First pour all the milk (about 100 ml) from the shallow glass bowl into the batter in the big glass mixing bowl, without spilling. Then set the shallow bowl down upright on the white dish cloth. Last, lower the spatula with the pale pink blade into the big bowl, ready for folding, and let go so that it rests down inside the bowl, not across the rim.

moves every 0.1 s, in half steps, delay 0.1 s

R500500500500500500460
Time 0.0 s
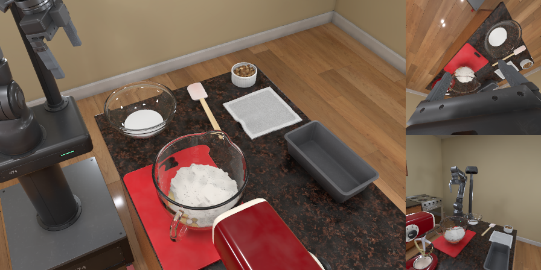C546 R424628433522598498508500600110e342596502

R501508512498496499460
R503518529497490501460
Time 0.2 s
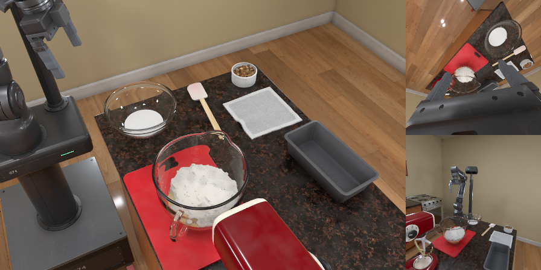C546 R424628433522598498508500600110e342596502

R506526546491472500500
R508534554484452501460
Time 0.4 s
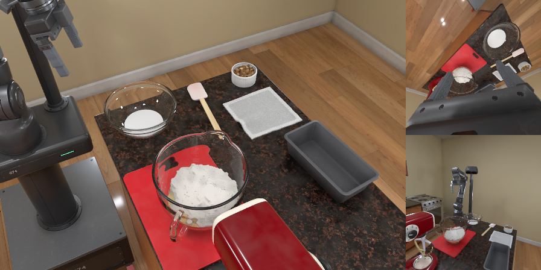C546 R424630437522598498502502600096e341596505

R507534556479436501460
R507534551478430502460
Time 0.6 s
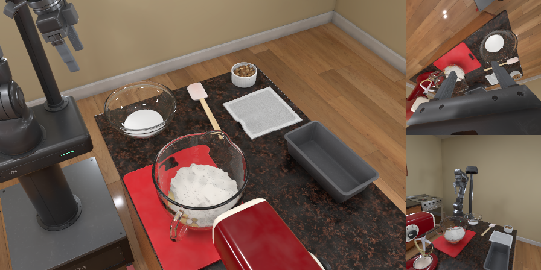C546 R425634443522597495481509598078e339597509

R507534551478428504500
R508534549476428503500
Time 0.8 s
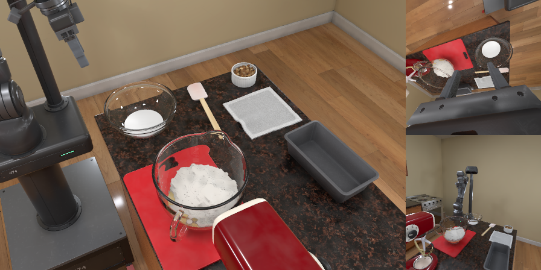C546 R426638449523597493456517588060e335598513

R506534548475428505500
R506534548476428508500
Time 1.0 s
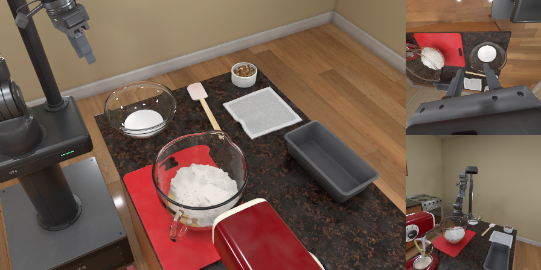C546 R427642454524597490433524571043e331599515

R507534551476428508500
R508534549476428508500
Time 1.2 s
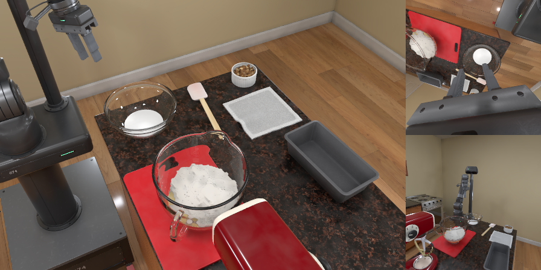C546 R427646460524596487416527548042e328600516

R508534549477428510500
R508534549477428510500
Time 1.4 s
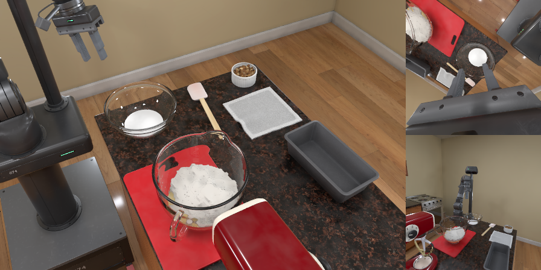C546 R428650465524596485406527520042e324600516

R507536547476428512500
R507536547476428512500
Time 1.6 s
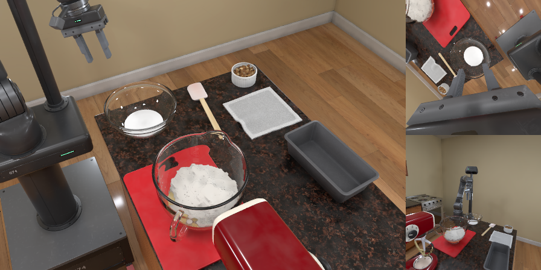C546 R429653471525595483403524492042e321601515

R509536548476430512500
R509536548475430514500
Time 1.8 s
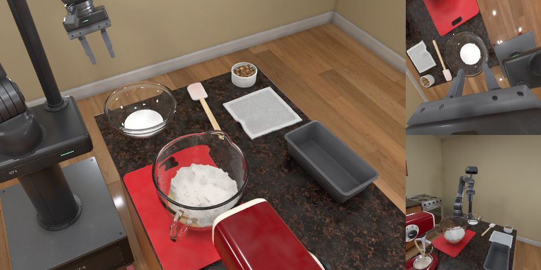C546 R430658476525595480408517464042e319600513

R508538545474430516500
R508538545474430516500
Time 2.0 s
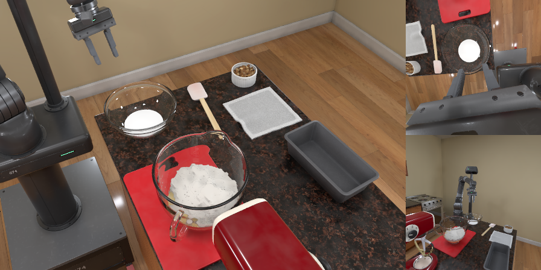C546 R431662481526594477421507440042e317600511

R508538545475430518500
R510540546475432518500
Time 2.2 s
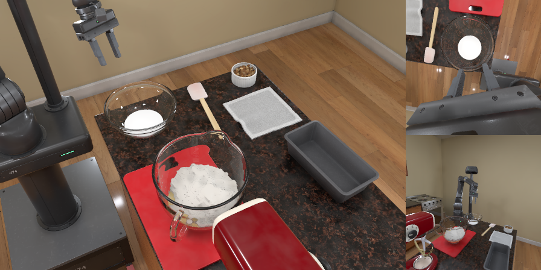C546 R432667487526593474445492417042e317599506

R512542542475432518500
R510542541474432520500
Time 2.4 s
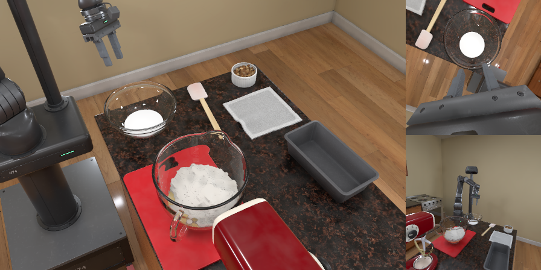C546 R433671491527592472462483409042e318598505

R509544539476434521500
R511544535476438521500
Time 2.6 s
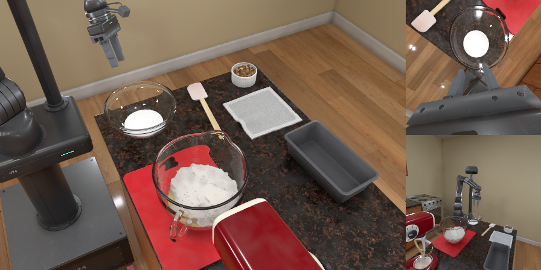C546 R434675495527591469489471405042e321597501

R513546532480448517500
R513552527485460512500
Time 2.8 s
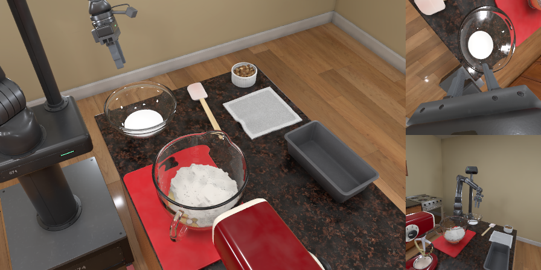C546 R435680499527590467512463408042e325596498

R513550518491476509500
R512544506495490504500
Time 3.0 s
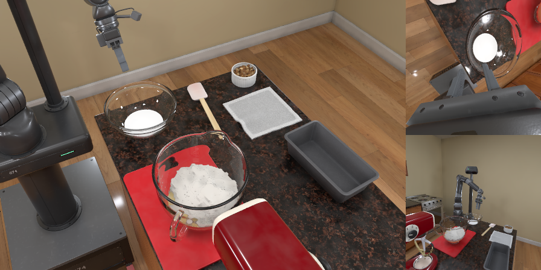C546 R437686502528590466526459413042e331595495

R509528500
R503512499
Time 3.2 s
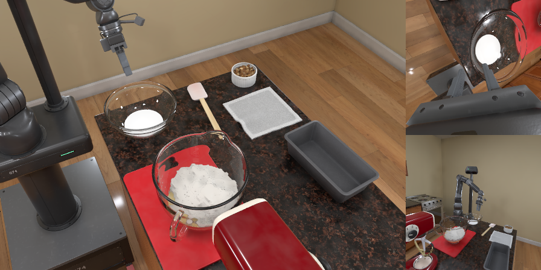C546 R438691502527590466529458414042e336594492

hold
hold
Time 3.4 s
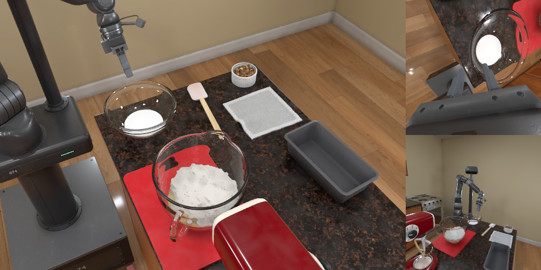C546 R438691502528590466528458414042e338594491

R500502500
R505516494
R512534486
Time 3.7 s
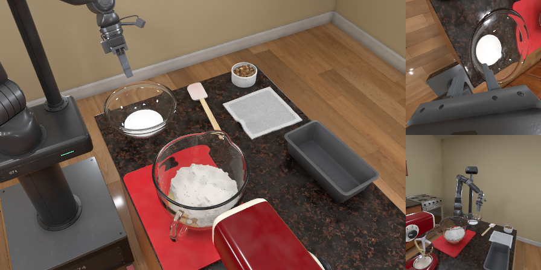C546 R438692502528590466528458414042e338594491

R517548480
R518556478
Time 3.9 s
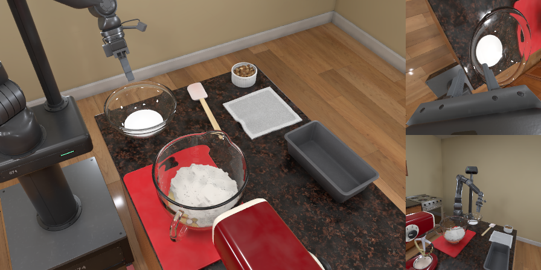C546 R440695501528590466528458414042e342594489

R517554480
R514544482
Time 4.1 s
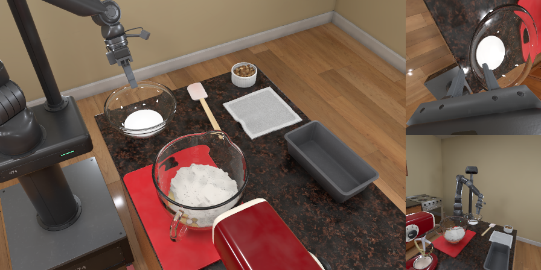C546 R442701498527590466528458414042e348594485

R512534486
R507526490
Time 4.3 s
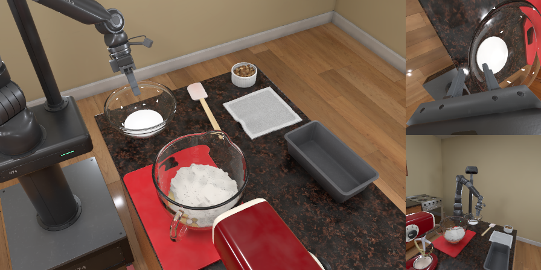C546 R443706496527590466528458414042e354595481

R503514495
hold
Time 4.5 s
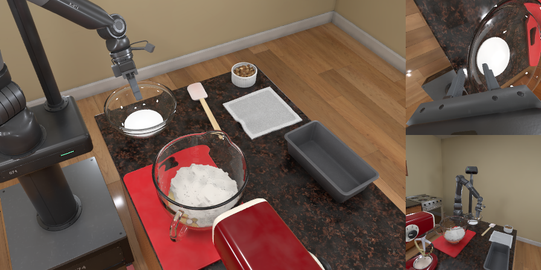C546 R444710495527590466528458414042e358595479

hold
hold
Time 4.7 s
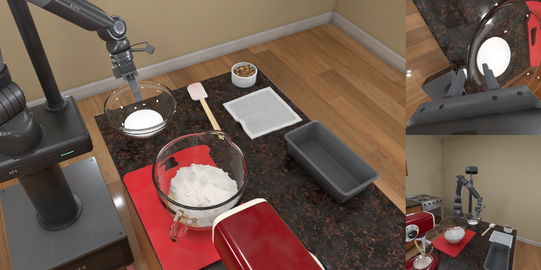C546 R444710495527590466528458414042e358595479

hold
R502500501500500500460
R500500500500500500460
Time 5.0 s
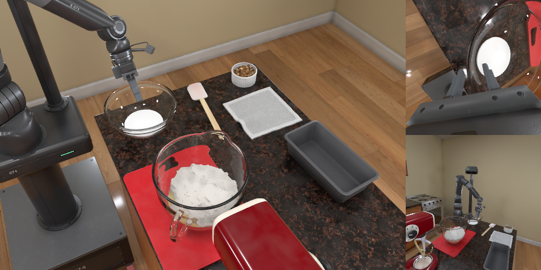C546 R444710495528590466528458414042e358595479

R500500500500500500460
hold
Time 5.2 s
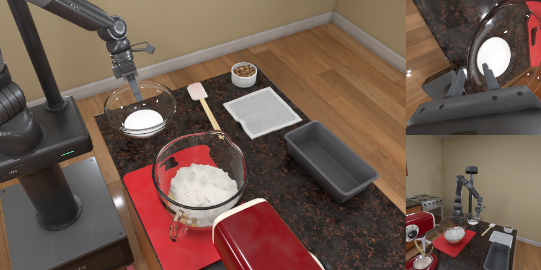C546 R444710495527590466528458414040e358595479

R500498500500500500464
hold
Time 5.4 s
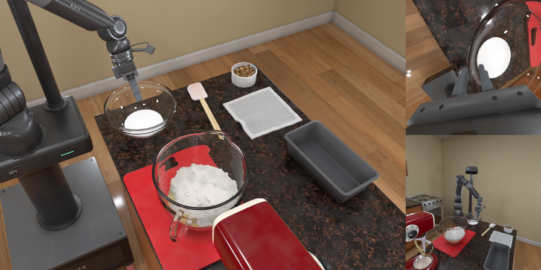C546 R444710495527590466528458414022e358595479

hold
R500500500
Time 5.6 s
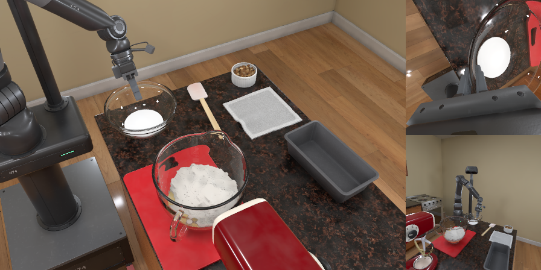C546 R444710495527590466528458413012e358595479

R502498501500498500500
hold
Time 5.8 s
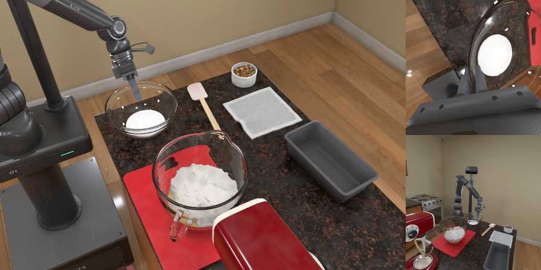C546 R444710495527590466528459413011e358595479

R500498500
hold
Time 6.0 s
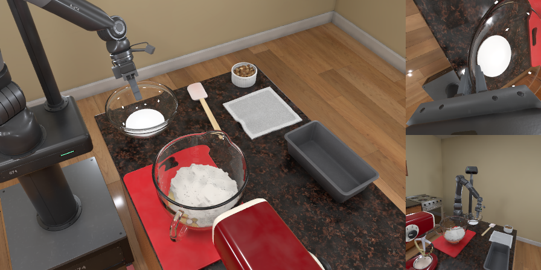C546 R444710495527590467528459413011e358595479

hold
hold
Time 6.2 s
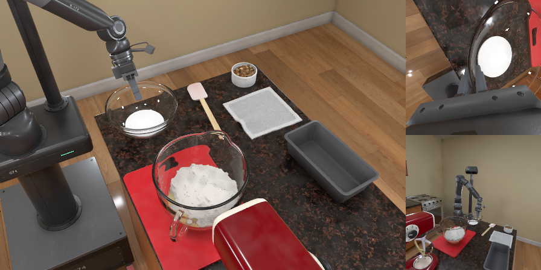C546 R444710495528590467528459413011e358595479

hold
hold
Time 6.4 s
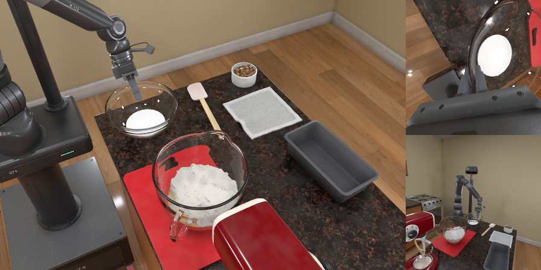C546 R444710495528590467528459413011e358595479

hold
R500496500
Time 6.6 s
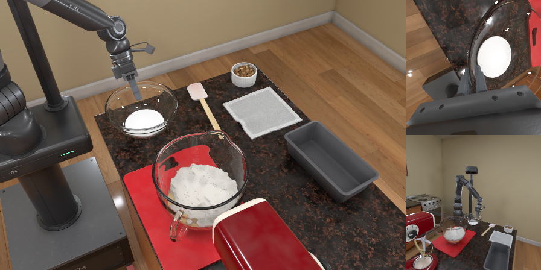C546 R444710495528590467528459413011e358595479

hold
hold
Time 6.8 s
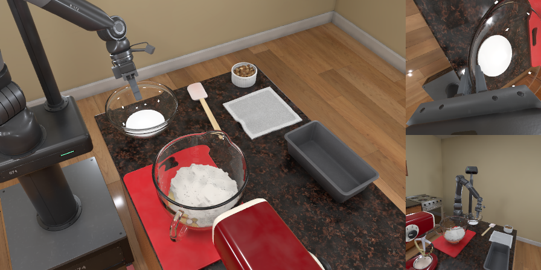C546 R444710495527590467528459413011e358595479

hold
R501482498
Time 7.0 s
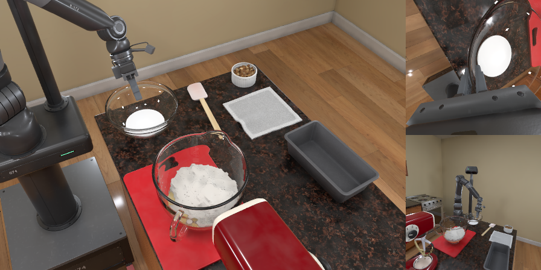C546 R444710495527590467528459413011e358595479

R501464498
R504446497
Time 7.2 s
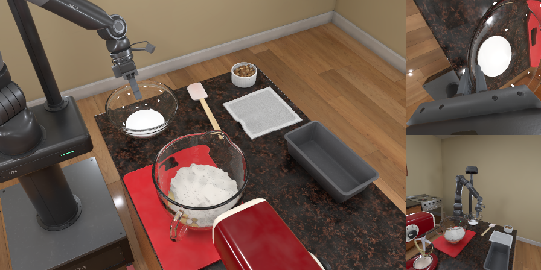C546 R444708495527591468529460413012e357595480

R506428497495502497500
R515416492495506497500
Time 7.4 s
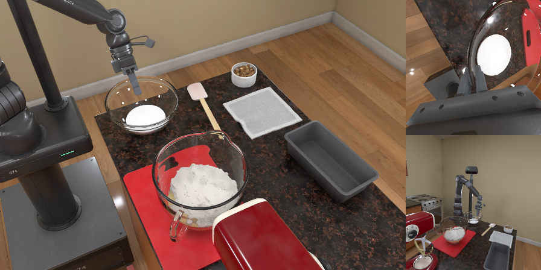C546 R445702495527591468529461413012e352594482

R525410486495508497500
R537408481495512497500
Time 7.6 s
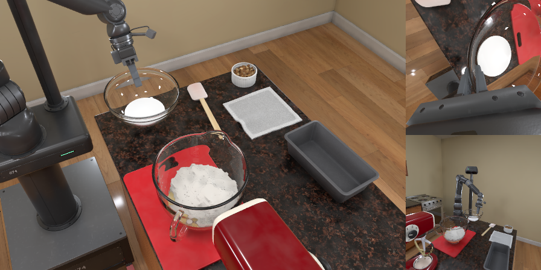C546 R447693494526591467526461412012e348594485

R546410477494518499500
R556418471496520500500
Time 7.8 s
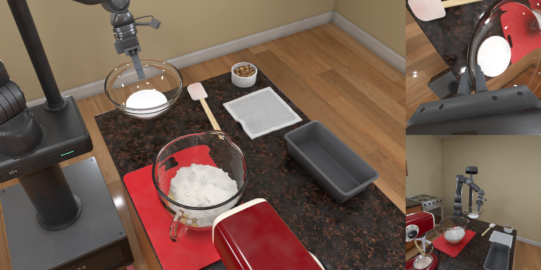C546 R451683492524591465521460411012e347594485

R563424465496520498500
R567430463496520498500
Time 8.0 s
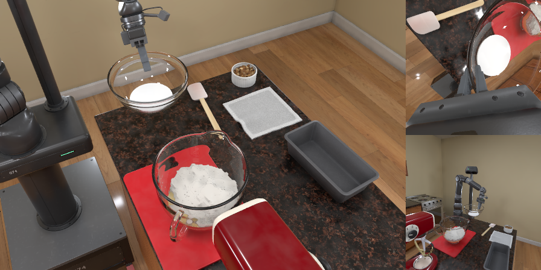C546 R458675488521591464514460409012e352594482

R569434459496520498500
R571440458500518496500
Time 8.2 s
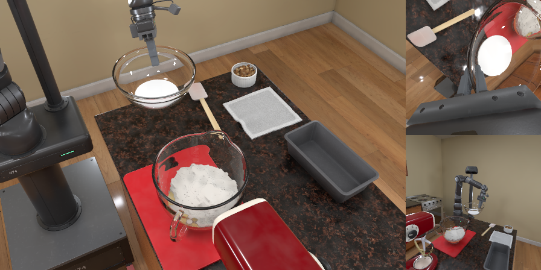C546 R465668484518591462507461408012e359595477

R571442458505518494500
R571442458514518491500
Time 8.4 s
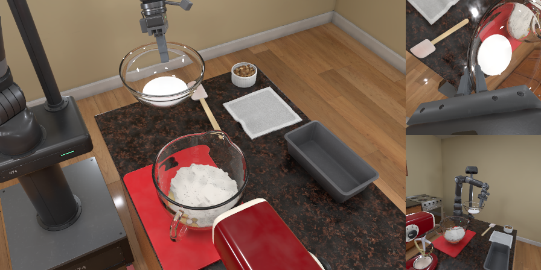C546 R473662480516592463500463407012e366598472

R573442459518518491500
R572444456520518492500
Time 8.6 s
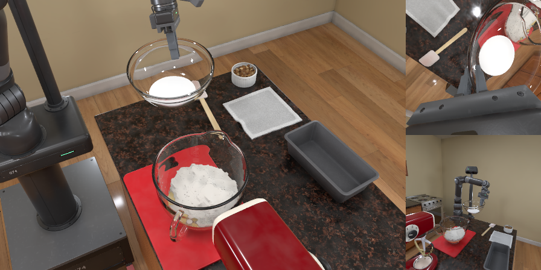C546 R481656475516594470492471405012e373600468

R571448454520516492500
R571450449521514490500
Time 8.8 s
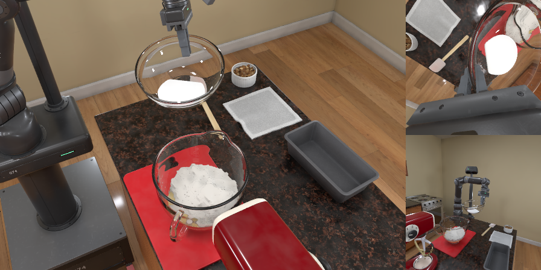C546 R489650471517596478485480403012e380603464

R570452444521512490500
R564458441521508490500
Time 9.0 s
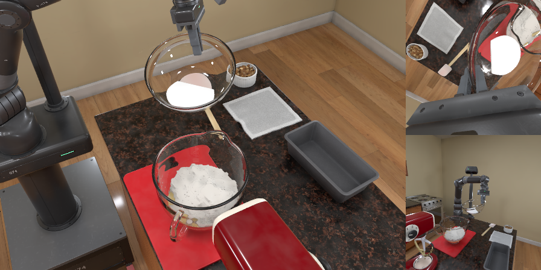C546 R497645465519597486480490403012e386607460

R558462440521506490500
R549468440518504491500
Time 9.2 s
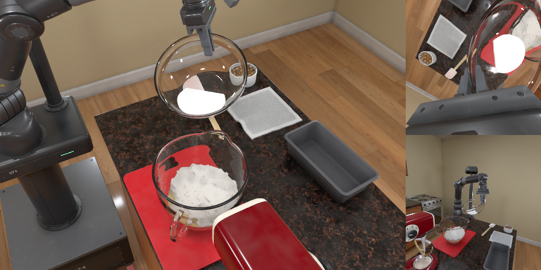C546 R504641459522597495477500403012e393612456

R541476443516500490500
R531484449514500491500
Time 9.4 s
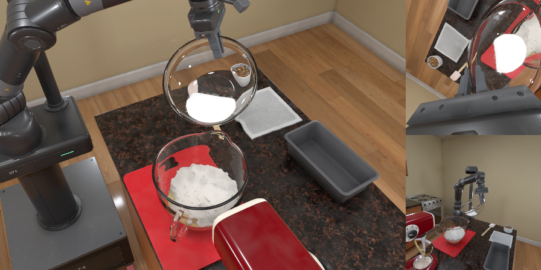C546 R509639452525597503476509403011e399617453

R523490451509500496500
R518496457504500497500
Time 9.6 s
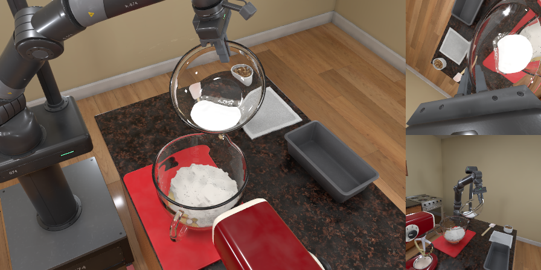C546 R512637447528596509477516404011e403622450

R512500464
R504498479
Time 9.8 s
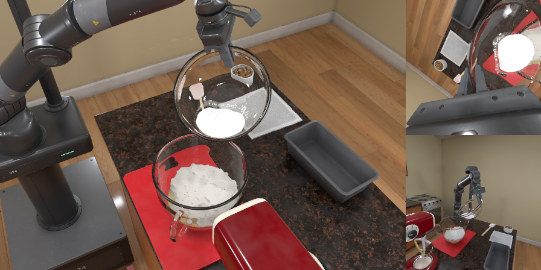C546 R514638442529595512477519404011e407626449

R499498493
hold
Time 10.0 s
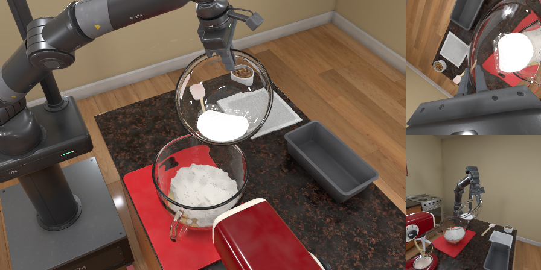C546 R515638441529595511477518404011e409627448

hold
hold
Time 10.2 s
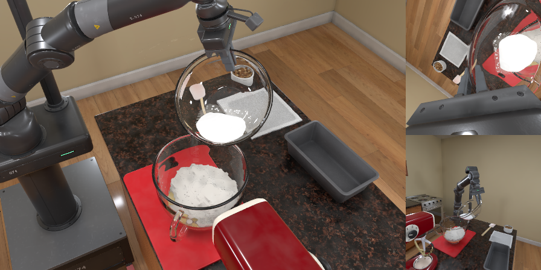C546 R514638440529595511477518404011e409627448

hold
R498496499496500500500
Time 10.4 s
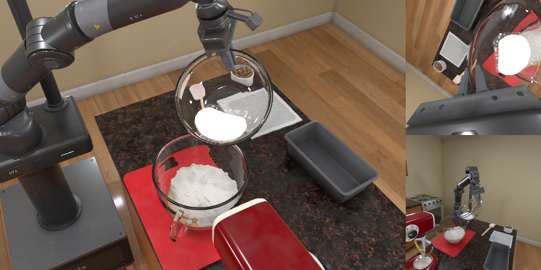C546 R514638441529595511477518404011e409627448

R497496501
hold
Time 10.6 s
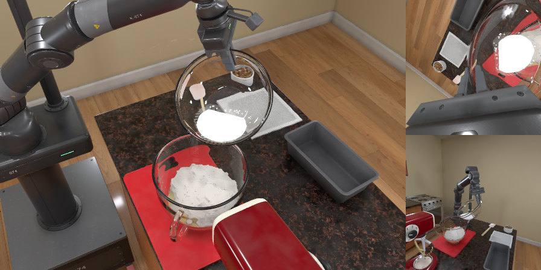C546 R514638441529595511477518404011e409627448

hold
R498496499495500502500
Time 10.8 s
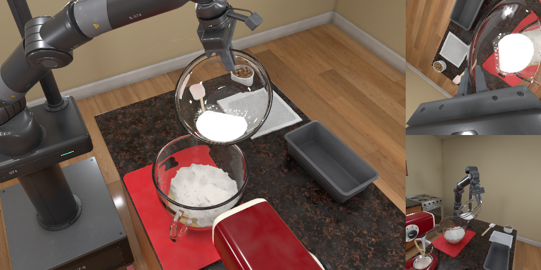C546 R514638441529595511477518404011e408627448

hold
hold
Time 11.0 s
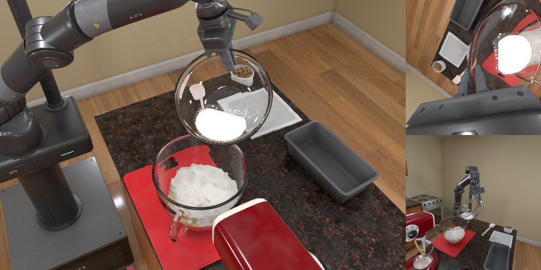C546 R514638441528595510477517404011e408627448

hold
hold
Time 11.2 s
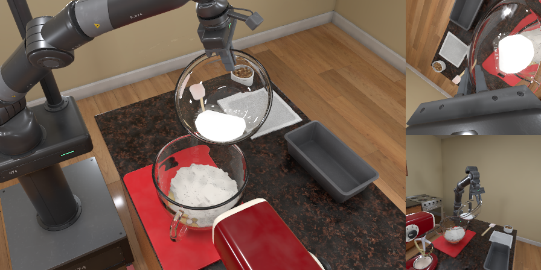C546 R514638441528595510477517404011e409627449

hold
hold
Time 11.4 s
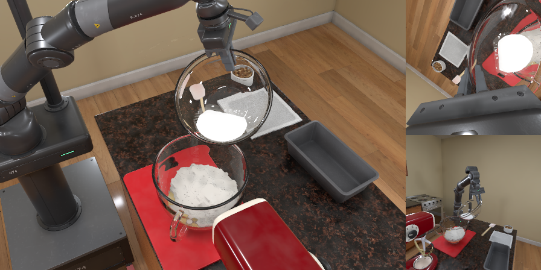C546 R514638441528595510477517404011e409627448

hold
hold
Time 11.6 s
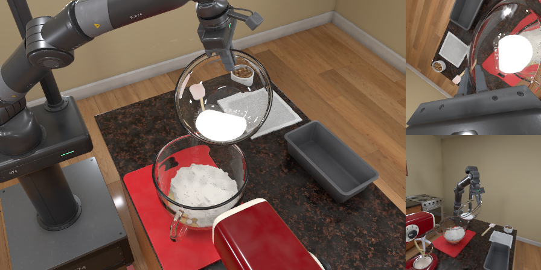C546 R514638441528595510477517404011e409627448

hold
hold
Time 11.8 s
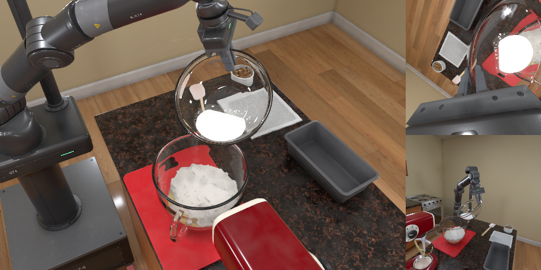C546 R514638441528595510477517404011e409627448

hold
hold
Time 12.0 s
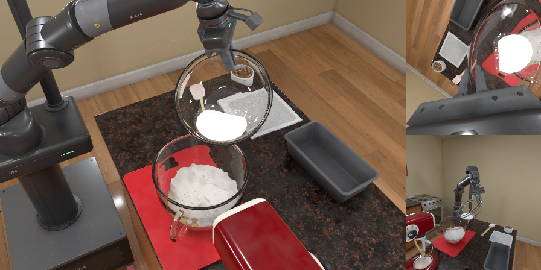C546 R514638441528595510477517404011e409627448

hold
hold
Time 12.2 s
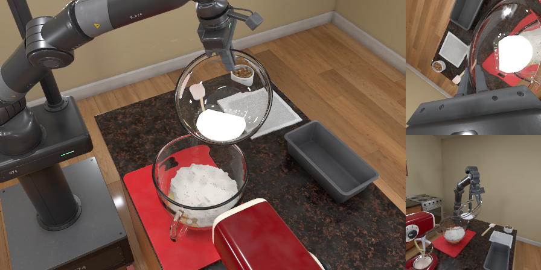C546 R514638441528595510477517404011e409627448

R494486490506500497500
R490478479515500492500
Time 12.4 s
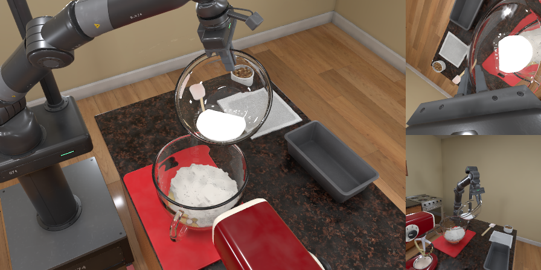C546 R514638441529595511477518404011e409627448

R485474468522500489500
R484472467524500488500
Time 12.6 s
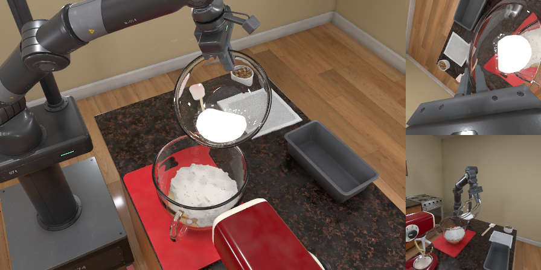C546 R513635437533592522478530407011e405627443

R483472464522502489500
R484476469518500491500
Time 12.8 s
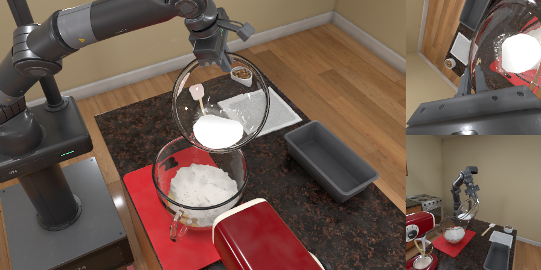C546 R512633434537588529479538410011e404627440

R487478473515500492500e482510461
R489480474515500492500e483510464
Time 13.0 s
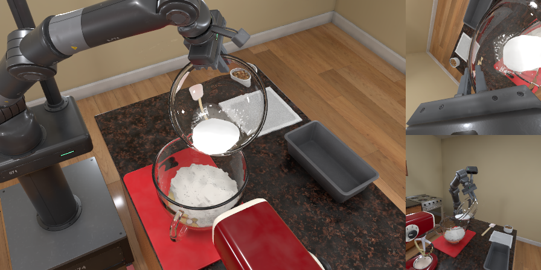C546 R510631431539585536481545413011e402627437

R489482478515500492500e484506474
R492482485515500492500e486504479
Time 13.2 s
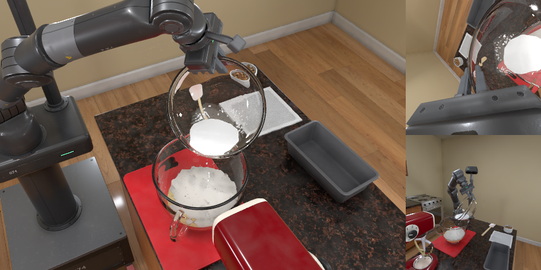C546 R509630428542581541482552416011e400628432

R492482485515500492500e487504477
R491484482515500492500e485506476
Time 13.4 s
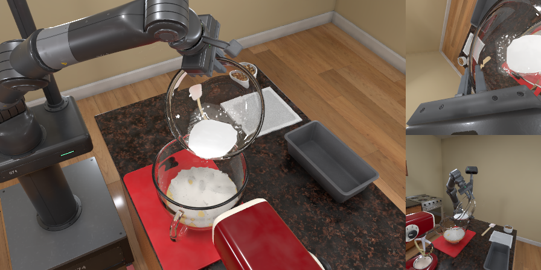C546 R508628427544577546483558420010e398629430

R491484482517500493500e485506476
R492482480517500493500e487506477
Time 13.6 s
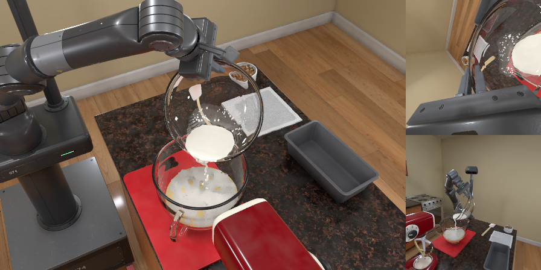C546 R508627425546572552485564424010e397630427

R490482479515500492500e486508479
R490484479514500494500e486508479
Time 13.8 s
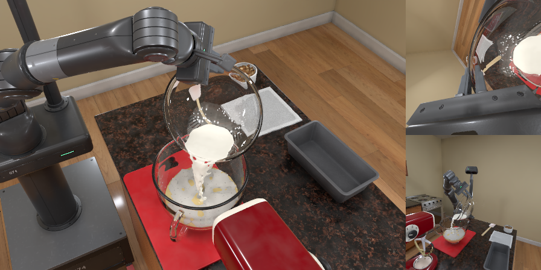C546 R507625423549567557487569429010e395631424

R488482476515500492500e487510477
R487480473516500490500e486512475
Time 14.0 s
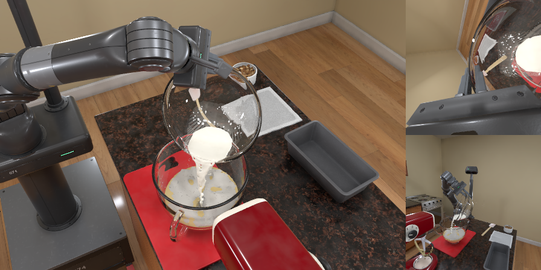C546 R506624421550562561489574434010e394632421

R484478465521500490500e485516472
R483478459523500490500e487520468
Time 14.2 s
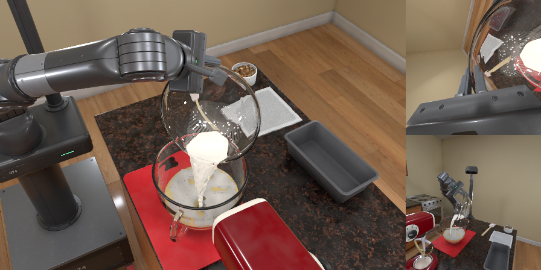C546 R504621417553553566493581441010e392634417

R480478456524500488500e484522467
R480480456524500488500e484524467
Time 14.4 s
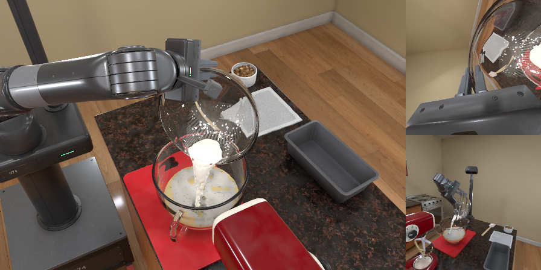C546 R502620413554547570495585447010e391636415

R482484461523500491500e486522470
R485488468518500491500e488518476
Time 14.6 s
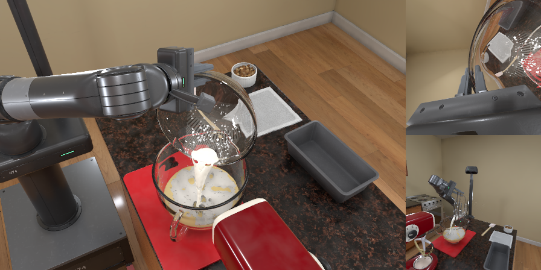C546 R500618408556538574499589455010e389638411

R491492482512500495500e491510486
Re497504494
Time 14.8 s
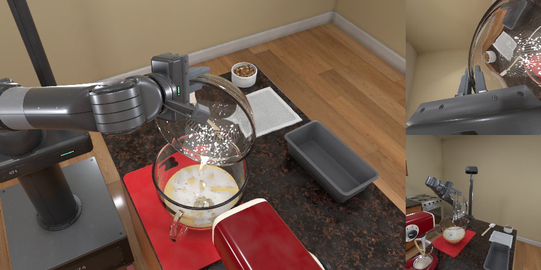C546 R499617405557532576501592461010e388640409

R499496502503500499500
hold
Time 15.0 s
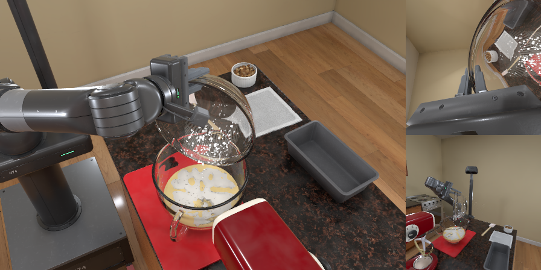C546 R499617405557531576501592462010e388641408

hold
R500498500501500498500
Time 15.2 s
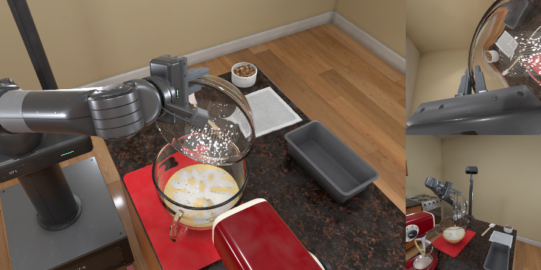C546 R499617405557530576501593462010e388641408

hold
hold
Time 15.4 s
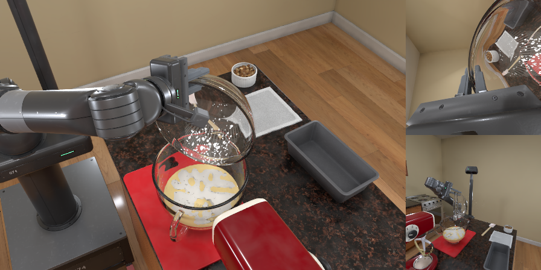C546 R499617405557530576501593463010e387641408

R509496523495496497500
R517498545488494496500
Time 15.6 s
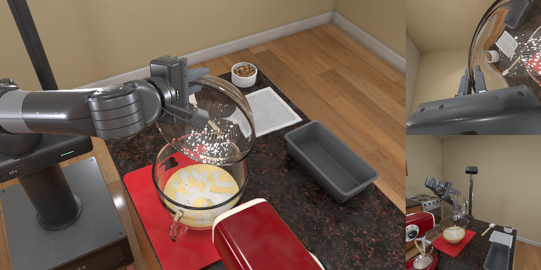C546 R499617405557531576501593462010e387641408

R520502562481490497500
R517508563475488496500
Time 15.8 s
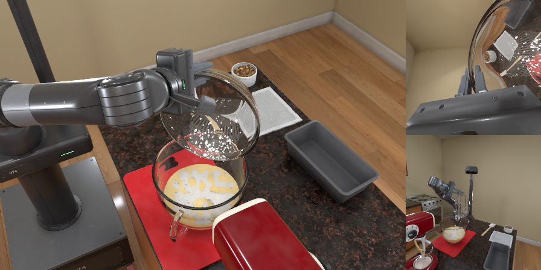C546 R501618411555534576503590457010e389640410

R518510570469484495500
R516512569469484495500
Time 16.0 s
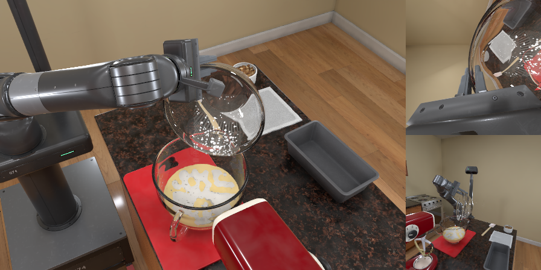C546 R503619419552542575507585448010e390637413

R517516572469484495500
R517520572467486494500
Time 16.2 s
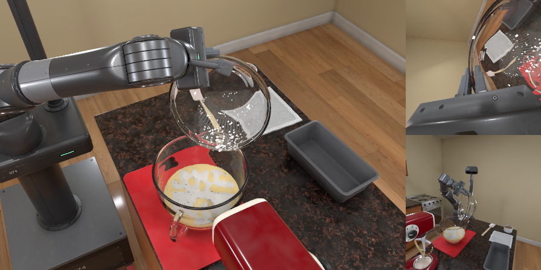C546 R505621426548550572512578438010e393635417

R518524573467486494500
R519524571467484494500
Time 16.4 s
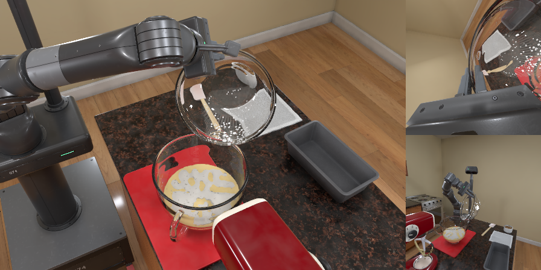C546 R507624434545558568517569429010e394632421

R519526571466484496500
R520530569466484496500
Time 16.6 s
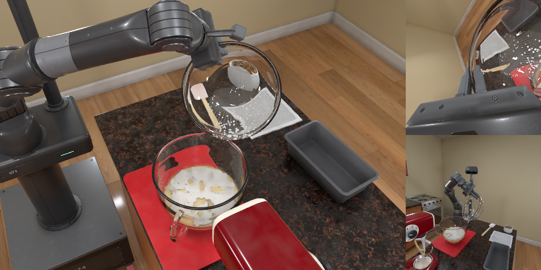C546 R510627442542566563522559423010e395630425

R521532567467486494500
R523536568467486494500
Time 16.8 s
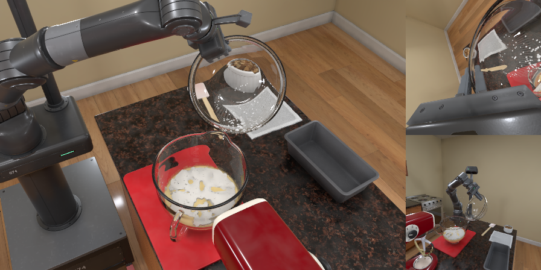C546 R512631450539573556528549417010e397628429

R521534567467484494500
R523538564466484496500
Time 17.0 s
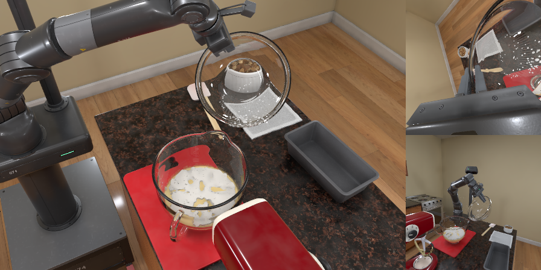C546 R515635458538579549533538414010e398626434

R522542561466486496500
R524542562467486494500
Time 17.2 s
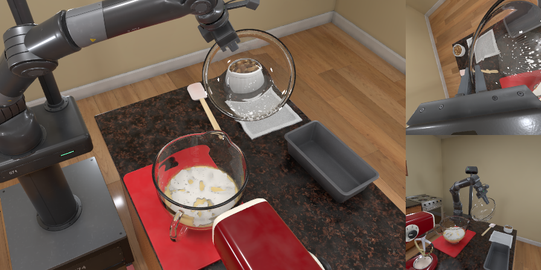C546 R517640465536584541539527412010e401625438

R523546559465484493500
R524550558465484493500
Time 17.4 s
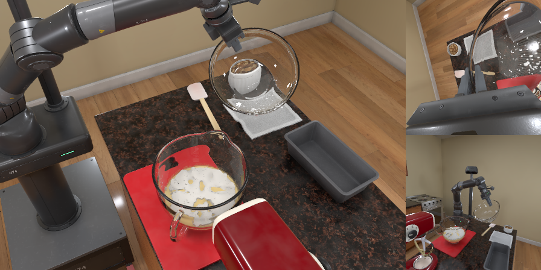C546 R520647473535588531546512412010e404624445

R525552556465486493500
R527554552464486495500
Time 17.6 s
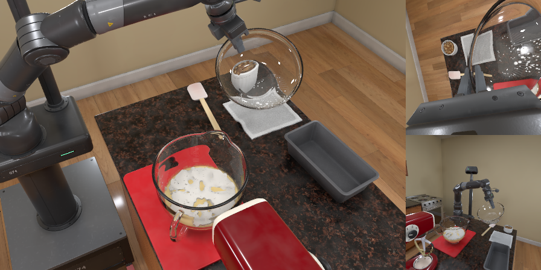C546 R523652478535590524549504413011e405624448

R526556550464486495500
R525562547465484493500
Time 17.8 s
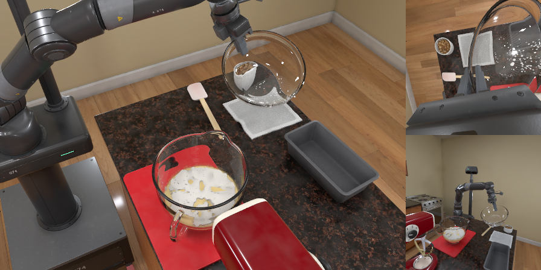C546 R526658484535593514554493416012e408625453

R524566544465484493500
R524570540465486493500e525514538
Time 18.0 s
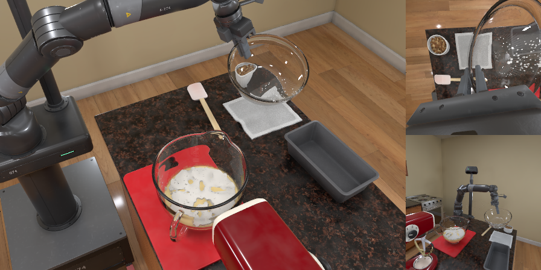C546 R528666489536593505559481422012e411626458

R524576537465486493500
R524582533469486495500
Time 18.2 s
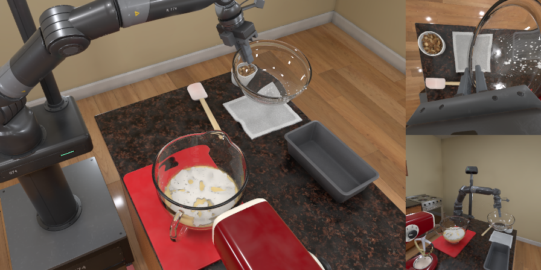C546 R531674493538593495563471428012e414627462

R522584532476490494500
R521584529485494494500
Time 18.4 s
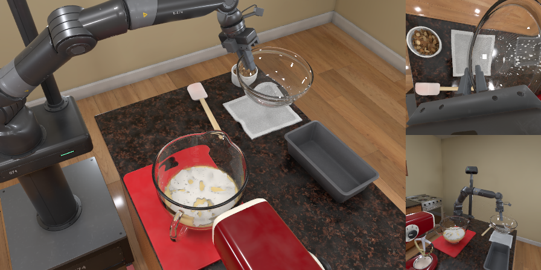C546 R534686498539591487566462435012e418631467

R516578526491496495500
R512570520
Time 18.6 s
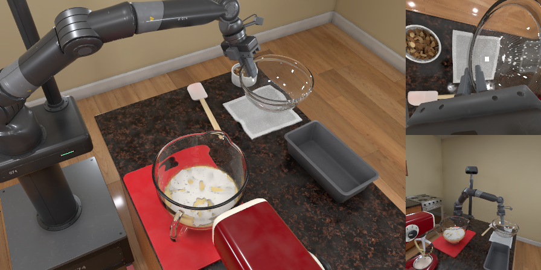C546 R536694500540590485567460437012e420632468

R507558513
R503548506
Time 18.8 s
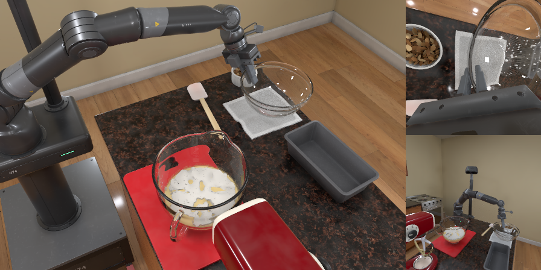C546 R537701502540590485567460438012e422635470

R501536503
R499526502e507510499
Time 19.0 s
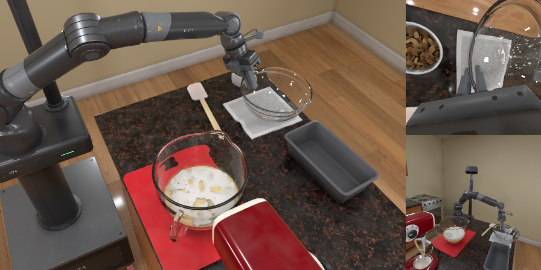C546 R537707503540590485567460438012e424637470

R498510499496500498500
hold
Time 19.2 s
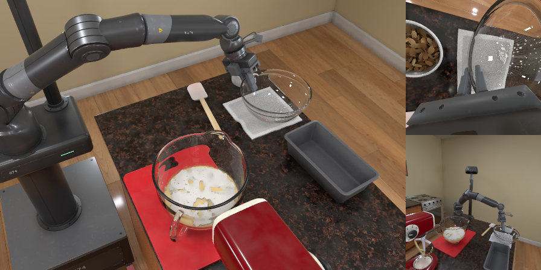C546 R537709503541590484566459438011e424638470

hold
R501500498
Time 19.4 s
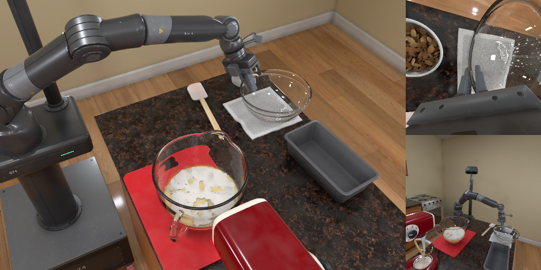C546 R537709503541590484567459438011e424638469

hold
hold
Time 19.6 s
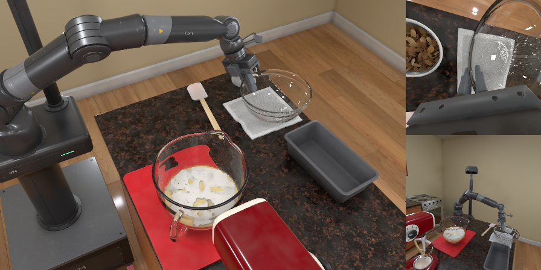C546 R537709503541590484567459438011e424638469

hold
hold
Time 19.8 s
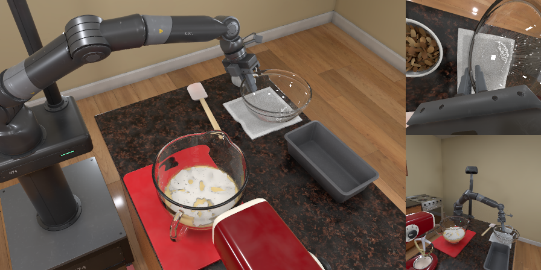C546 R537709503541590484567459438011e424638469

hold
hold
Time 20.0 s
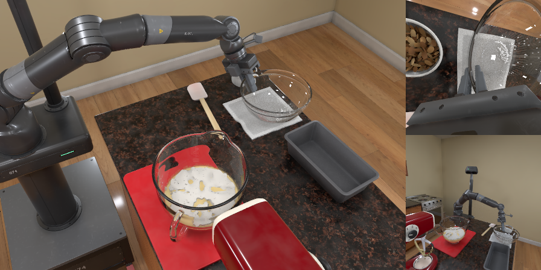C546 R537709503541590484567459438011e424638469

hold
hold
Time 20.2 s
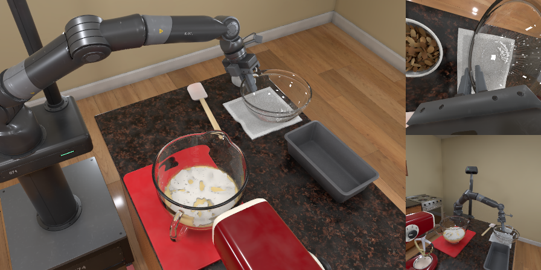C546 R537709503541590484567459438011e424638469

hold
hold
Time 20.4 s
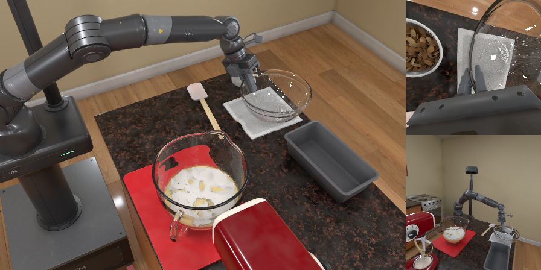C546 R537709503541590484567459438011e424638469

hold
hold
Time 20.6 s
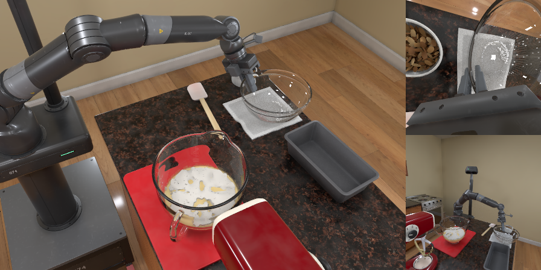C546 R537709503541590484567459438011e424638469

hold
hold
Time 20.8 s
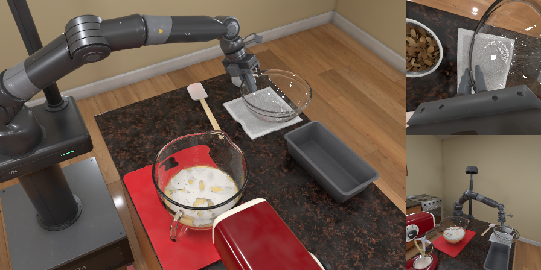C546 R537709503541590484567459438011e424638469

hold
hold
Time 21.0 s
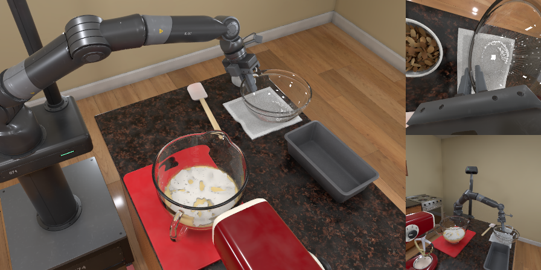C546 R537709503541590484567459438011e424638469

hold
hold
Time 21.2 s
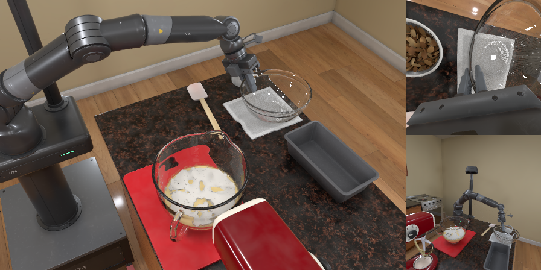C546 R537709503541590484567459438011e424638469

R501504498497500501531
hold
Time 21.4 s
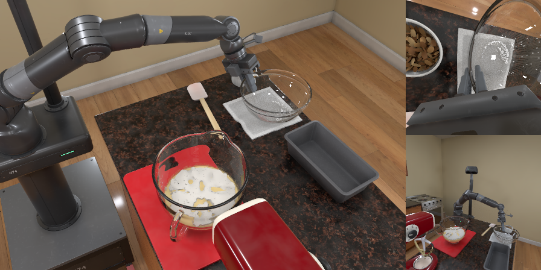C546 R537709503541590484567459438011e424638469

hold
hold
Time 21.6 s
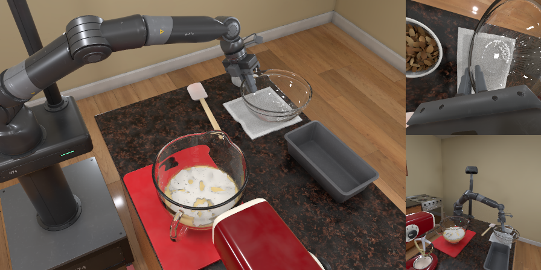C546 R537710503540590484567459438012e425639470

hold
hold
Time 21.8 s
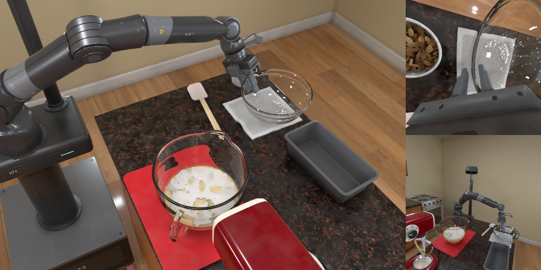C546 R538710503540590483567459438030e425639470

hold
hold
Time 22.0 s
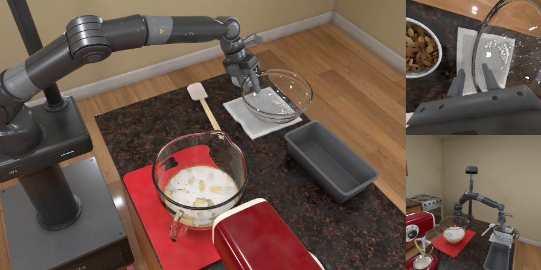C546 R538710503541590483567458438042e425639470

hold
hold
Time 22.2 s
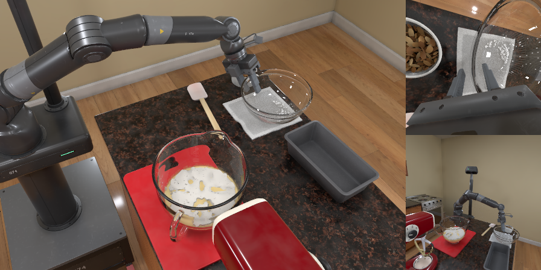C546 R538710503541590483567458438042e425639470

R492482503
R483462507
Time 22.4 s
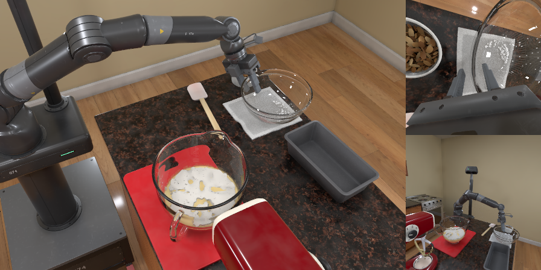C546 R537709503541590483567458438042e425639470

R476444508
R467436503499498502500
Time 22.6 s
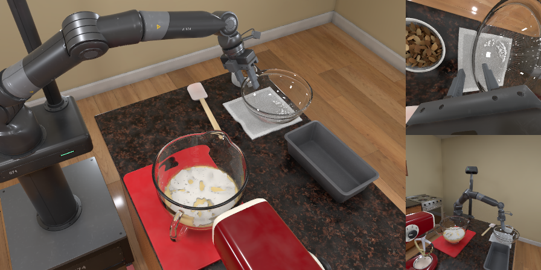C546 R535704504541590483567458439042e423636470

R457432482492488507500
R451440459481474515500
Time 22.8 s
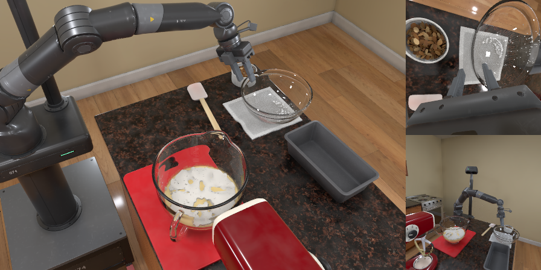C546 R531697503540590483568458440042e419632470

R450454445476462521500
R453468439471456525500
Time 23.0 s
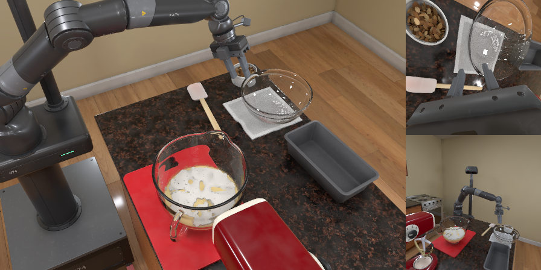C546 R526691498537591480577458452042e415627467

R455480434472454528500
R456490432473452531500
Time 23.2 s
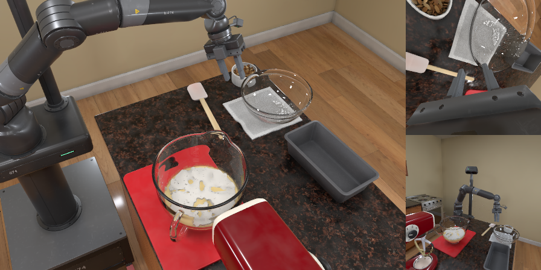C546 R521688491532592476588462471042e412625465

R456502428473452531500e484494465
R460514434475454530500
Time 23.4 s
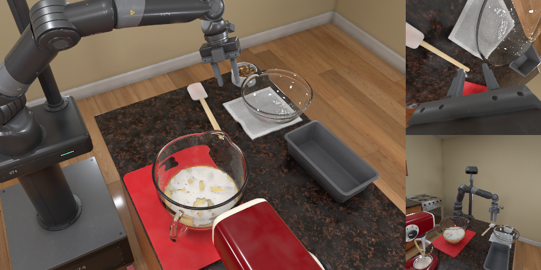C546 R516687483526592471595470492042e409623462

R468528440480458530500
R473538452483462529500
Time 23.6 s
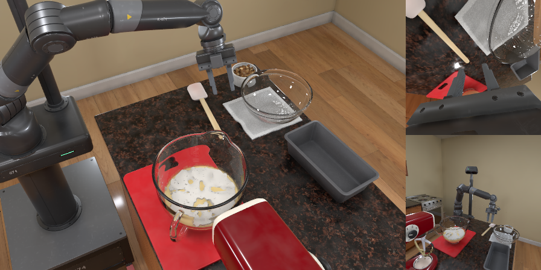C546 R511691475520592466598484514042e408623456

R481546463485468524500
R488546476491476518500
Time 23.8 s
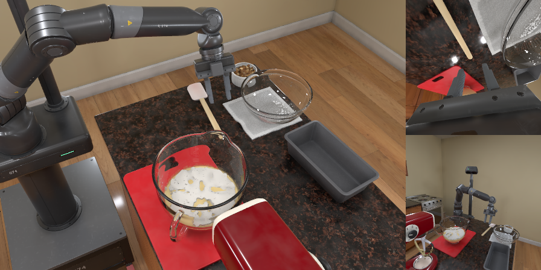C546 R509694471516592464597493525042e408624455

R494542486494488511500
R497536492498496504500
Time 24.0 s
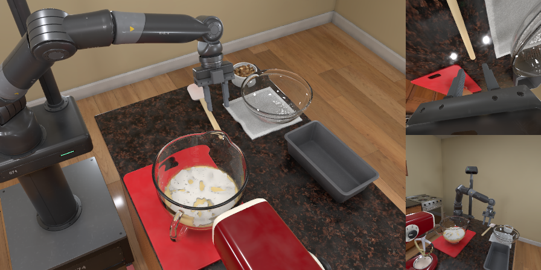C546 R508699469514592462595499532042e409625454

R499520497
R501506498500500500500
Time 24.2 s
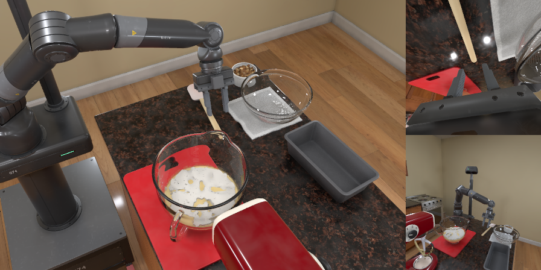C546 R508703468513591462594500533042e410626453

hold
hold
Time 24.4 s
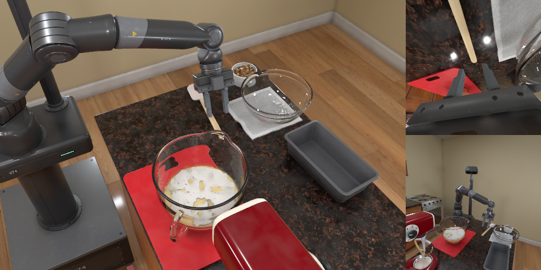C546 R508703468513591462594500533042e410626453

R503516499
R505534496
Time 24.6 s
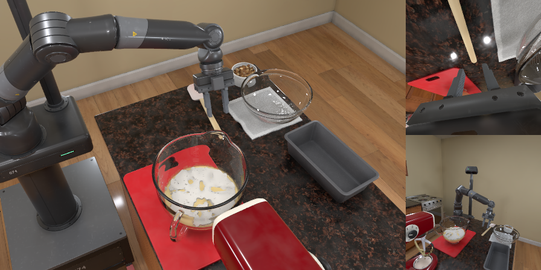C546 R508704468513591462594500533042e410627453

R504546493
R502550492
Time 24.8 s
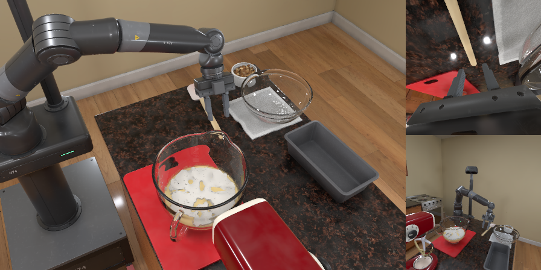C546 R509708468513591462594500533042e411628453

R504546493
R504538493e513518489
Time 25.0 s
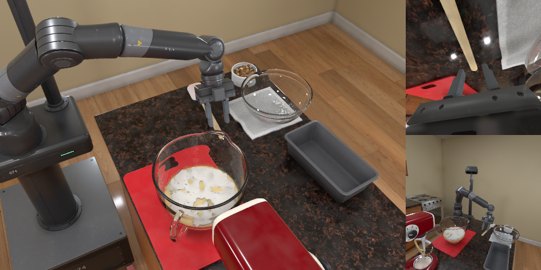C546 R509714467513591462594500533042e413630452

R501530494
R500520496500502500500
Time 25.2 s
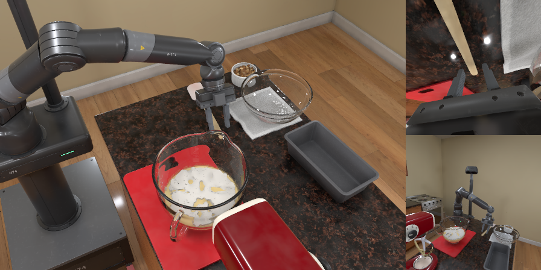C546 R510718466513591462594500533042e414632451

R500508500
hold
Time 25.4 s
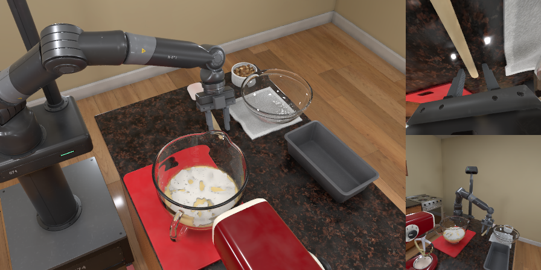C546 R510720466513591462595500532042e415633451

hold
R500504500
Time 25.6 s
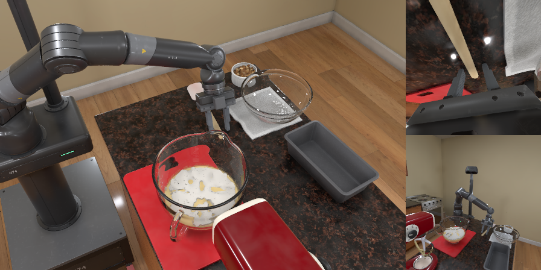C546 R510720466513591462595500532042e415633451

R500506500
hold
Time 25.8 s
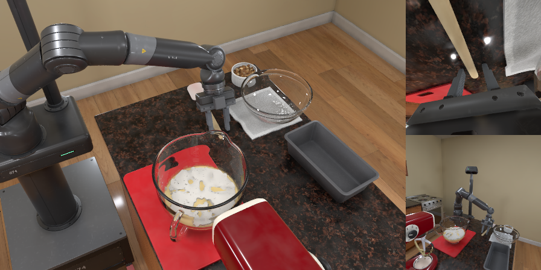C546 R510720466513591462595500532041e415633451

hold
R498504499500500500460
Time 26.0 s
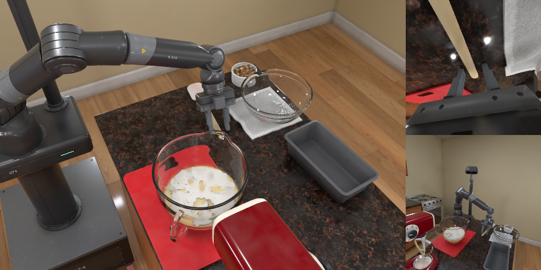C546 R510720466513591461595500532041e415633451

hold
R500502500
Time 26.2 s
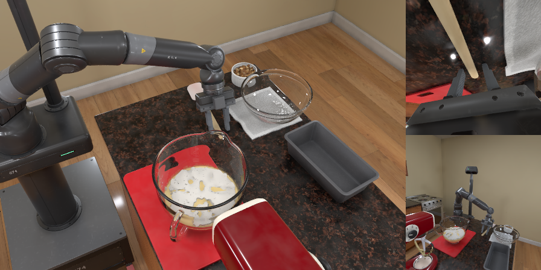C546 R510720466514591461595499532042e415632451

hold
hold
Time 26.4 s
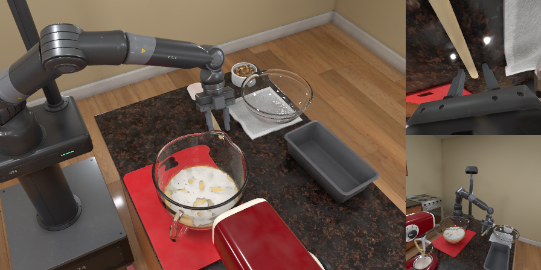C546 R510720466514591462595499532041e415632451

hold
hold
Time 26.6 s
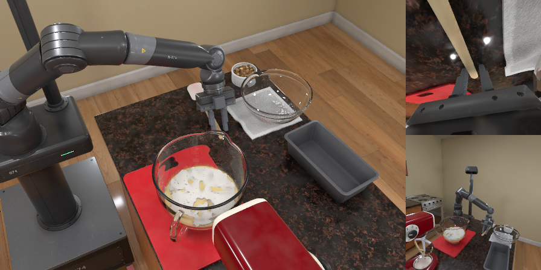C546 R510720466514591462595499532023e415633451

hold
hold
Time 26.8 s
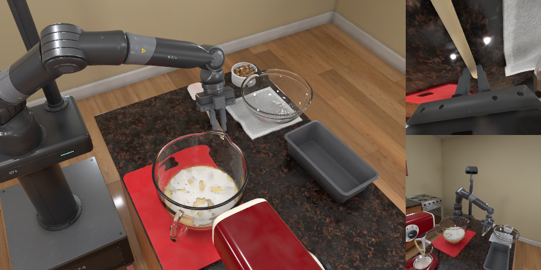C546 R510720466514591462595499532018e415633451

R498482495
R498458487
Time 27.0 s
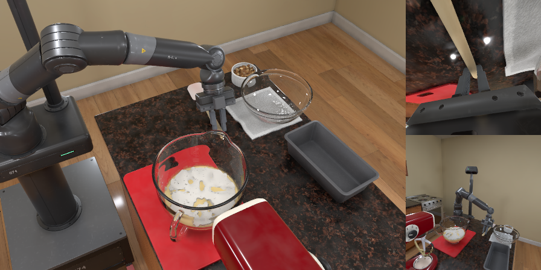C546 R510719466513591462595500532018e415633451

R498430483
R496416478
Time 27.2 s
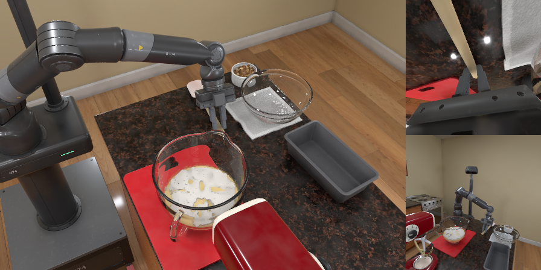C546 R509714464513591461595500532018e413631451

R494404468
R493400461500502500500e469476491
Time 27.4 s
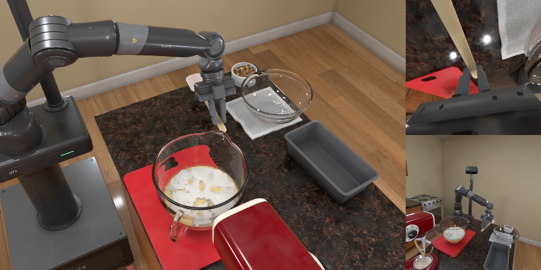C546 R509704461514591461595500532018e410628451

R492400455500508500500
R491404448501512503500
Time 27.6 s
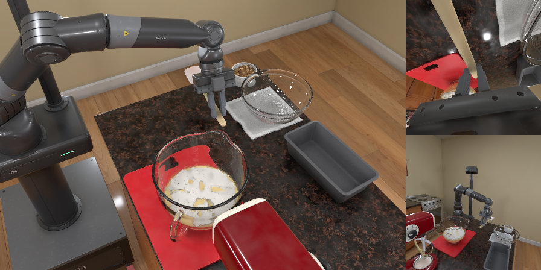C546 R508690455513591461595500530018e405623449

R489406443499512502500
R489414435500514500500
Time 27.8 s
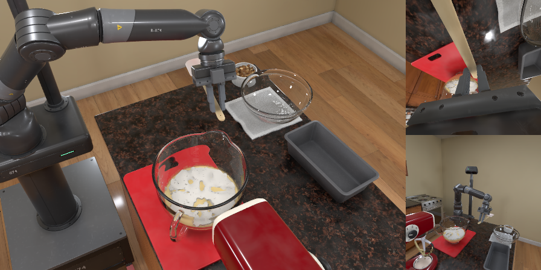C546 R507682451511592461596500527018e404623449

R487416430500514500500
R487422426500514500500
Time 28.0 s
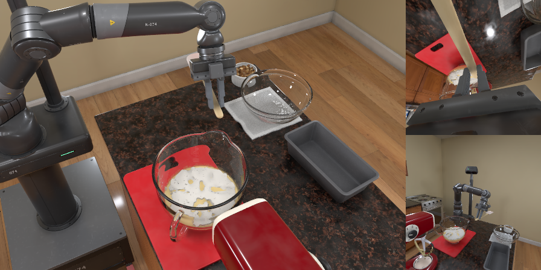C546 R506673444509592461598500522018e402621449

R485426420500514500500
R485432416498516499500
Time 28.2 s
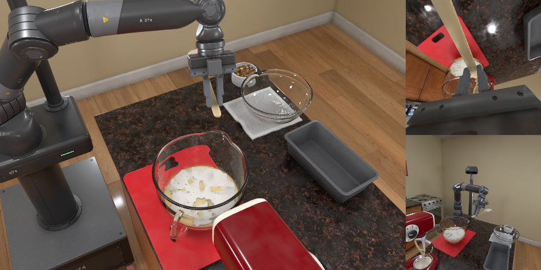C546 R504665435507592460599500517018e401620448

R485438411494516499500
R484442406489514499500
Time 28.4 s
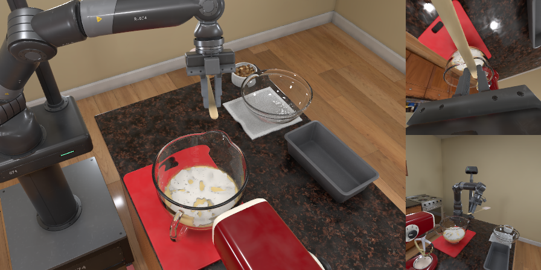C546 R503657426505591459599500511018e401621447

R482446400482514500500
R481452398475516500500e507512490
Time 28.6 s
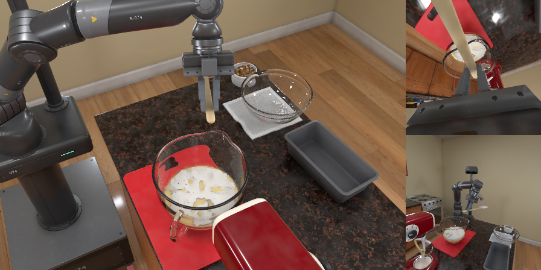C546 R501651415503589455600500505018e401621446

R482458396472516501500
R479462392472516501500
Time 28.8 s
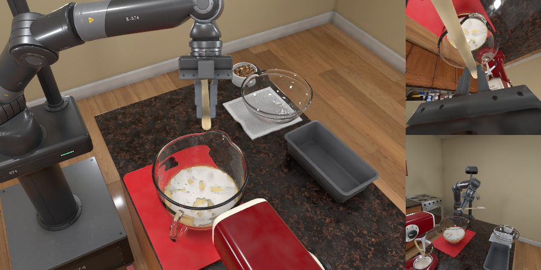C546 R498645401498583444600500498018e403624445

R480468391472514501500
R481474389472514501500
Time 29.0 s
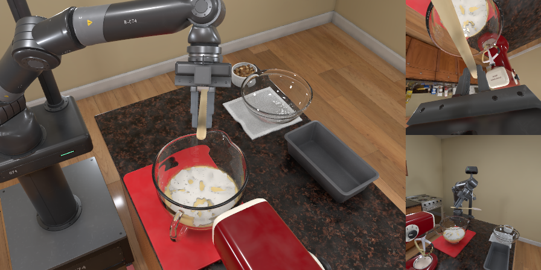C546 R496642392495579438600500493018e404624444

R481480393473514504500
R483486399476512503500
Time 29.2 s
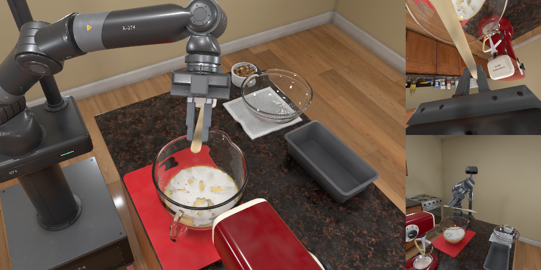C546 R494639380491572431599500488018e405627443

R485490411480508503500
R486496423486506502500
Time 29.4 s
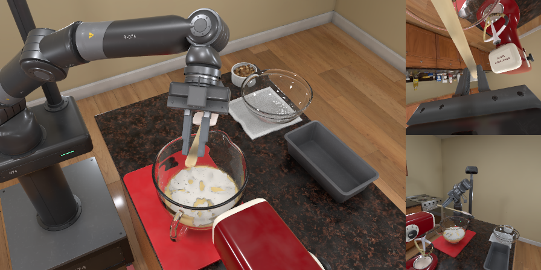C546 R492638369487566426599500483018e408630441

R489498438
R492500451496500500500
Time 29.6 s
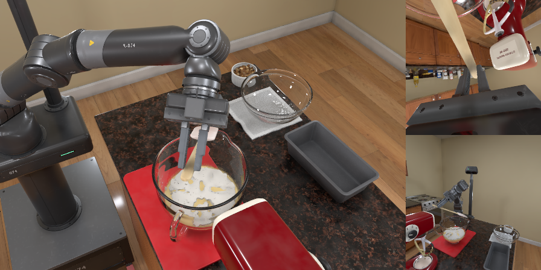C546 R491638361486562423598500482018e410633439

R496500473497500501500
hold
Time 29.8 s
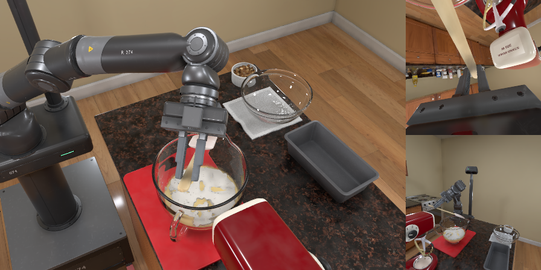C546 R490638356485561422598500482018e411636437

hold
hold
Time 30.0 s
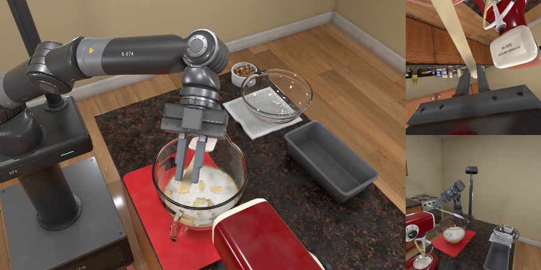C546 R490638356485561422598500481018e411636437

hold
hold
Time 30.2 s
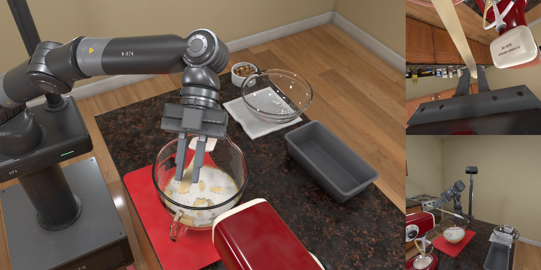C546 R490638356485561422598500481018e411636437

hold
R502500501
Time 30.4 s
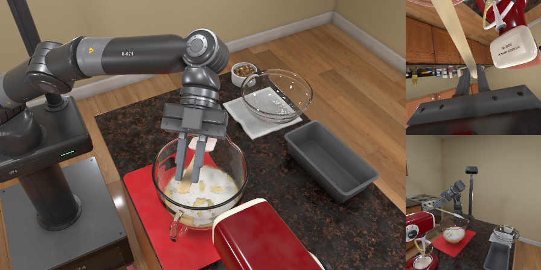C546 R490638356485561422598500481018e411636437

hold
hold
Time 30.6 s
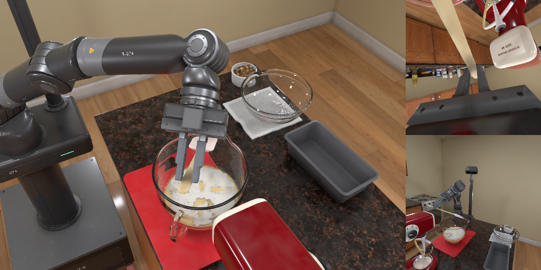C546 R490638356485561422598500481018e411636437

hold
R502516505493500501500
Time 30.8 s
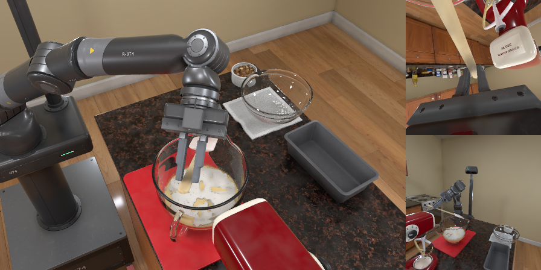C546 R490638356485561422598500481018e412637437

R502536513482500504500
R501550516475500505500e461458502
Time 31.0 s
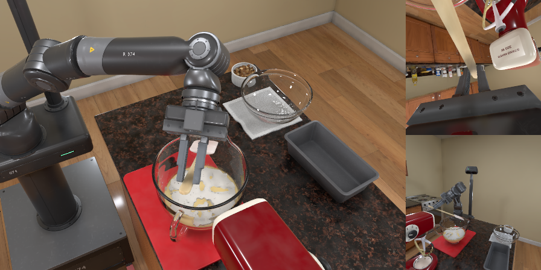C546 R491640357485558420598500481018e410635437

R500560518470500505500e471470503
R501562519469500507500
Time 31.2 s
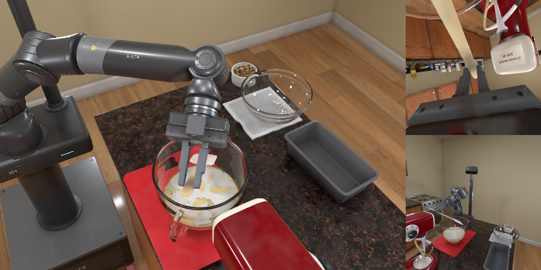C546 R491646359484549414598500481018e406630437

R504560518472500506500
R502550517478500504500
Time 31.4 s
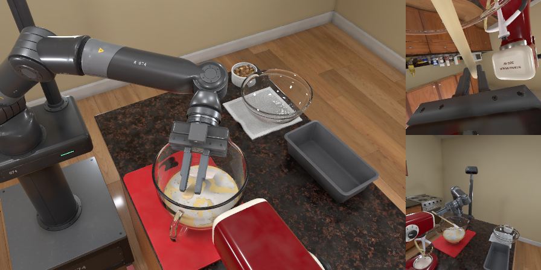C546 R491653361483538409598500481018e404628438

R502542514485500503500
R502532510
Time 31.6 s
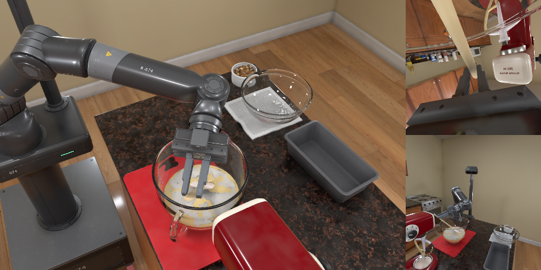C546 R491659363482530406598500481018e405628440

R503522508
R500510504
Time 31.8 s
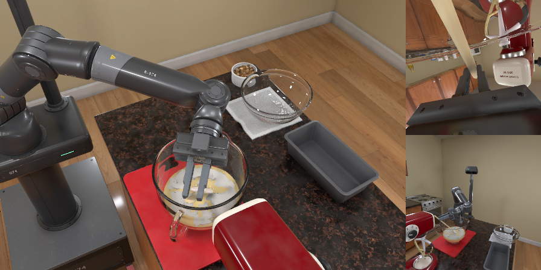C546 R492662364482529406598500481018e406628440

R500504500
hold
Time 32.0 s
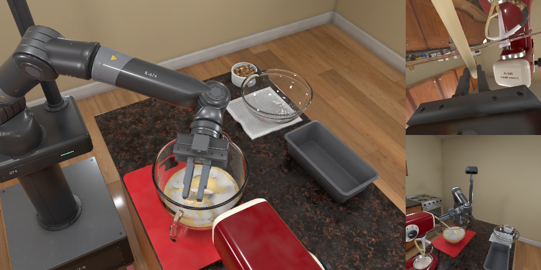C546 R492663364482529406598500481018e406629440

hold
R501500503500500500524
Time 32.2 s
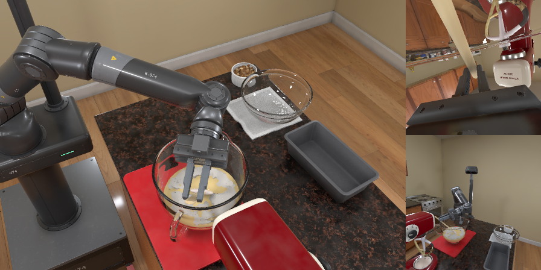C546 R492663364482529406598500481018e406629440

hold
hold
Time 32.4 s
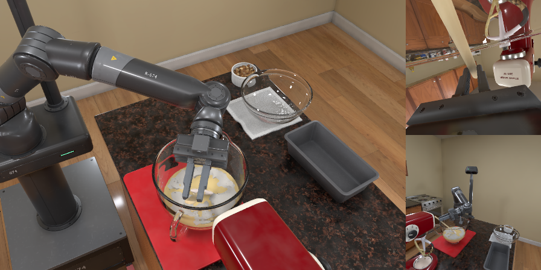C546 R492663364482528406598500481018e406629440

hold
hold
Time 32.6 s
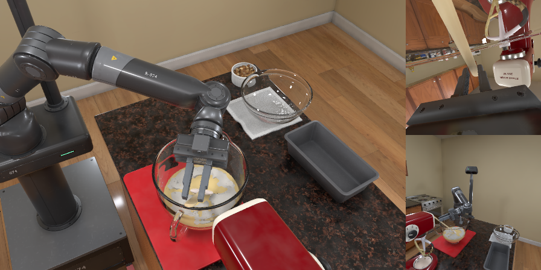C546 R492663364482528406598500481026e406629440

hold
hold
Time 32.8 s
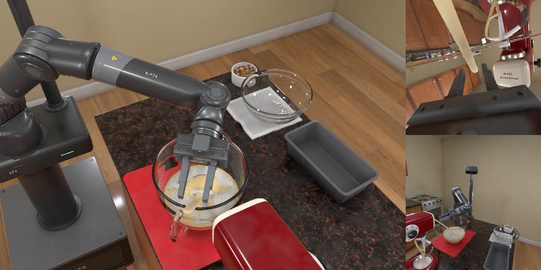C546 R492663364482528406598500481042e406629440

hold
hold
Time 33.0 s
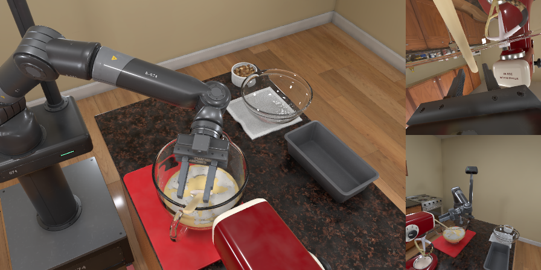C546 R492663364482529406598500481042e406629440

hold
R502478510505498498500
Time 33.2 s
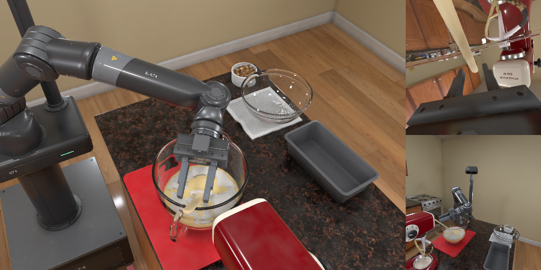C546 R492663364482529406598500481042e406629440

R503454520511494497500
R500430530517490493500
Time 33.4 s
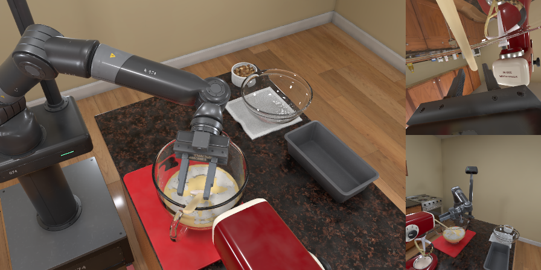C546 R492660365483531406598500482042e405628441

R494422537527488491500
R480418546531486489500
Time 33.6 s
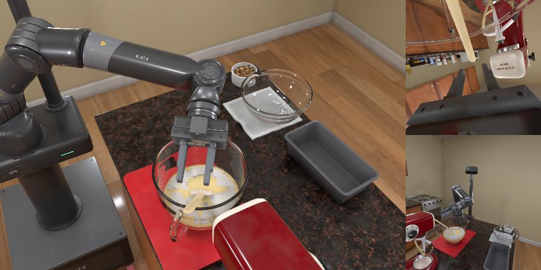C546 R492652369488538408599498486042e402624442

R466428548531486489500
R457446548528486490500e425448510
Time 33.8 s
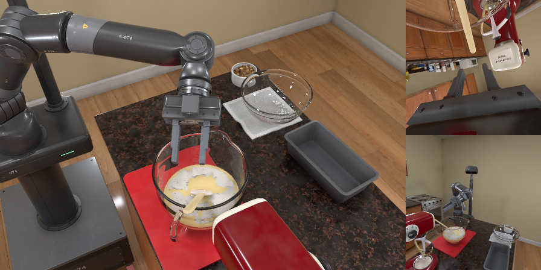C546 R489643374495549413600495491042e396619444

R452464545524488492500
R453480539518492496500
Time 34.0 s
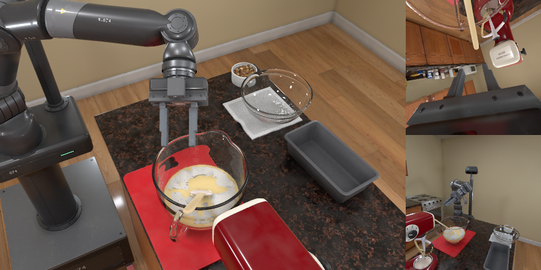C546 R484638379501558418600493496042e388613445

R461488532511496497500
R477496518
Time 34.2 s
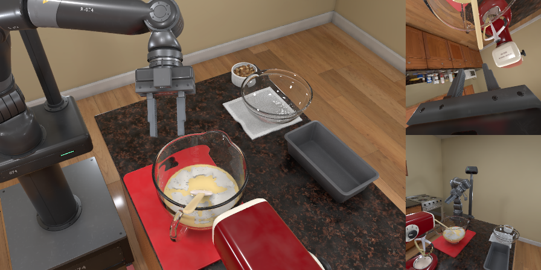C546 R479636383504562422600491498042e380608448

R493498505503500499500
R500500500502500501500
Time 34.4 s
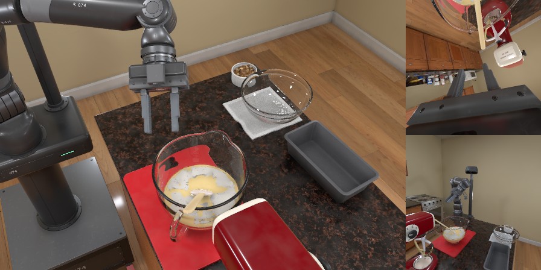C546 R478636385505563423600491498042e377606449

hold
hold
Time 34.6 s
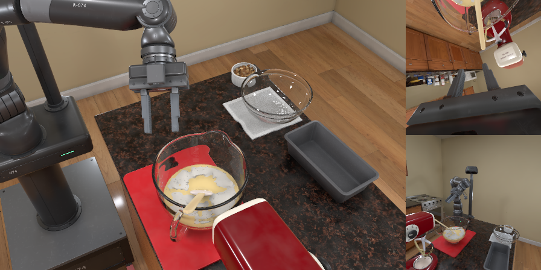C546 R478636385505564423600491498042e377606449

R500500500
hold
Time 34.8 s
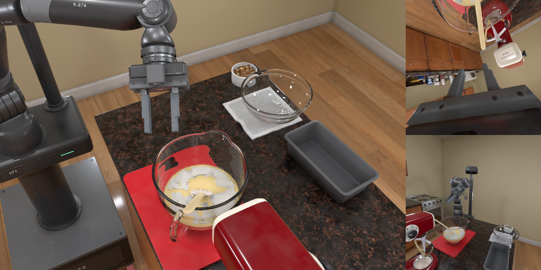C546 R478636385505564423600491498042e377606449

hold
hold
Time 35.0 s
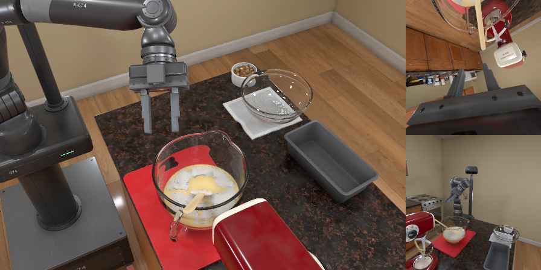C546 R478636385504564423600491498042e377606449

hold
hold
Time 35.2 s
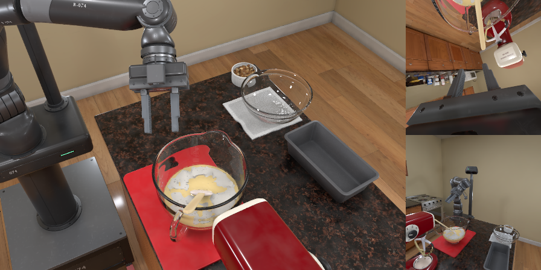C546 R478636385504564423600491498042e377606449

hold
hold
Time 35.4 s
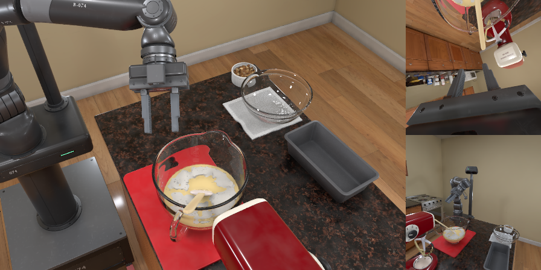C546 R478636385504564423600491498042e377606449

hold
hold
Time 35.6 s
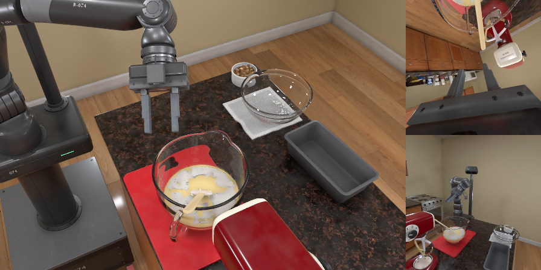C546 R478636385504564423600491498042e377606449

hold
hold
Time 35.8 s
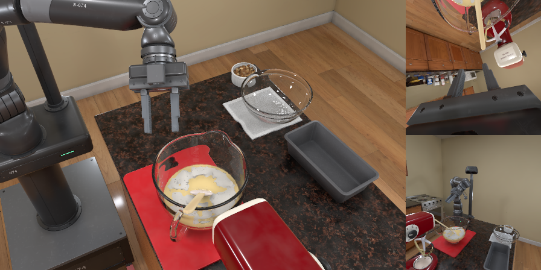C546 R478636385504564423600491498042e377606449

done
